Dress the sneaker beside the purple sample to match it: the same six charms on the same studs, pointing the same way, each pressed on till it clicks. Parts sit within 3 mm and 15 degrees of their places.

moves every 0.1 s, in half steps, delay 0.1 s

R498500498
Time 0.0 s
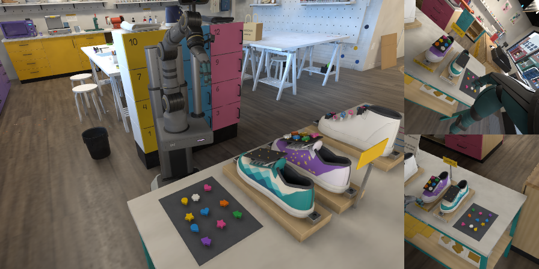C530 R498562462500600500526500403081t513490603i518589604m503590605e455550548

B503499502
B512496507
B524492513
B537488520
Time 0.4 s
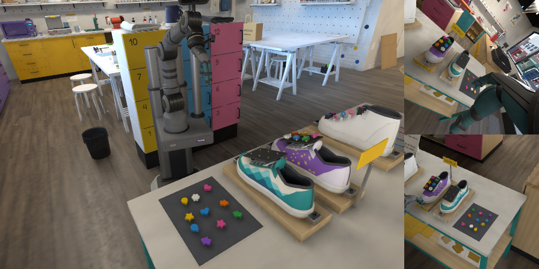C530 R500561459500600500528500404081t513490603i518589604m503590605e455550543

B547484527
B556482532
R499500498 B563480535
B567479537
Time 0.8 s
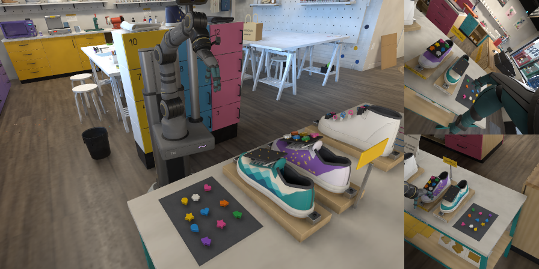C530 R507562441500600500535500406081t513490603i518589604m503590605e455550522

B568478538
B566479537
B561481535
B554483531
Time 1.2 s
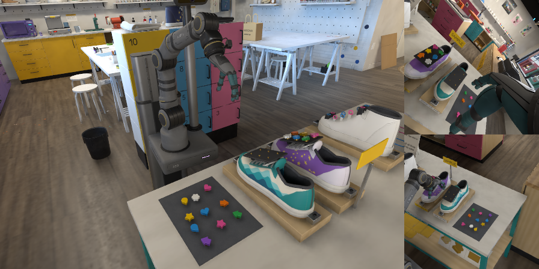C530 R518562419500600500545500410081t513490603i518589604m503590605e458550495

B545485525
B534488519
B522493512
hold
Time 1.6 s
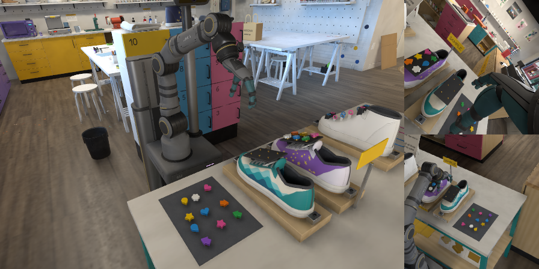C530 R526562408500600500550500413081t513490603i518589604m503590605e461550480

hold
hold
hold
hold
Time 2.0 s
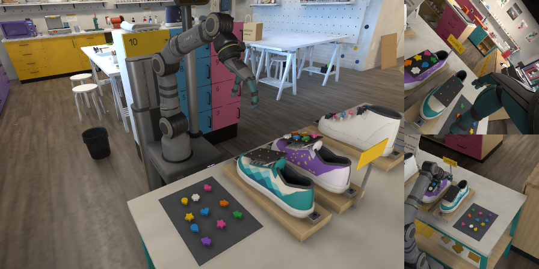C530 R526562408500600500550500413081t513490603i518589604m503590605e462550480

R499498497
R499490497e500490500
R499476497e500476500
R501458498e500460500
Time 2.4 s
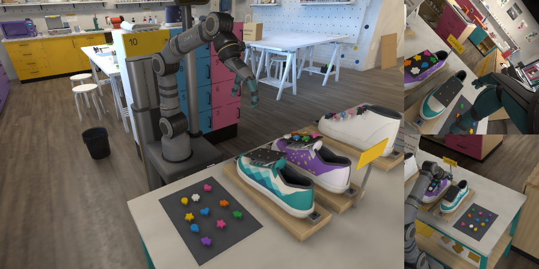C530 R526560408500600500550500413081t513490603i518589604m503590605e462548480

R500444500e504452497
R500438500e504450495
R498444499e504450497
R499450497e501450498
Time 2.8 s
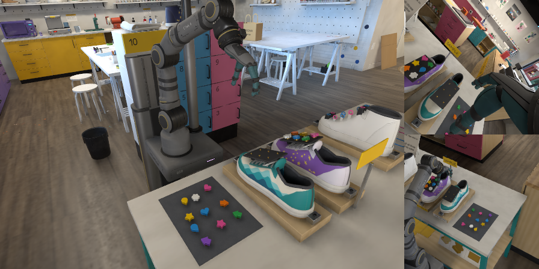C530 R526550408500600500550500413081t513490603i518589604m503590605e462540479

R499450497e500450500
R499450497e500450500
R499450497e500450500
R499452497e500450500
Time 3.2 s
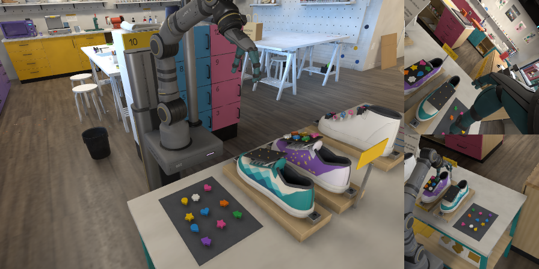C530 R526541408500600500550500413081t513490603i518589604m503590605e462531479

R501456498e497450501
R501466498e496454505
hold
hold
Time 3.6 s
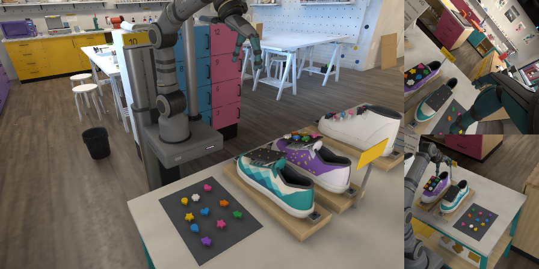C530 R526535408500600500550500413081t513490603i518589604m503590605e462523480

R498500499
hold
hold
hold
hold
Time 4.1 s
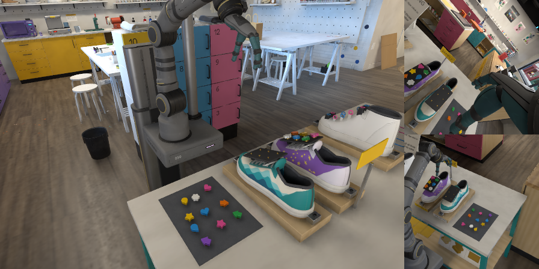C530 R526535408500600500550500413081t513490603i519589604m504590605e462523480

hold
Ri501500500m501500500
Ri502500500
Rm502500500
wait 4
R494520488500496500500t500503501i500494501m500496500
R489544477500490500500t500509501i500488501m500491500
R480576462500480500500t500511501i500486501m500488500
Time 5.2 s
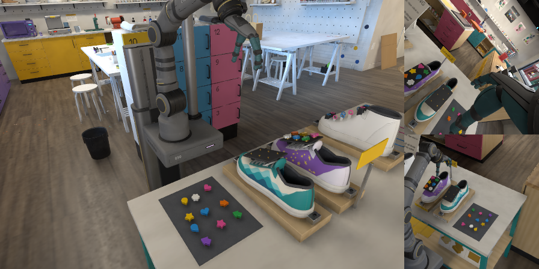C530 R525538407500600500552500414079t513493604i520582605m505586605e461523480

R477598451500472500500t500512500i500489500m500488500
R471616444500464500500t500511500i500489500m500488500
R470624442500458500500t500511500i500489500m500488500
R470626442500452500500t500513500i500489500m500488500
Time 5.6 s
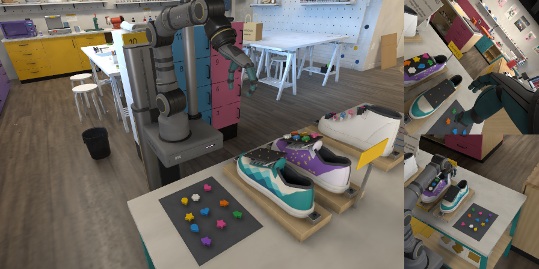C530 R521557398500600500568500427049t513507605i520568606m505570605e459523480

R470628442500448500500t500511500i500495500m500493500
R470628442500446500500t500503500i500496500m500495500
R471630444500446500500t500503500m500496500
R471630444500446500500i500497500m500498500
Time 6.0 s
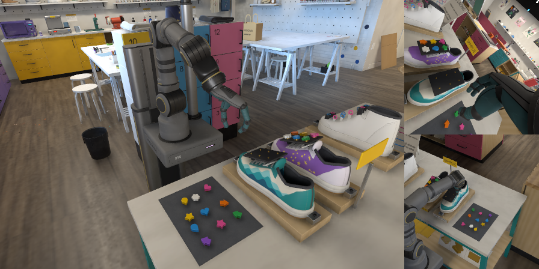C530 R516579388500600501587501452033t513516605i520561606m505562605e465524471

R472630447498446499500t500507499i500496499m500497499
R474630448498450499500t500501500i500499500m500499500
R476630453498454499500t500501500i500501500
R479622459500462500500t500499500
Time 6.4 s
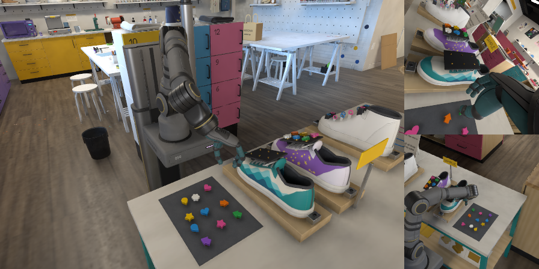C530 R511603379500600500598500480028t513519604i520559605m505560605e475529454

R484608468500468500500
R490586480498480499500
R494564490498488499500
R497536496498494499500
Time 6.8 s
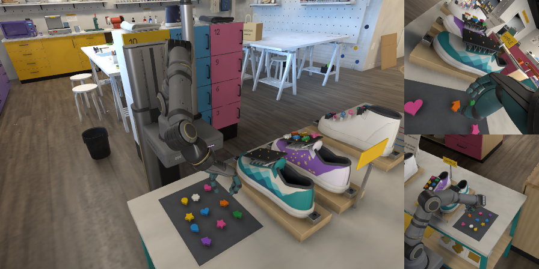C530 R509620375500600500600500495028t513519604i520560605m505560605e478536442

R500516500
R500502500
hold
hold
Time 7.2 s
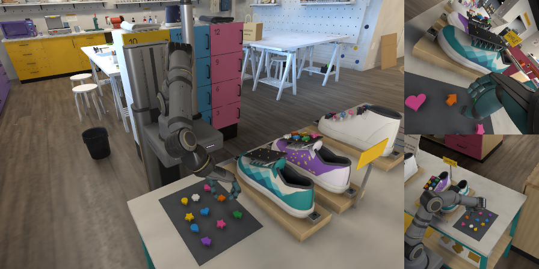C530 R509622375500600500600500497029t513519604i520560605m505560605e478537441

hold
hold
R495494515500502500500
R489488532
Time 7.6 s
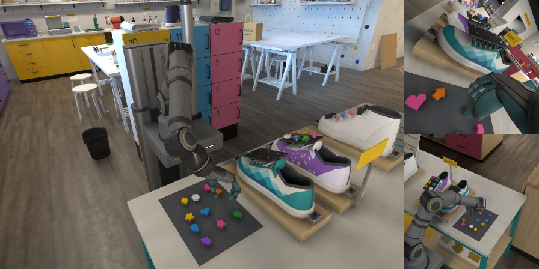C530 R509621375500600500600500497029t513519604i520560605m505560605e478537441

R482484551500504500500
R482488558502504501500
R484502548502504501500
R489514532
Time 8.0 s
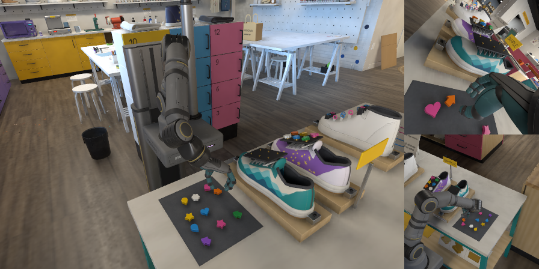C530 R506620384500600500600500494029t513519604i520560605m505560605e475531449

R493516514
R498508504
hold
hold
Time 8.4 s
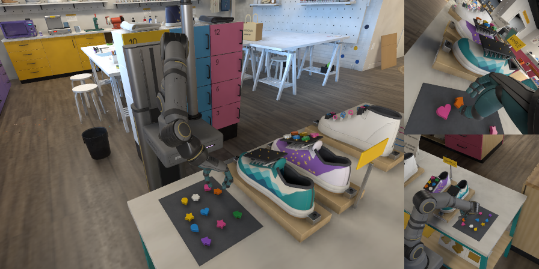C530 R505622386500600500600500494029t513519604i520560605m505560605e475531449

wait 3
R498506504
R497512507
R497520507
R498522504
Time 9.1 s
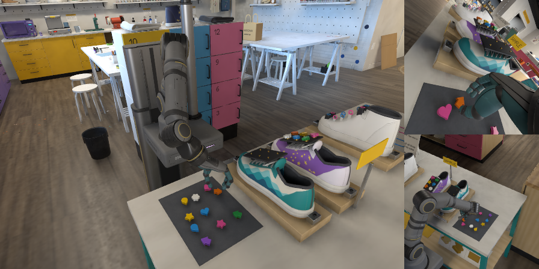C530 R505623387500600500600500494029t513519604i520560605m505560605e475531449

R500522500
R500520500500502500500
R498516499
R498514499
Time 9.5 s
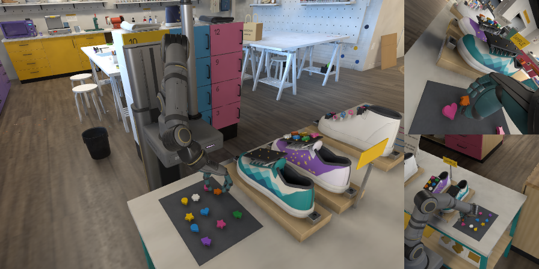C530 R505627387500600500600500493029t513519604i520560605m505560605e475532447

R498512499
R500510500
R500506500
hold
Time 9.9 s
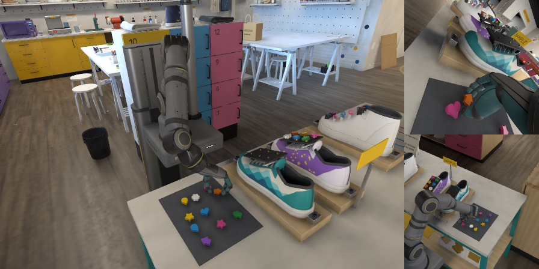C530 R505629387500600500600500493028t513519604i520560605m505560605e476533447

Rm500501500
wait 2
R501498498t500499500i501501500
R500494500
hold
R500494500
hold
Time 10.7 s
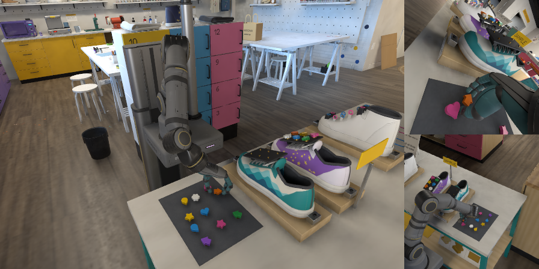C530 R505628387500600500600500493030t513518604i521561605m505561605e476532447

Ri499500500
hold
Rt500503500i500497500m500497500
R498500499t500505500i500495500m500495500
Ri500495500m500495500
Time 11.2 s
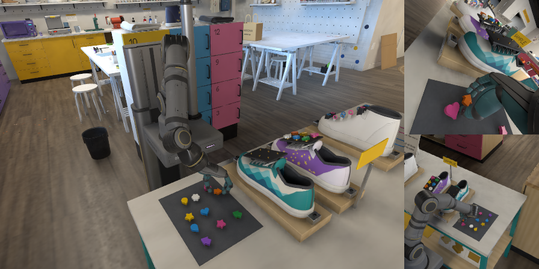C530 R505628387500600500600500493027t513519604i520559605m505559605e476532447

Rt500504500i500495500m500495500
Rt500504500i500495500m500495500
Ri500495500m500495500
Rt500499500i500494500m500499500
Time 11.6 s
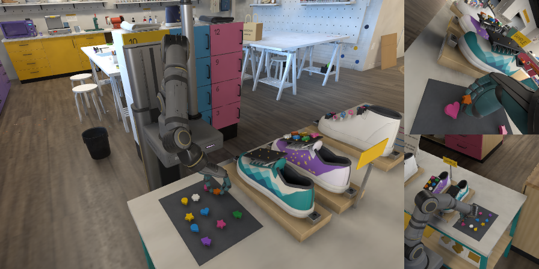C530 R505628387500600500600500493018t513523604i520554606m505554606e476532447

Rt500503499i500498499m500499499
Rt501508498i499498499m500498499
Rt501506499i499500499
Rt501506499i499498499
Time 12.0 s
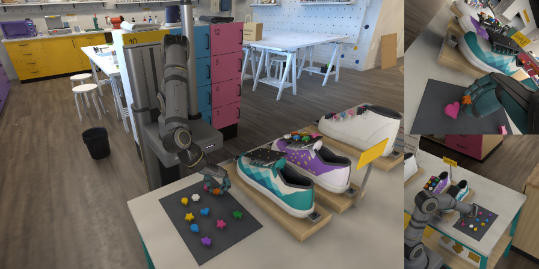C530 R505628387500600500600500493016t513524604i520552606m505553605e476532447

Rt500505499m500497499
hold
hold
R500476500498502499500
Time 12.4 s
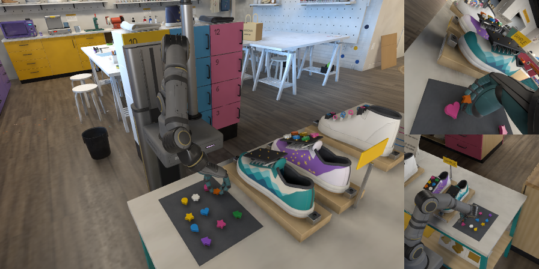C530 R505628387500600500600500493016t513524604i520553605m505553605e476532447

R502450501498506499500
R506412505494520495500
R515390511490534493500
R529376523486552487500
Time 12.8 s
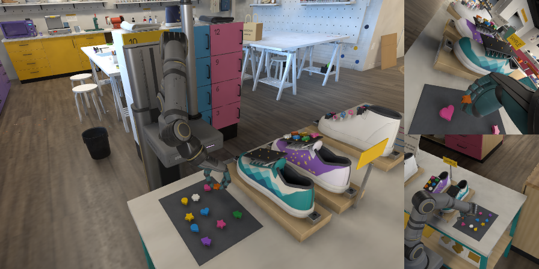C530 R505618388501600498599498486016t513524604i520553605m505553605e472527457

R545376535484562483500t500506499i500496500
R564388548483570479500t500507498i500496499m500496498
R577404557484572477500m500496499
R580432556487564476500
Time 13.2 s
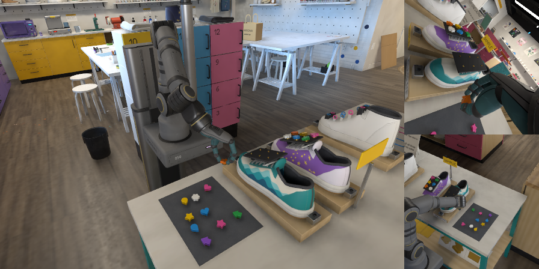C530 R514597394508599486586486451015t513524604i520552606m506552605e459523480

R576456549490552480500
R574472544492542480500
R573490537493538481500
R575512533493534481500
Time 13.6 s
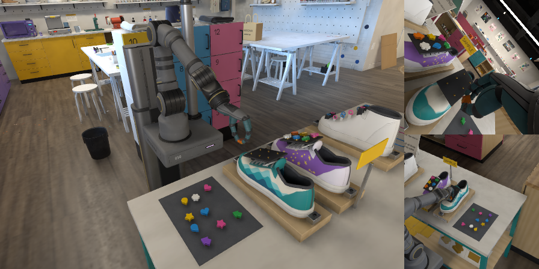C530 R527589402514596476564473428015t513524604i521552605m506552606e462525493

R567536523496528485500
R549548510498520490500
R527544499501510494500
R511526496
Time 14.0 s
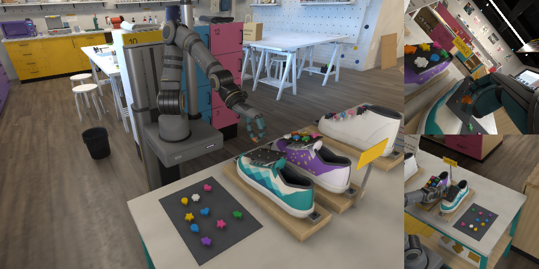C530 R538595406517594470549466420015t513524604i521552605m506552606e475527498

R502510496501500498500
hold
hold
hold
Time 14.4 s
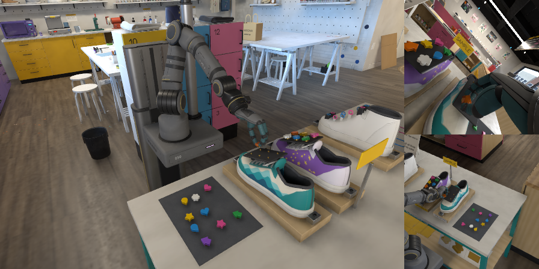C530 R539597406518594470548465419015t513524604i521552605m506552606e476527497

Rt502507499i499497499
hold
hold
R500498496
hold
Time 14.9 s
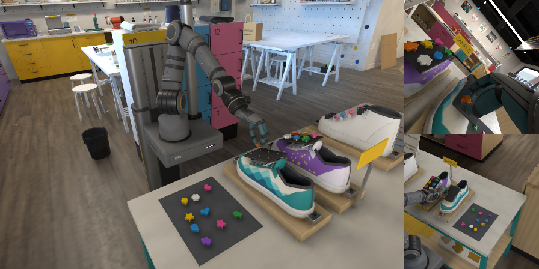C530 R539597406518594471548465420015t514524605i520552605m506552606e476527497

hold
hold
R498504495498492504500
R498506490497486505500t500511496i499494498m499494497
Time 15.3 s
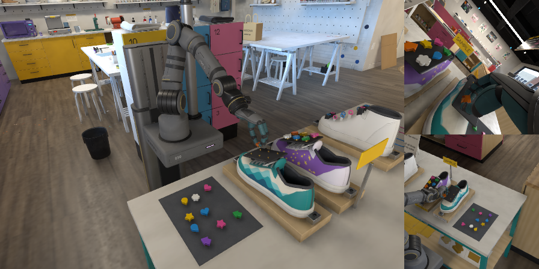C530 R539597405518594470549465420015t514524605i520552605m506552606e475527496

R499508488497486505500t501518494i498491497m499491496
R501506489t501518493
R502508492t501518494i498490497m500491496
R501510494
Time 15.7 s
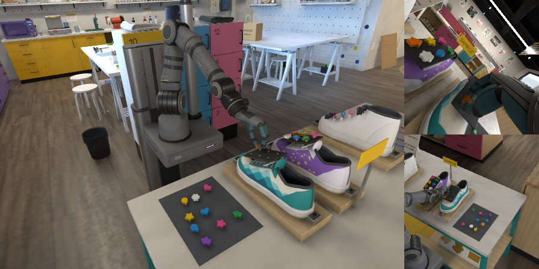C530 R539598404517594470555466424013t514526604i520552605m505552605e473525491

R501514494t500517494
R502516492t500518494
R502520490
R502522490
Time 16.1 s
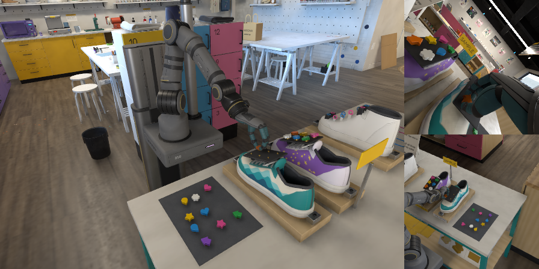C530 R539599403518594470555465424013t514525604i520551605m505550604e474525489

R502522492
R502518492
R500508496
R498498499
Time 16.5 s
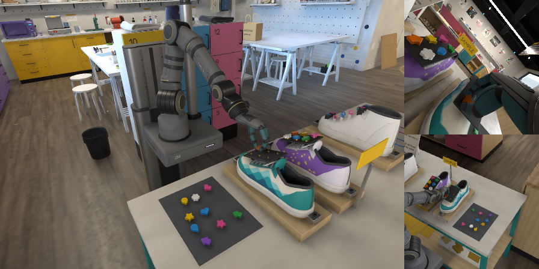C530 R539600403518594470555466424013t513524604i520550605m505550604e475525489

R496494500
hold
hold
hold
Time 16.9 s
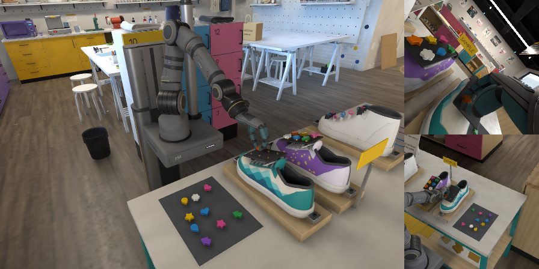C530 R539599403517594470555466424013t513525604i520551605m505550604e474525490

Rt501514496i499493498m500494498
R496494498t500505499i500498499m500498499
R491474505502500501500t500499500i500501500m500501500
R477456507504500502500m500501500
R441450494507500503500t500498500i499501500m500502500
R406470475513502506500t499494500i500507500m500507500
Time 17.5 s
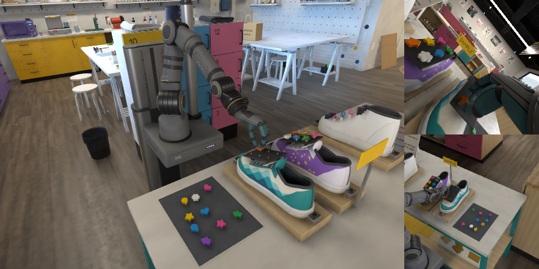C530 R537594404517594471555467423015t514524604i520552605m505551605e469525494

R378502453518502509500i500508500m500508500
R371528441521502512500
R372548435523502513500
R376562435523502513500m500502501
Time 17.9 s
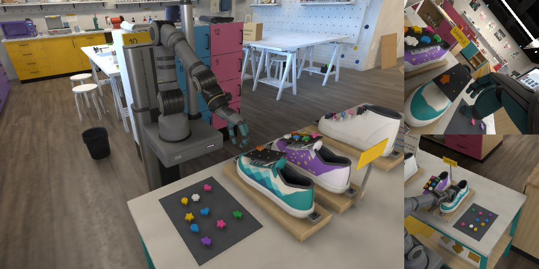C530 R517595397512598481556478420028t513518604i520560605m505559605e458524486

R381574435523502513500
R388582438520502514500
R404588446516502512500
R424588455513502510500
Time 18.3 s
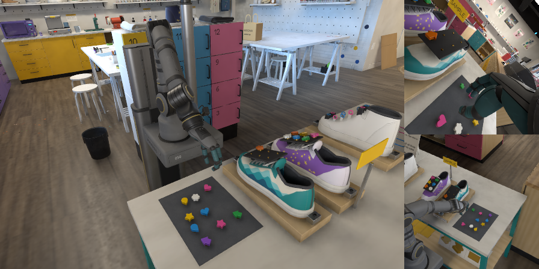C530 R496608387504600495556493418030t513518604i520560605m505561606e462523473

R450578470508502506500
R473562483505500504500
R490538493
hold
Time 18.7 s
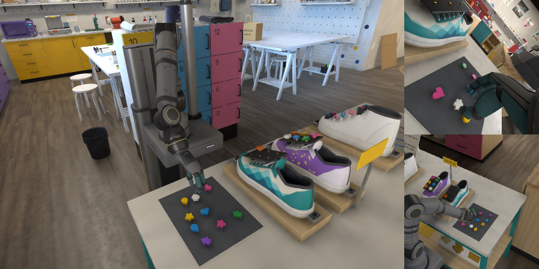C530 R488621382501600500556500417030t513518604i520560605m505561606e469525463

R498504499
hold
hold
R503510499502502501500
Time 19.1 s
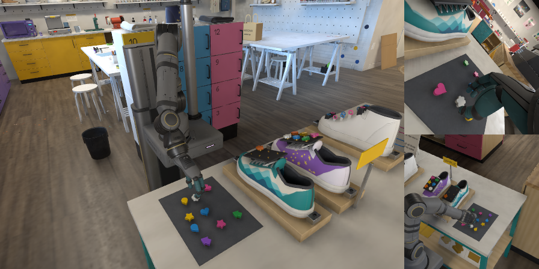C530 R487622382500600500556500417030t513518604i520560605m505561606e469525462

R503522499
R503528499
R500526500
R500518500
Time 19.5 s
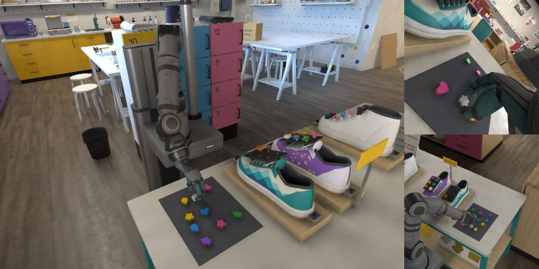C530 R488626382500600501556501417030t513518604i520560605m505561606e471526460

R500514500
hold
hold
hold
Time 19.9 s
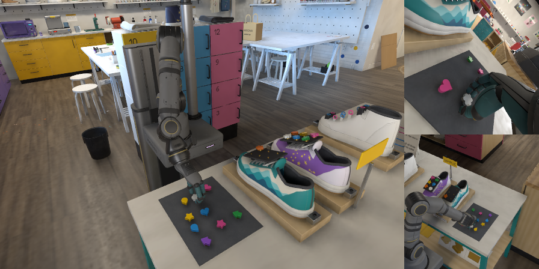C530 R488628382500600501556501417030t513518604i520560605m505561606e471527458

Rt500503500i500497500m500497500
Rt500505500i500495500m500494500
Rt500505500i500495500
Rt500505500i500495500m500494500
Rt500504500i500495500m500494500
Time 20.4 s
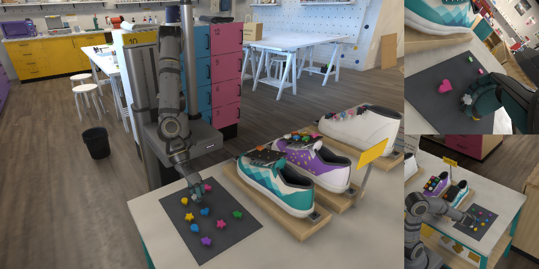C530 R488628382500600501556501417020t513522605i520555606m505555606e471527458

Rt500499500m500499500
Rt500504499i499498499m500498498
Rt501508498i499498499m500497498
hold
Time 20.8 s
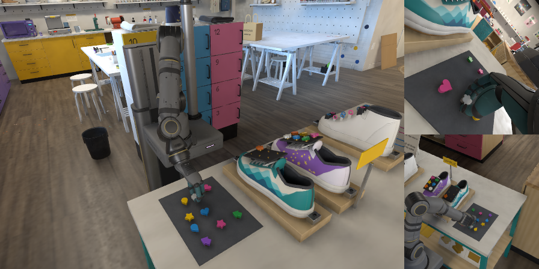C530 R488628382500600501556500417019t513522605i520554605m505553605e471527458

Rt501509498i499497499m500496499
Rt500508498
hold
Ri500496499
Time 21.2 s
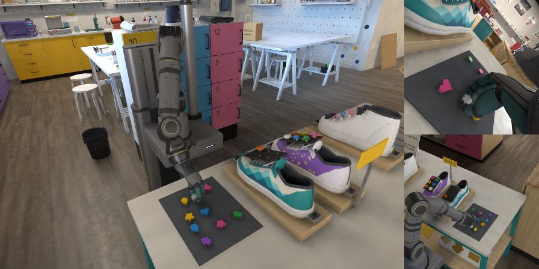C530 R488628382500600501556501417018t513523604i520554605m505554606e471527458

hold
R499496497
R501478498500498500500
R504452502498496499500
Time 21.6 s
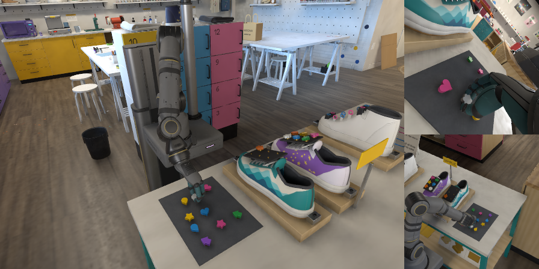C530 R488627382500600501556501417018t513523604i520554605m505554606e471527459

R521422512493490497500
R539402525487484494500
R562396538482474491500
R577400548480470491500
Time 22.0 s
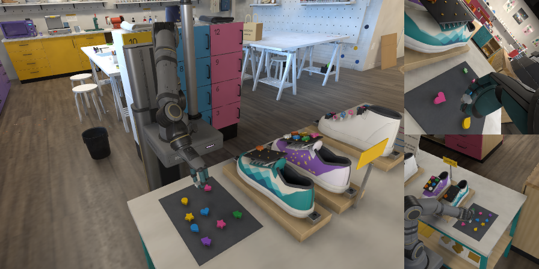C530 R494612385503600494563493422018t513523604i520554605m505554606e463523471

R590408554478466490500
R598416555476464491500
R606428557473464492500
R610442557475466492500
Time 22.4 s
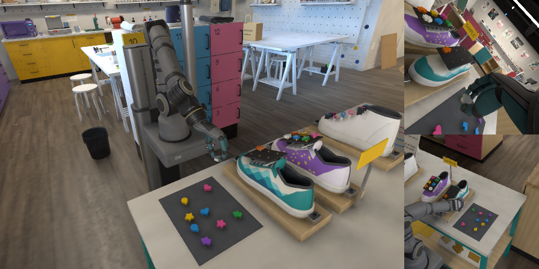C530 R511596395511597480577479439018t513523604i520554605m505554606e455524483

R608468547478472494500
R595494534484478497500
R568520515490486498500e515496467
R540532499495492497500
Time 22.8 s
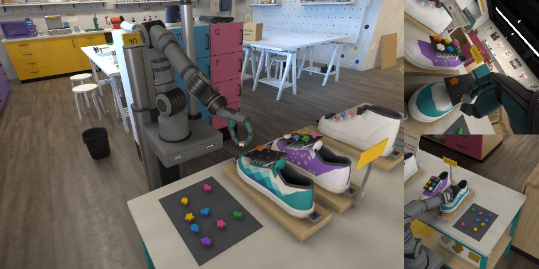C530 R528593402517594472584471454018t513523604i520554605m505554606e454524481

R515528492
R503516495498498499500
hold
hold
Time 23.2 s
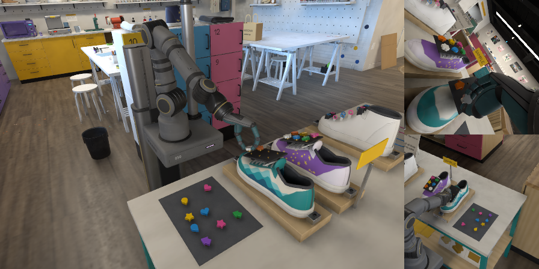C530 R530597401518594471585470456018t513523604i520554605m505554606e456523478

hold
R503498495t501509498i499495499m500495498
R504498491t501515496i499492498m500492497
R504500491t502519494i498490497m500490496
R503502493
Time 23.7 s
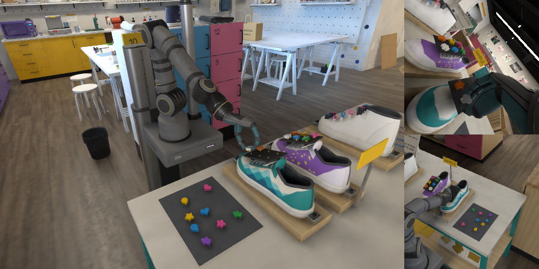C530 R530597400518594471585470456017t513523604i521553605m506553605e457523477

R503504493t502520494m499490496
R503504493
R503508493
R503510495
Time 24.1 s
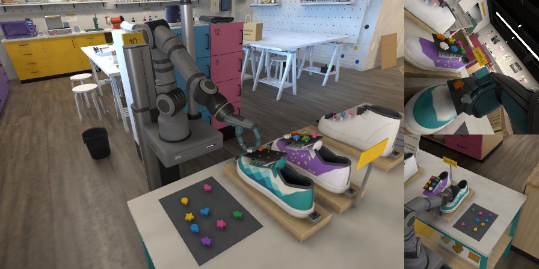C530 R531598399518594471585470456016t513524604i520553605m505553605e458523476

R503514495
R502516492
R502520490
R502522490501500503500
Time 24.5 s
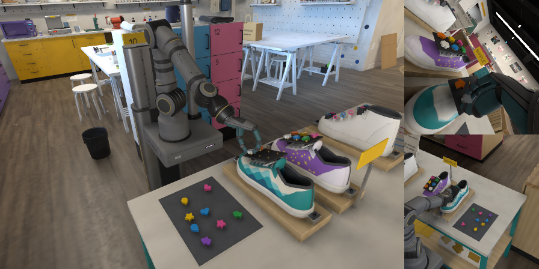C530 R531599399518594470584469456016t513524605i520553605m505552605e460523475

R502520490
R502516492
R500506496
R499496497
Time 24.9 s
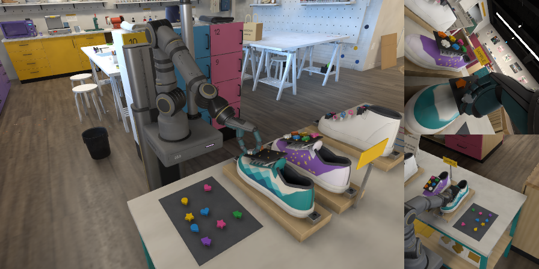C530 R531600399518594470585470456016t514524605i520552605m505552605e460523475

R498494499
hold
hold
R499498497
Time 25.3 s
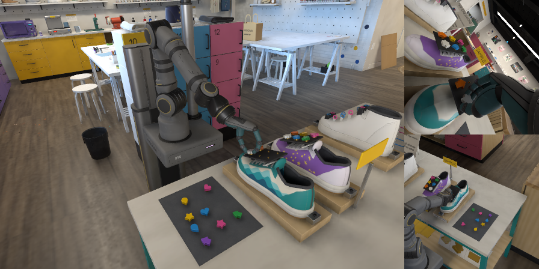C530 R531599399517594471585471456016t514523605i520552605m505552605e459523476

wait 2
R499496497t500515495i499493498m500493497
R498492499t500505499i500498499m500498499
R493476506502498501500t500499500i500501500m500501500
R480460508501494503500t500499500
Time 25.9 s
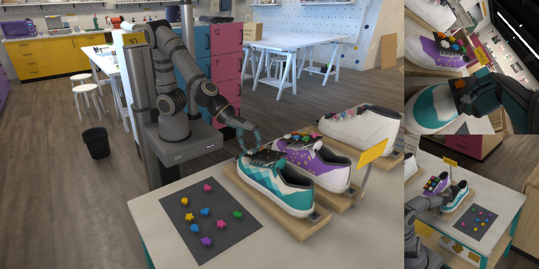C530 R531598399517594471585471456019t514522605i520553605m505552605e458523476

R446462501505482509500t500499500i500502500m500502500
R411484487509470518500t499496500i500505500m500506500
R387520473518458524500t499497500i500505500
R383552467520448527500
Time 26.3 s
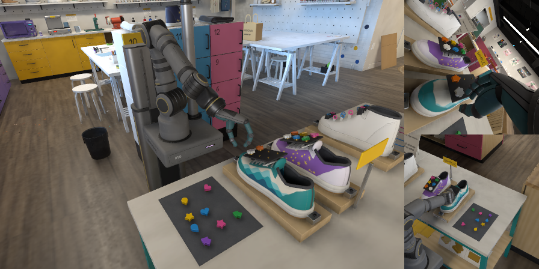C530 R518594398513596477593480468025t513519605i520557605m505557605e456523479

R391578464523444526500t499500499
R406594464522442524500
R428600470522450519500
R451598477518460513500
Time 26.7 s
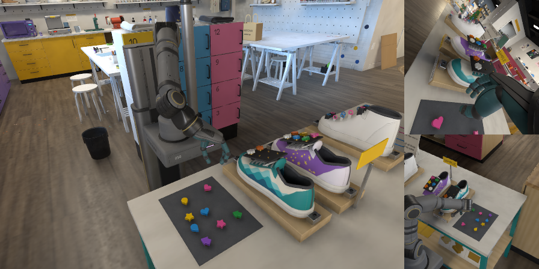C530 R501609393504600493600496500027t513519604i520559605m505558605e472526461

R473584487514474509500
R486564493506484505500
R495538497503492504500
hold
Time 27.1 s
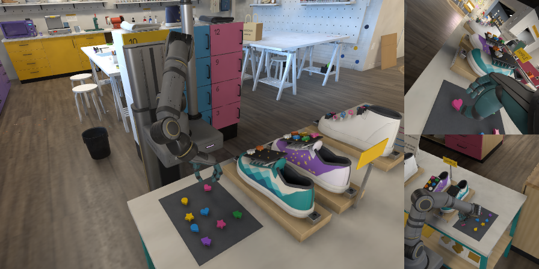C530 R497621391500600500599500513027t513519604i520559605m505558605e479532450

hold
hold
R500510500
R500522500
R500530500
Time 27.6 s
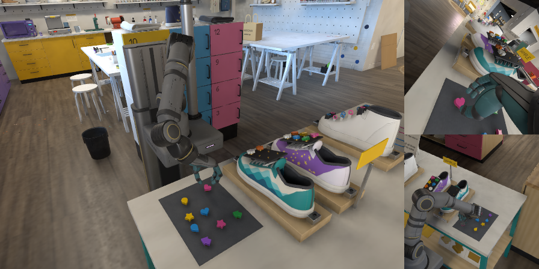C530 R497623391500600500599500513027t513519604i520559605m505558605e480533449

R501526498
R500520500
R500512500
R500506500
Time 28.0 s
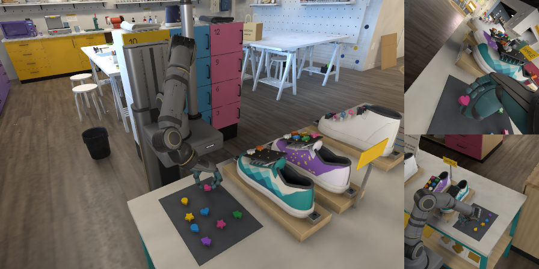C530 R497627391500600500599500513027t513519604i520559605m505558605e481534447

hold
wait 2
Rt500502500i500498500m500498500
R498500499t500504500i500496500m500496500
R498502499i500496500
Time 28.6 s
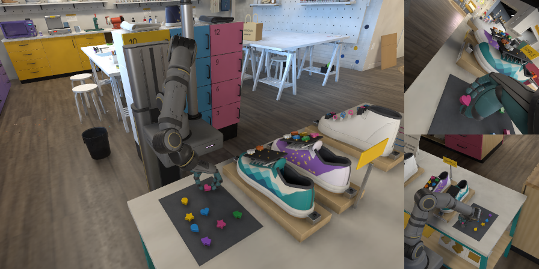C530 R497628391500600500599500513023t513521604i520557605m505557605e481534447

Rt500503500i500495500m500496500
Rt500503500i500495500m501496500
Rt500503500i500495500m501496500
Rt500499500i499500500m501500500
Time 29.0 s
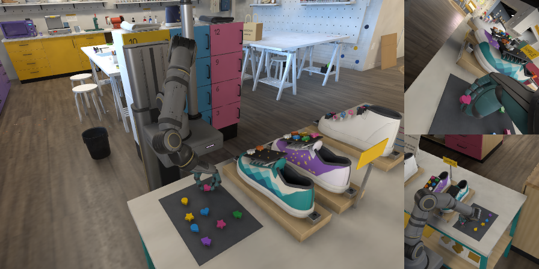C530 R497628391500600500599500513017t513523604i520552606m506553605e481534447

Rt500504499i499499499m500499499
Rt501507499i499498499m499498499
Ri500497499m499497499
hold
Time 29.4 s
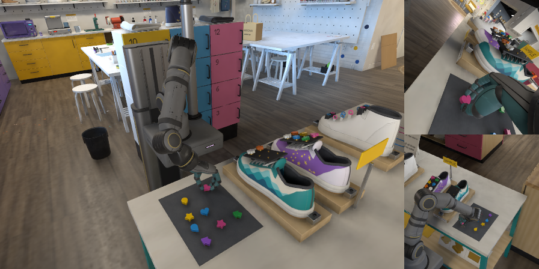C530 R497628391500600500599500513016t513524604i520552605m505553605e481534447

Ri500496499m500496499
Rt500506498
hold
hold
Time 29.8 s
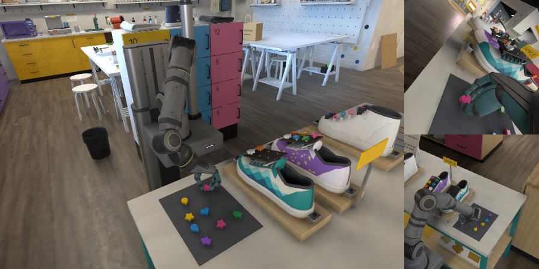C530 R497628391500600500599500513016t513524604i521552605m505553605e481534447

R500476500498504499500
R503452499498510499500
R511422501495528496500
R521408501494546495500
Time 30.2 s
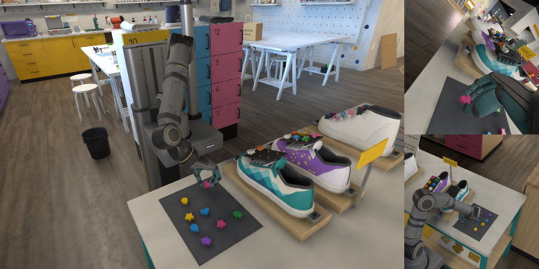C530 R498621391500600499600500507016t513524604i521552605m505553605e478531451

R533402505491564491500
R544406505492574489500
R553418505493580488500
R557428505493580486500
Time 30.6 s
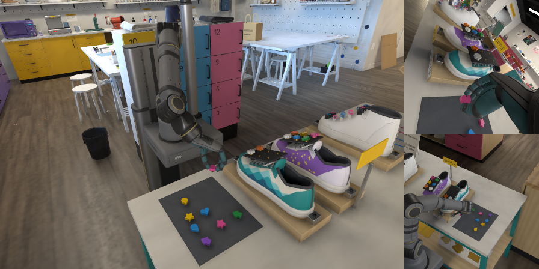C530 R505605392504600493594494465016t513524604i521552605m505553605e465524470

R558436503492578483500
R558442503492576483500
R557448501493570481500
R556456502495564482500
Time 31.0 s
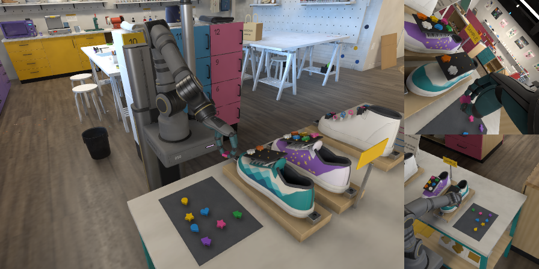C530 R515595393508599486567484428015t513524604i521552605m505553605e457523480

R555462502497560483500
R555468502497558483500
R557470501498556481500
R564474501500558482500e557504511
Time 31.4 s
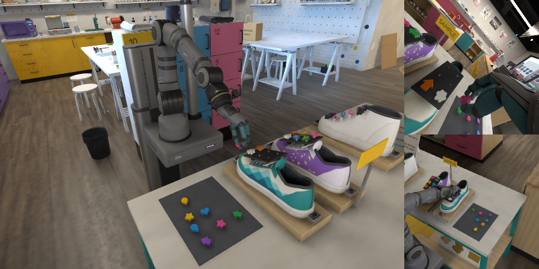C530 R525588393512597480536477410015t513524604i521552605m505553605e466524487

R575478500500564480500e547502480
R582486499501568479500e517496417
R580490494498560477500e478502350
R571494490496548476500e468516319
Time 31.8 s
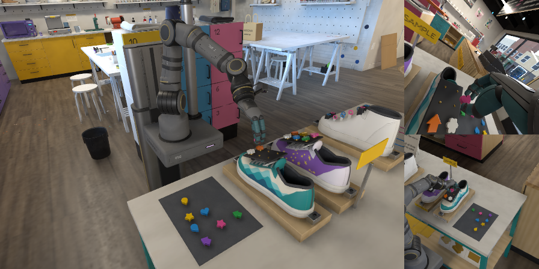C530 R538586393514596476497476403015t513524604i521552605m505553605e470523475

R561504484496538480500e494534340
R546524486497530488500
R532540489499520493500
R515532492
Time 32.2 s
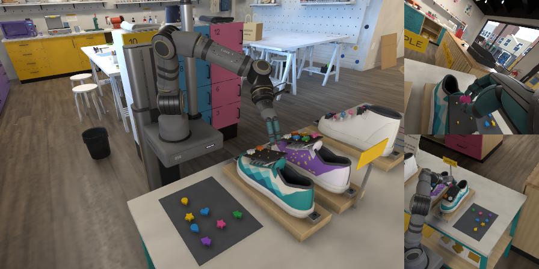C530 R547588390518594471475476406015t513524604i521552605m505553605e471529452

hold
R499504497500500500500
hold
R500500500
Rt502508498m500496498
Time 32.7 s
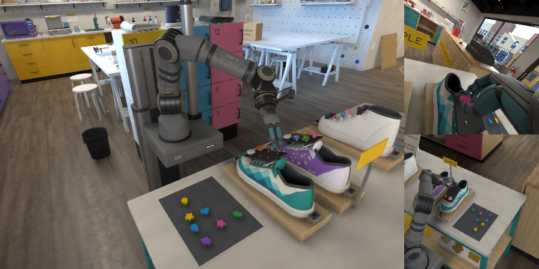C530 R548590390518594470474476407015t513524604i521552605m505553605e472530450

R497502496499498502500t502514496i498493498m500493497
R496504494501494503500t502518494i498491497m500491496
R494506493t502518494
R496506494m499491496
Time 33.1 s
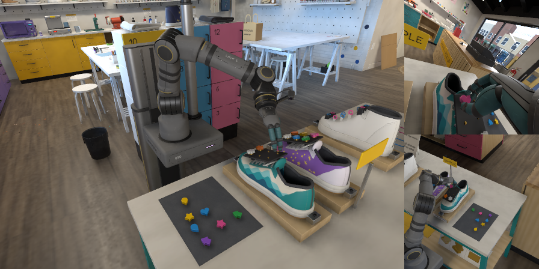C530 R548591389518594471476476406014t514525604i520551605m506552605e472530450

R496508494
R499510493
R501514494
R503516493
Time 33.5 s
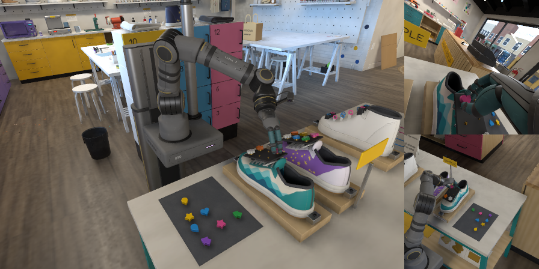C530 R548593388518594471476476406013t514525604i520551605m505551604e472530450

R503520493
R504522491
R503522493
R502516492t501517495m500493498
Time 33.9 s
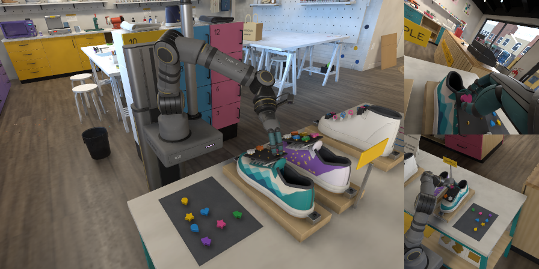C530 R548593388518594470476475406013t514525604i520551605m504551604e473531448

R500506496
R498496499
R497494501
hold
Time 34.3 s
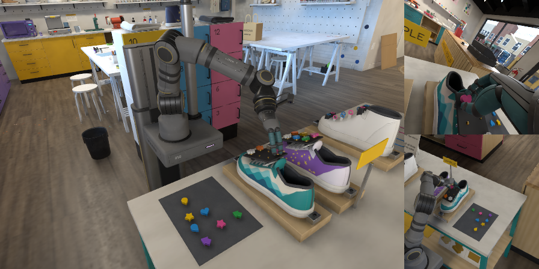C530 R548593388518594471476476406013t514525604i520551605m504551605e472531450

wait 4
R496496498
hold
hold
hold
Rt500509497i499495498m500496498
R496492500t499500500i500499500m500499500
R488474503500502500500t500499500i500501500m500501500
R473456505502504501500t500499500i500502500m500502500
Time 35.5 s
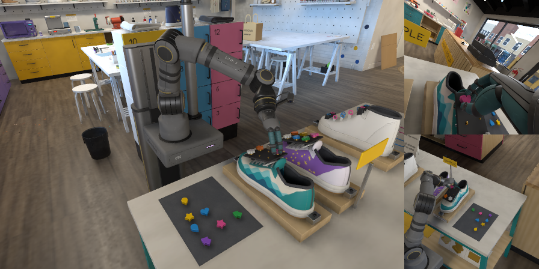C530 R547592388517594471476476406016t514523605i521552605m504551605e472530451

R440456487506510501500t500499500i500503500m500503500e472478544
R409476463513516502500t500498500i500505500m500505500e468480545
R383506438517524501500m501504500e469490523
R377526428519528502500t499499500m501503500e472500498
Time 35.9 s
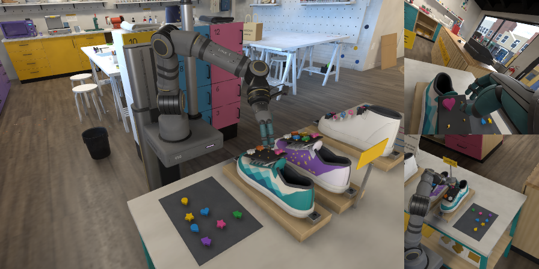C530 R536586385515595474470480407021t513522605i521556605m504555605e467526458

R377544424521534503500e472512465
R382552422522536504500e471522444
R385562421522538506500e473530430
R388568423522536506500e476538424
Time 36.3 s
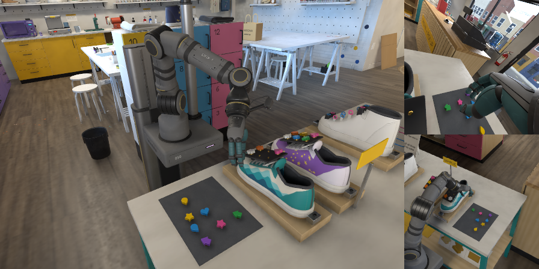C530 R515594373510598484452491413023t513521605i521557605m505557605e462529450

R392576424521534508500e480546422
R399582428518532509500e483552423
R413586437514528509500e489554430
R429586449510522507500e491552440
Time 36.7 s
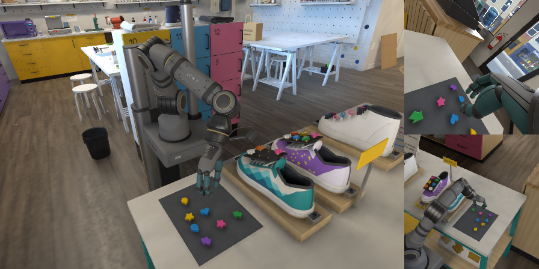C530 R496607360503600496435499424023t513521605i521557605m505557605e458538437

R452576466506516505500
R474562481
R490536493502504501500
hold
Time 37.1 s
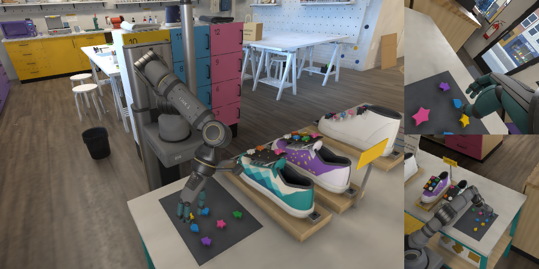C530 R488620354500600500428500430023t513521605i521557605m505557605e458544430

R498502499
hold
R500500500
hold
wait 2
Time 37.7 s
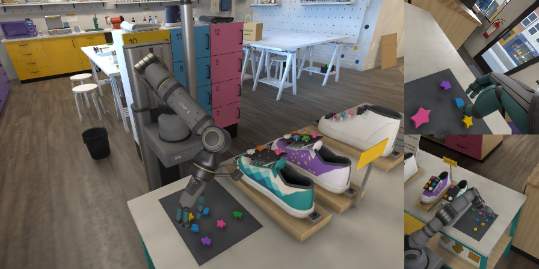C530 R488622354500600500428500430023t513521605i521557605m505557605e458545430

R502500501
hold
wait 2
R501512498500504500500
R501524498500506500500
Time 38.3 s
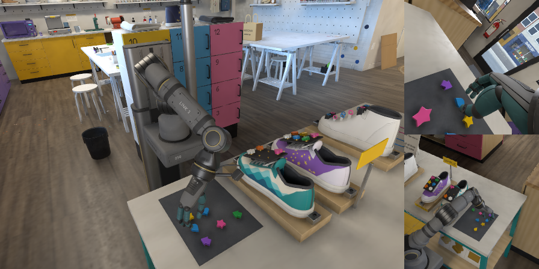C530 R488622354500600500428500430023t513521605i521557605m505557605e458545430

R501532498
R500528500
R500520500
R500512500
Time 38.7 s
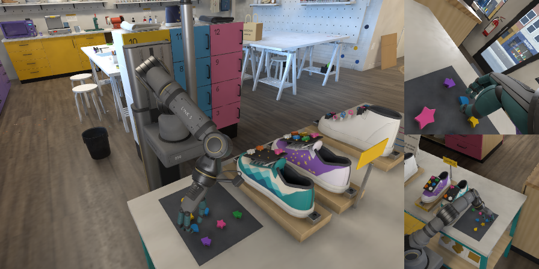C530 R488627354500600500426500432023t513521605i521557605m505557605e459547428

R498506499
hold
hold
hold
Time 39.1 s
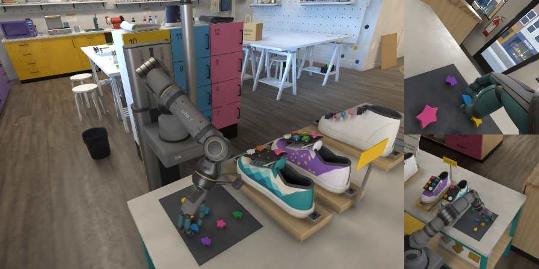C530 R488628354500600500427500432023t513521605i521557605m505557605e459547428

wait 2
Rt500506500i499496500m500496500
hold
Rt500506500i500496500m500495500
Rt500505500i500496500m500495500
Rt500500499i500495500m500501500
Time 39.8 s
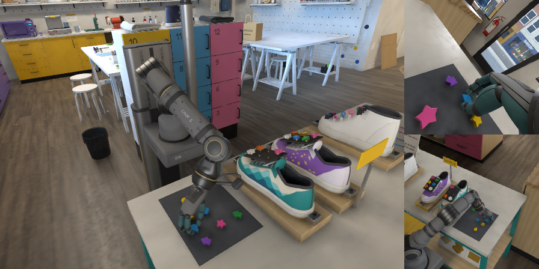C530 R488628354500600500427500432015t513526605i520554605m505553605e459547428

Rt500504498i500499499m500499499
Rt501509497i499498499m500497498
Rt501507498i499500499m500498499
Rt501505499
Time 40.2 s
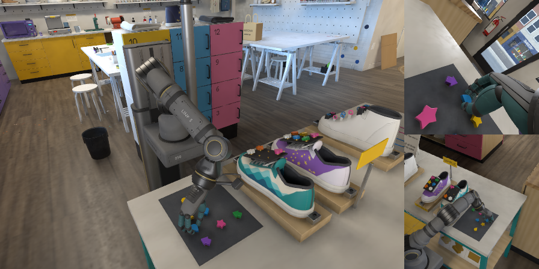C530 R488628354500600500427500432014t513527604i520553605m505553605e459547428

Rt500504499i500498499
Rm500497499
hold
hold
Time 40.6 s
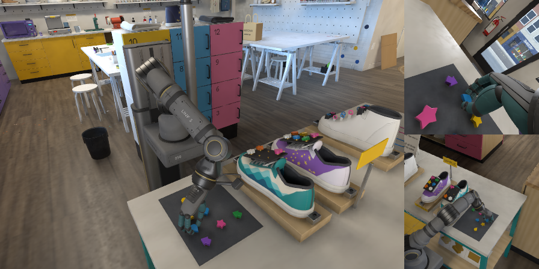C530 R488628354500600500427500432014t513527604i520553605m505553605e459547428

R502478501500496500500
R504456502498488499500
R513434510496470498500e480458542
R520428523495450497500e473446558
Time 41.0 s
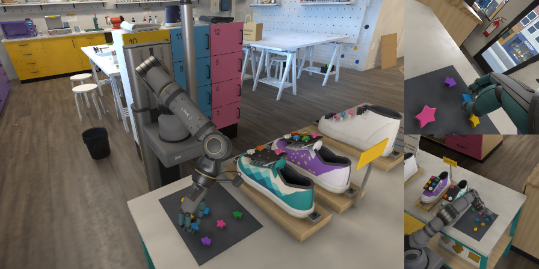C530 R488623354500600499429500429014t513527604i520553605m505553605e458544431

R530430534492432498500e469440574
R537434539490422498500t500505499e473440585
R540444541489418499500t500506499i499497500e478448585
R540448541489416499500m500497499e481456582
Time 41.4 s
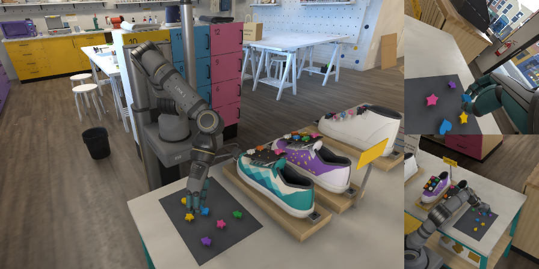C530 R494611360503600495463496407014t513527604i520553605m505553605e453533445

R539456539488416501500e479466572
R539460539488416501500e468480558
R540464537488416503500e444500533
R540464537488416503500e413522510
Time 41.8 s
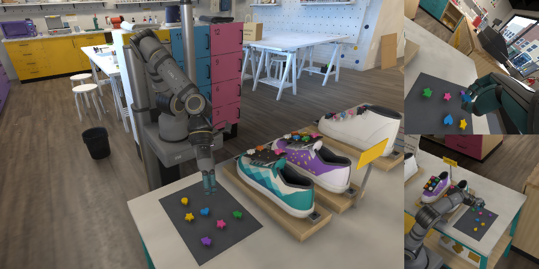C530 R501604367505599490513489402014t513527604i520553605m506553605e448529456

R538464536487416505500e388548484
R538464536485416504500e379574467
R538466536484416506500e385594452
R540468537483416508500e406604442
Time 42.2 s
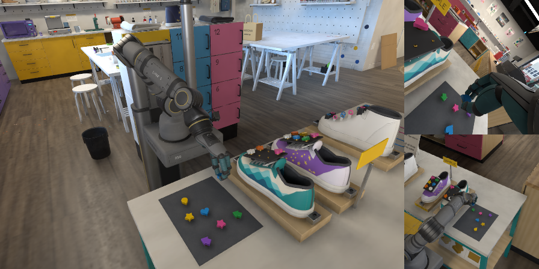C530 R508598374508598484560482422014t513527605i520553605m506553605e430539452

R542470538483418508500e432606434
R544472538482418509500
R546474539483418512500
R549476541482418514500
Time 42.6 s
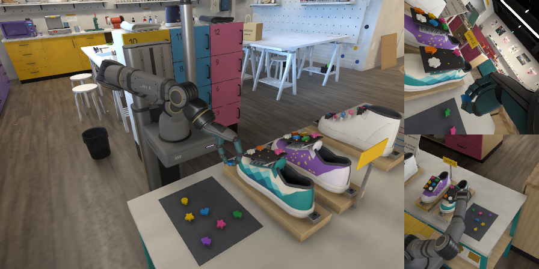C530 R515592380512597478591480463014t513527605i520553605m506553605e420556441

R554478545480418515500
R559482548480420515500
R566492547480424515500
R567506541482430516500
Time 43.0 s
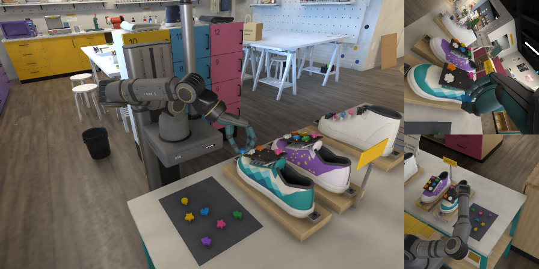C530 R525588388515595473598488513014t513527605i520553605m506553605e427563430

R552524525485448513500
R534534507489466508500e537522469
R514528498496484503500
hold
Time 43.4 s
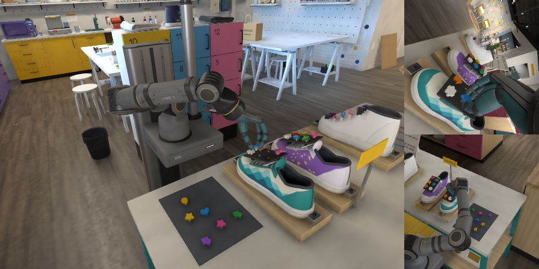C530 R534592392517594470590497543014t513527605i520553605m506553605e434567424

R501504498
hold
hold
hold
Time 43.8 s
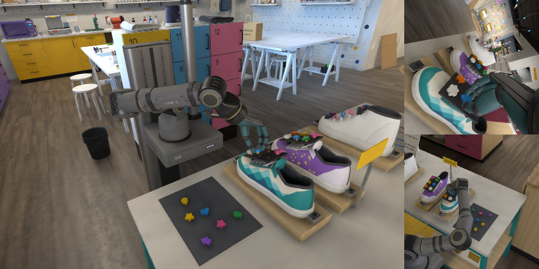C530 R534594392518594471590497544014t513527605i520553605m506553605e434567423

hold
R498498499
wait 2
R501502498499498502500t501511497i499494498m499494498
R504504497t502517494i499491497m499492497
R506506496499496502500t502518494m499491497
R506504496t501513496i499493498m500494498
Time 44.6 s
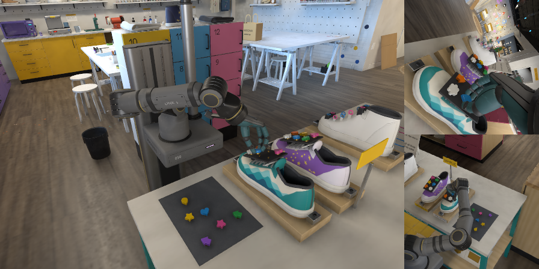C530 R535594392517594471589498545012t513528604i520553605m505552605e435567423

R504506497t501512496
R502510496
R503514495
R503516493
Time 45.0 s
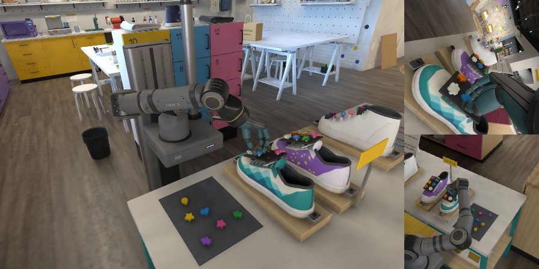C530 R535596391518594471589498546012t513528604i520553605m505552605e436568422

R503518493t501513496
R503522493t501515495i499492497m500493497
R503522493499500502500t502517494i499491497
R502516492t502518493m500492497
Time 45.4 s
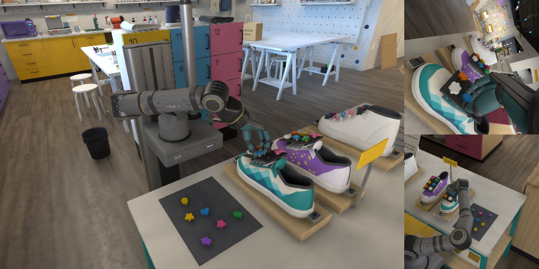C530 R536596391518594470589497546011t512528604i520552605m505552604e436568422

R500506496t502519493i498492498
R498496499
R497494501
hold
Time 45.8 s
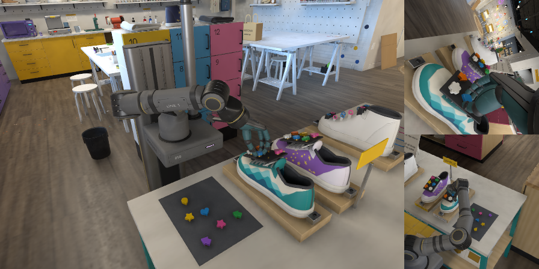C530 R535596391518594470589498546012t513528604i520553605m505553605e436568423

Rt502515495i499492497m500492497
Rt501512496i499493498m500493498
hold
Rt501510497i499495498m500495498
R498496499t500504499i500498499m500498499
R497492501t500499500i500501500m500500499
R493476506500502500500t500499500i500501500m500501500
R481460507503506499500t500498500i500501500m500502500
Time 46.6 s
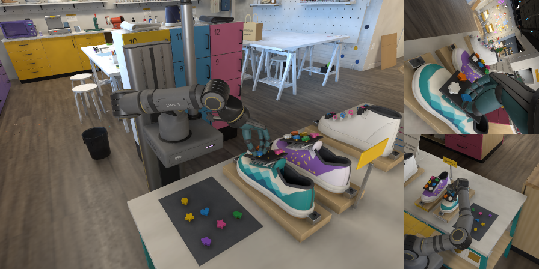C530 R535595391517594470589498546015t513527604i521554605m505554605e436567423

R452458495507512499500t500497500i500502500m500502500e472494518
R421470476513518500500t500494500i500504500m500505500e456506523
R398496454517526501500m500503500e445518527
R389518441521532501500t500496500i499502500
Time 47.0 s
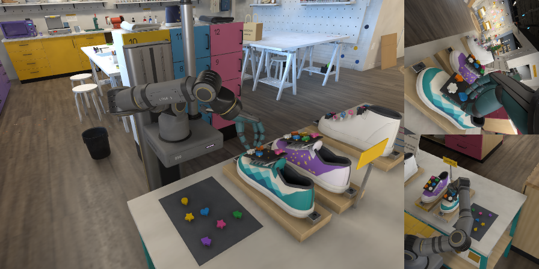C530 R526589390515595473592496539022t513523604i521557605m505558605e429567427

R389538434523538502500
R393550432524540505500
R397560431523542507500
R401566433523542507500e476520513
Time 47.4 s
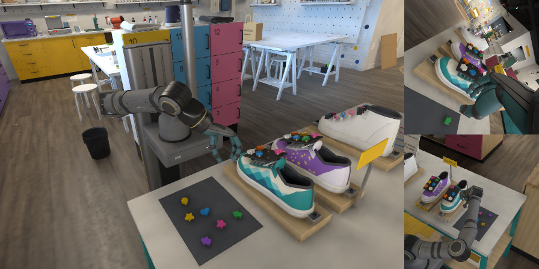C530 R506596378509598484598493516025t513520604i520558605m505558605e421570431

R406572436521540508500e480524510
R414578439519538507500e483528508
R427582448514530507500
R444580460510524507500
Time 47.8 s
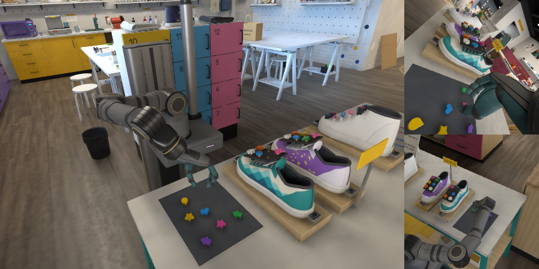C530 R490609368503600496600496491025t513520604i520558605m505558605e418575432

R465568475506516505500
R482554487505510504500
R494532495
hold
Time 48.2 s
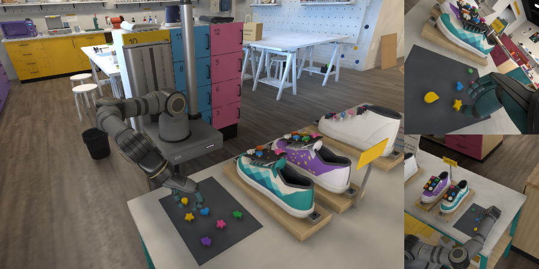C530 R483621363500600500598500482025t513520604i520558605m505558605e418578432

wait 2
R500500500
hold
R503508499
R504520497
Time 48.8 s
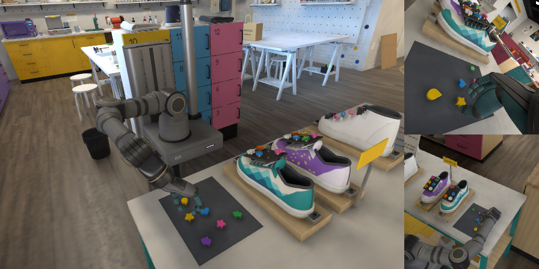C530 R483622363500600500598500482025t513520604i520558605m505558605e418578432

R505528498498500499500
R503528499
R502522501
R500518500
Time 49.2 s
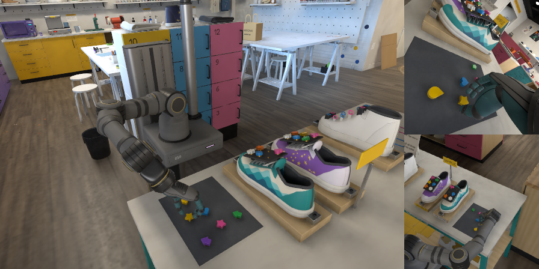C530 R484626363500600500598500482025t513520604i520558605m505558605e417580432

hold
hold
R501500498
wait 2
R500500500
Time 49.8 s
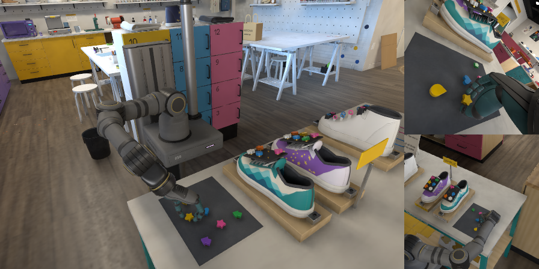C530 R484628363500600500598500482025t513520604i520558605m505558605e417581432

Rt500506500i500495500m500495500
hold
Ri500495500m500495500
Rt500499500i500498500m500495500
Rt500504499i500498499m500498499
Rt501508498i500497499m500498499
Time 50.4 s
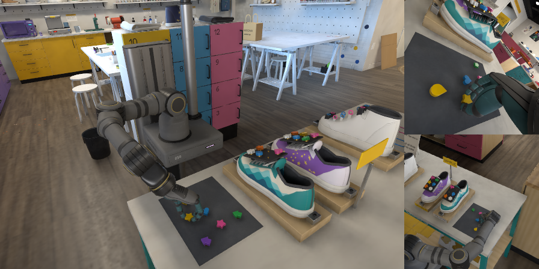C530 R484628363500600499598500482018t512523605i520554606m505553606e417581432

Rt501508498m500499499
Rt501506499
Rm500497499
hold
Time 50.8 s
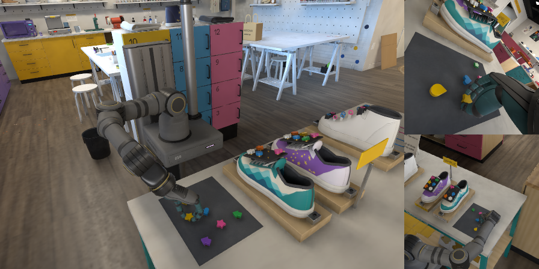C530 R484628363500600499598500482017t513525604i520554605m505554606e417581432

hold
R502474501500498500500e499498502
R506448505498498499500i499497499
R528416520495492497500t500506498
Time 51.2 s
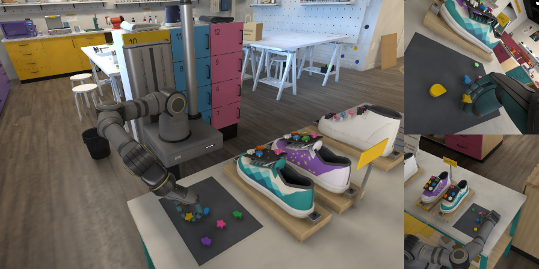C530 R484626363500600499598500482017t513524605i520554605m505554605e417580432

R553402538491488496500
R578400555487482494500
R593406566486480493500e506466505
R603416573482476491500t501507498i500496499
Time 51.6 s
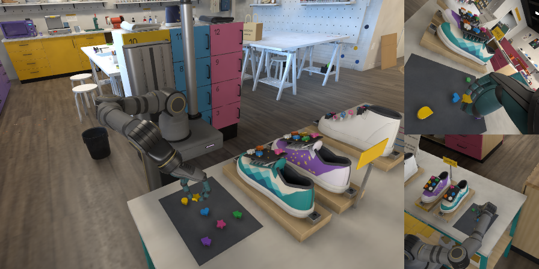C530 R493609370503600493599496490017t513525604i520554605m505554605e418572434

R608422576482474491500
R613430575480474491500
R616436577480474491500i499496499m500496498e532470484
R619446576479476492500e541470479
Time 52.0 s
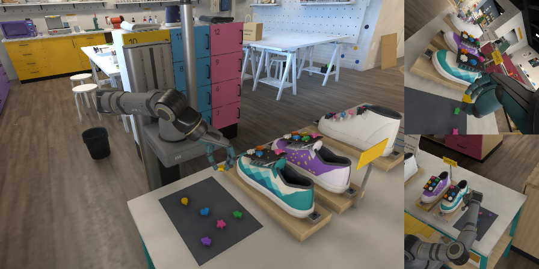C530 R513596383509598483599491506016t513525604i521554605m505554605e422566432

R621456575481476493500
R617476566484480497500
R608496553486484496500
R577520530
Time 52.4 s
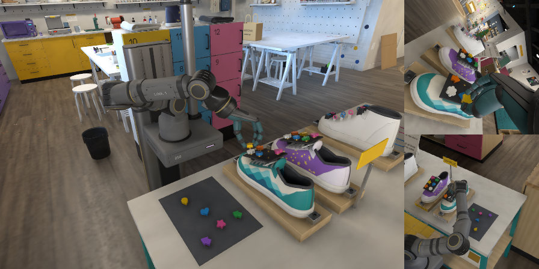C530 R534589395515595473597490520016t513525604i520554605m506553605e432560428

R547534509495494497500
R518530495
hold
hold
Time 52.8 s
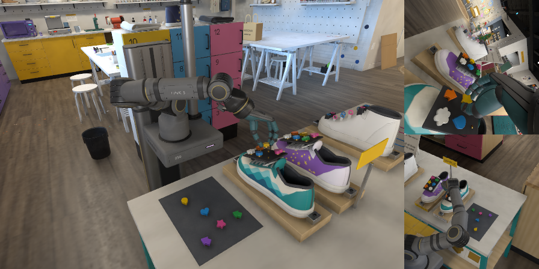C530 R542594397517594471597490524016t513525604i520554605m506553605e436560426

hold
R501502498500498500500t500509498
R504504495498496499500t501515496i499493498m499494498
R505506494t501519494i498491497m499492497
R505506494i498490497
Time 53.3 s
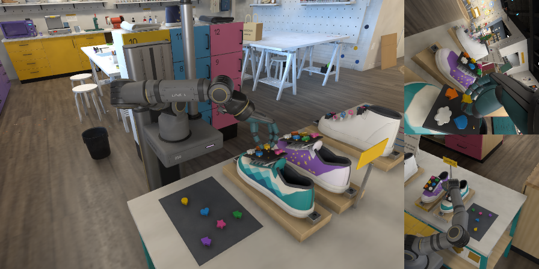C530 R543594397518594471596490525015t513526604i520554605m505553605e436561425

R504506495500498500500m500491496
R504510497
R503514495
R503518495
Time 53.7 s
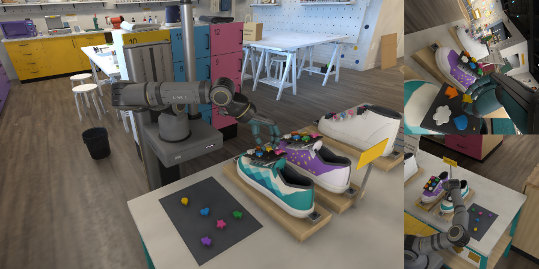C530 R543596396518594471596490526015t512526604i520553605m505553605e437562425

R503518493
R503522493
R503522493
R503518493
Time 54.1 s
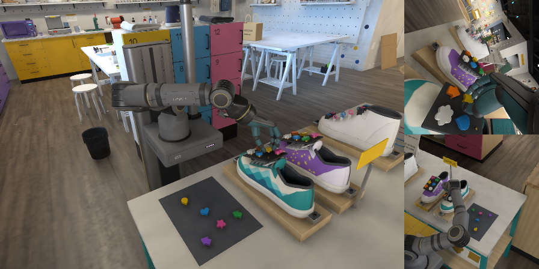C530 R544597396519594470596489527014t512526604i520553605m505552604e437562424

R502508496e502506496
R498496499e498504499
R498494499
hold
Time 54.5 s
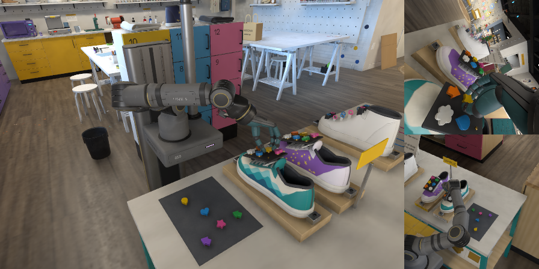C530 R543596396518594471596490526015t512526604i520553605m505553604e436562424

hold
R500498500t501514496i499493498m500494498
R497492501t500505499i500498499m500498499
R494472504t500499500i500501500m500501500
R483448503503500504500t500499500i500501500
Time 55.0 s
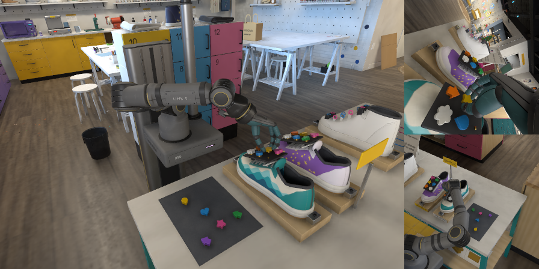C530 R543595396518594471596490526017t512525604i520555605m505554605e436562425

R460428477506498505500t500498500i499501500m500502500
R439428442511496510500t500494500i500505500m500505500
R423454406515492511500m500505500
R418490388518492513500e526534473
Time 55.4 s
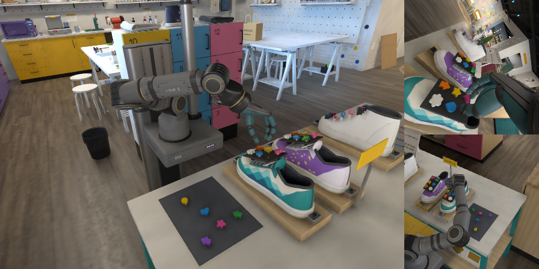C530 R534583389515596476596492528025t512521604i520558605m505558605e437561425

R421538383522490515500
R431576390521490517500
R445610410521490517500
R460630430519492516500
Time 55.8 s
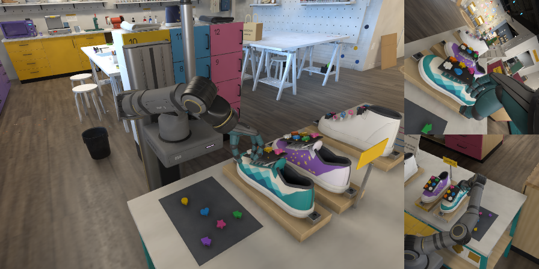C530 R521593370507599489594497533027t512519604i520559605m505559605e444570419

R475636455517492515500
R485628471513494510500e526558482
R493604486509496509500
R496578494505498504500
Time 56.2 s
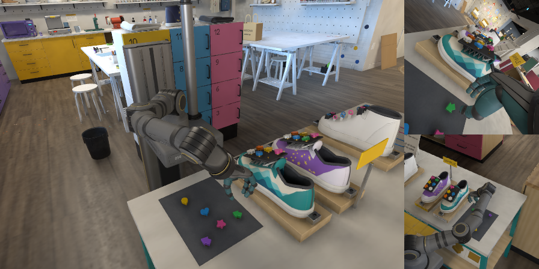C530 R517616364501600499593500537027t512519604i520559605m505559605e449579415

R499544497
hold
R500504500500500500500
hold
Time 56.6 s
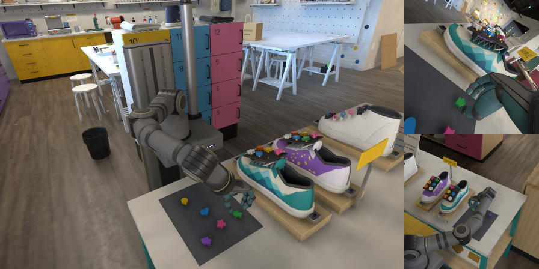C530 R517622364500600500593500537027t512519604i520559605m505559605e449582415

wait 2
R500510500
R500522500500498500500
R500528500
R500526500
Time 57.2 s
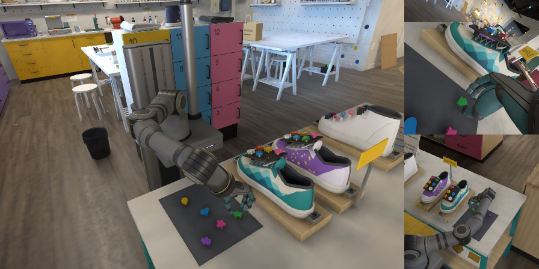C530 R517625364500600500592500538027t512519604i520559605m505559605e449583414

R500518500
R500514500
hold
hold
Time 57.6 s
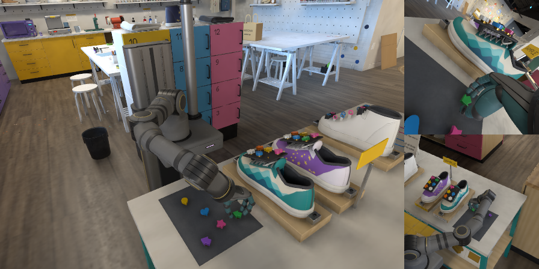C530 R517628364500600500592500538027t512519604i520559605m505559605e449584414

hold
Rt500503500i500497500m500498500
Rt500505500i500495500m500496500
Ri500495500
Rt500504500i500495500m500496500
Rt500503500i500495500m500496500
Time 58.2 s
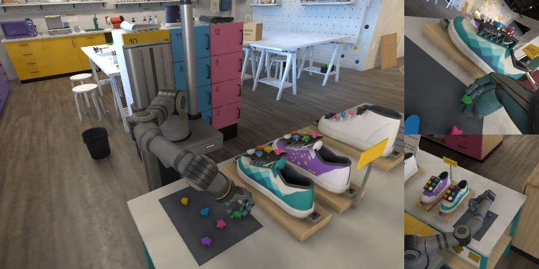C530 R517628364500600500592500538019t512523604i520555605m505556605e449584414

Rt500501500i500495500m500496500
Rt500499500i500500499m500496500
Rt501504499i499498499m500500499
Rt501509498i499497499m500499499
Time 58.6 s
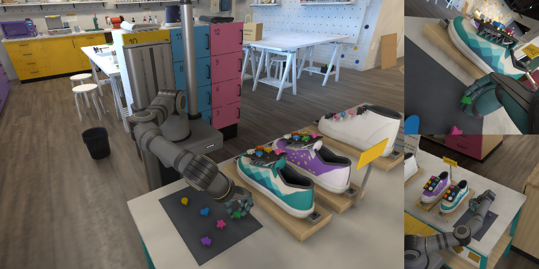C530 R517628364500600500592500538017t512522605i520552605m505552605e449584414

Rt501507499i499498500m500501500
Rt500505499i500497499m500499500
hold
Rm500498499
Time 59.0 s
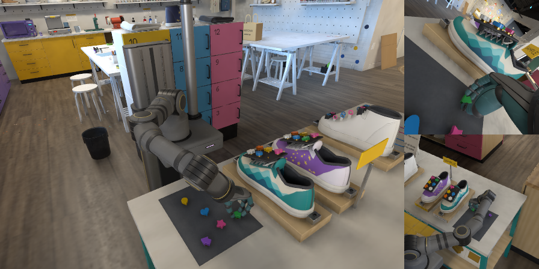C530 R517628364500600500592500538016t512525604i520553605m505554605e449584414

Rt501504499
hold
hold
R500478500500506500500t501505499
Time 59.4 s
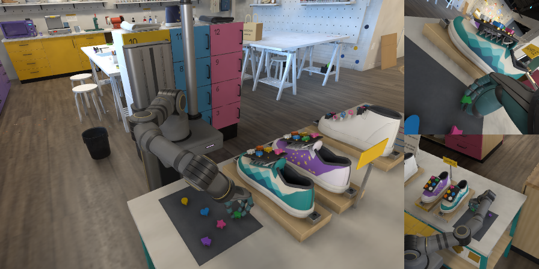C530 R517628364500600500592500538016t512524604i521552605m505553605e449584414

R500456500498512499500
R501434503495530497500e461472512
R502426505494546495500
R506422512493564492500
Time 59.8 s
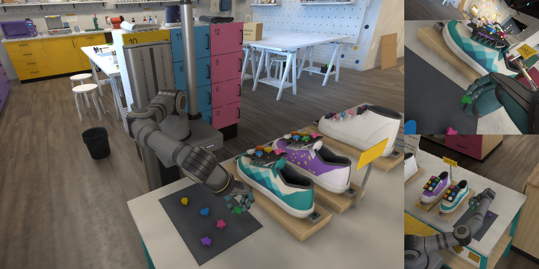C530 R518620364500600498596500528016t512524604i521552605m505553605e444580416

R509422513492574489500t501506498i499496499m500498499
R511428519493580488500t501507498
R513432519493580486500
R514438522494580484500t501506499e470402563
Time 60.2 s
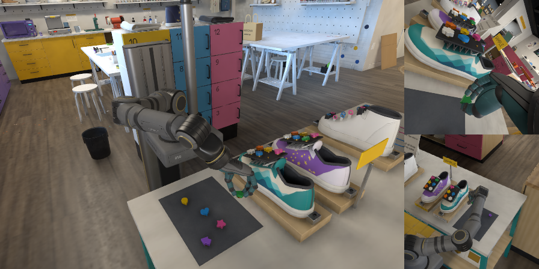C530 R519607366504600492599495484015t512525604i520552605m505553605e433566425

R517442524494580484500e493390570
R520446527495580482500
R521448530498578481500
R525450532499578479500
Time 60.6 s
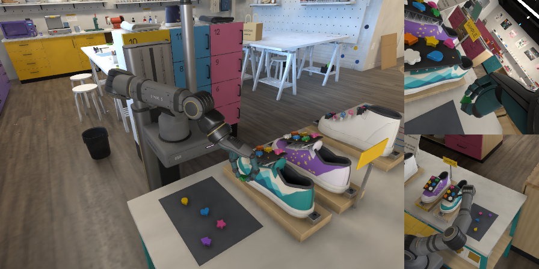C530 R522596370508599485578485440015t512525604i520552605m505553605e434545438

R526454534500578478500
R531456537498580477500e617402617
R534460540498580477500
R539464543500580476500
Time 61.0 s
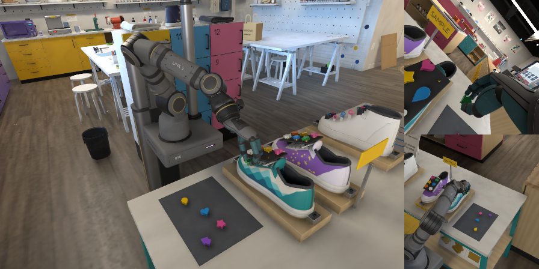C530 R527588376512597480540476411015t512525604i520552605m505553605e453527458

R545470546501576474500e591478561
R546486544500568476500e556496509
R546502537501558479500
R539520525501546483500
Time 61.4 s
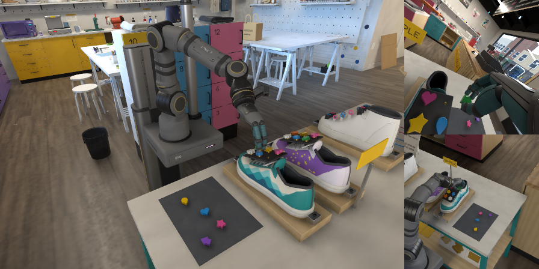C530 R535584384516595473494474404015t512525604i520552605m505553605e465525463

R529536509502534487500
R516538499501520494500
R507526494500510496500
hold
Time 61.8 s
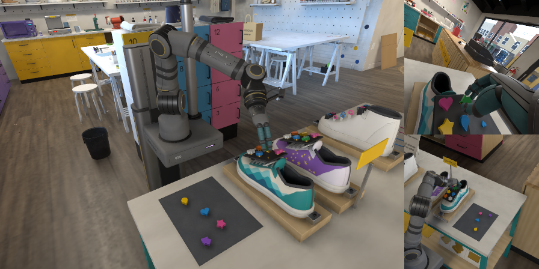C530 R540590386517594471473476407015t512525604i520552605m505553605e468528454

hold
hold
R499502497502502501500
R499504493502504501500
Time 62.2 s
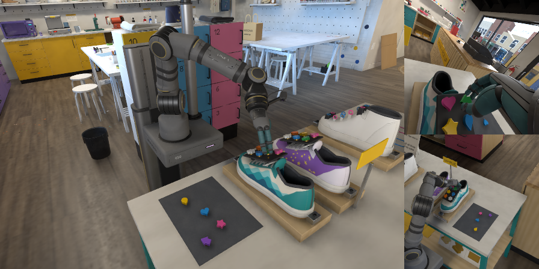C530 R540590386518594470472476407015t512525604i520552605m505553605e468528453

R497506492
R497506492501502498500
R498508495
R500510496
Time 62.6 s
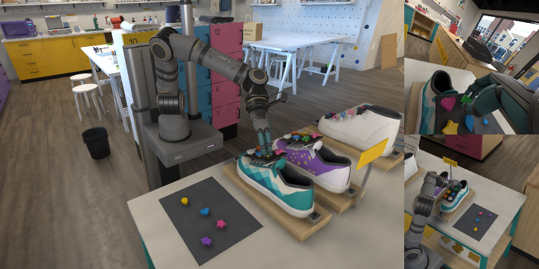C530 R540591385518594471470477407015t512525604i520552605m505553605e468529452

R502510496
R500508496
hold
hold
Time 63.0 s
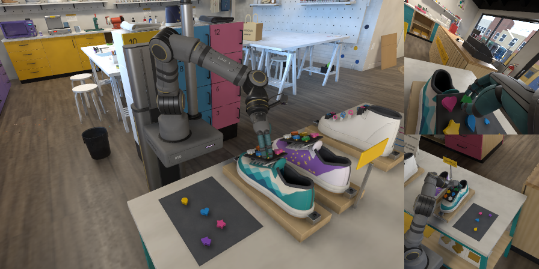C530 R540593384518594471470477407015t512525604i520552605m505553604e468529451

hold
Rt502511497i499494499m500496499
R501506498t502518494i498491497m500493498
R502506496t502519494i498490497
R502508496m500493498
R501510494
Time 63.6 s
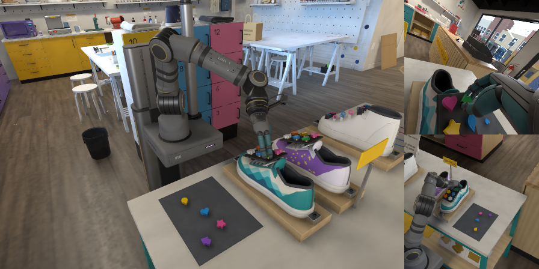C530 R540593384518594471470477407014t512526604i520552605m505552605e468529450

R501514494t503518494i498490497
R503518493m499493497
R503520493
R503520493
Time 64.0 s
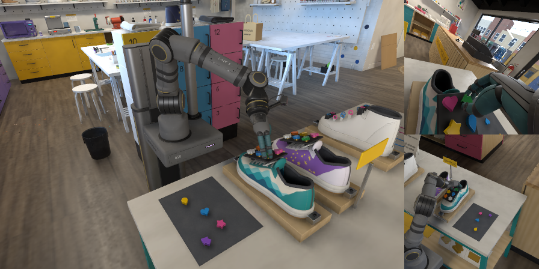C530 R540593384518594470470476408013t512526604i520552605m505552604e469530450

R501516494
R499504497
R497494501
R497492501
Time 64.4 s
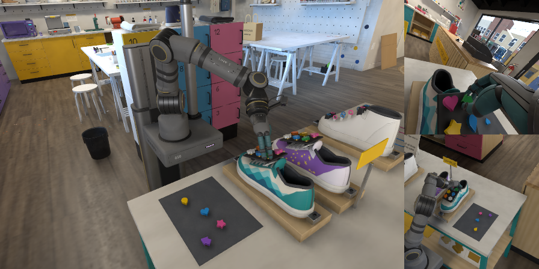C530 R540593384518594471470477407013t512526604i520552606m505552604e469529450

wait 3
Rt501509497i499494498m500496498
R497494501t500501500i500501500m500499500
R496488503t500499500m500501500
R496478505t500499500i500502500m500502500
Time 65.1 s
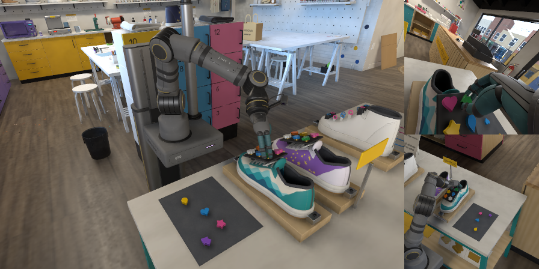C530 R540592384518594471470477407016t512524604i520553606m505553605e468529452

R491460509t500499500i500502500m500502500e491488524
R486444511t500496500i500505500m500504500
R477422511t501491500i500509500m500509500
R469410510
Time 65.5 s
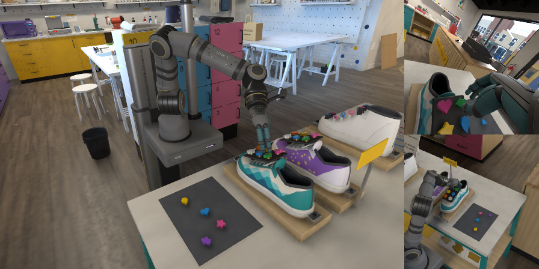C530 R538585386518594471470477407022t512522604i520557606m505556605e467526459

R467414504t501495500
R471430500m501502501e541492610
R483458499e534500569
Re515502529
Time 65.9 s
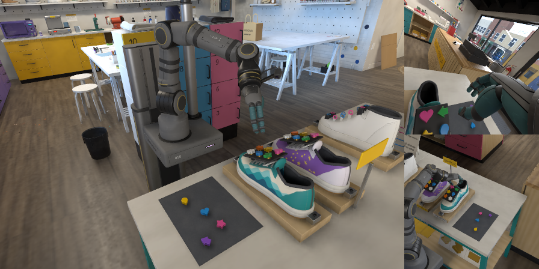C530 R533571387518594471470477407035t513516604i520563606m505563605e472524477

R496494498
hold
hold
hold
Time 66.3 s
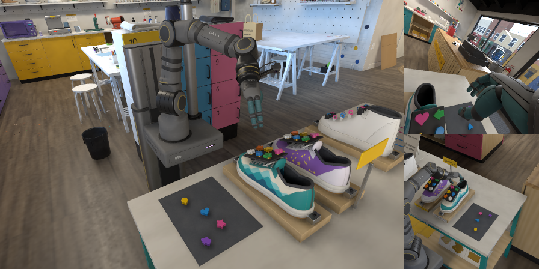C530 R533570387518594471470477407035t513515604i520563606m506563606e472524478

hold
hold
hold
hold
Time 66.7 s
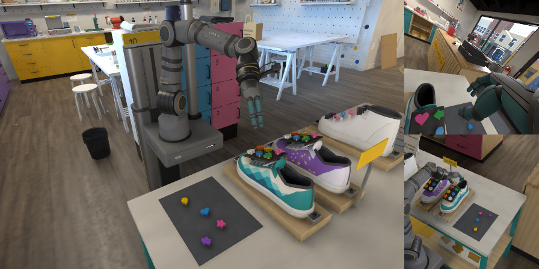C530 R533570387518594471470477407035t513515604i520563606m506563606e472524478

hold
hold
hold
hold
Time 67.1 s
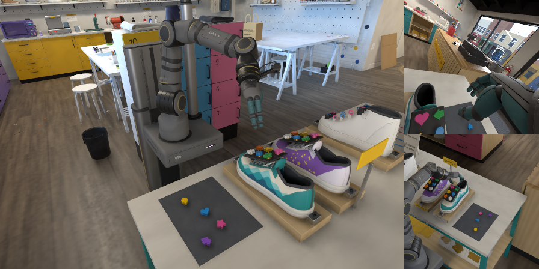C530 R533570387518594471470477407035t513515604i520563606m506563606e472524478

done
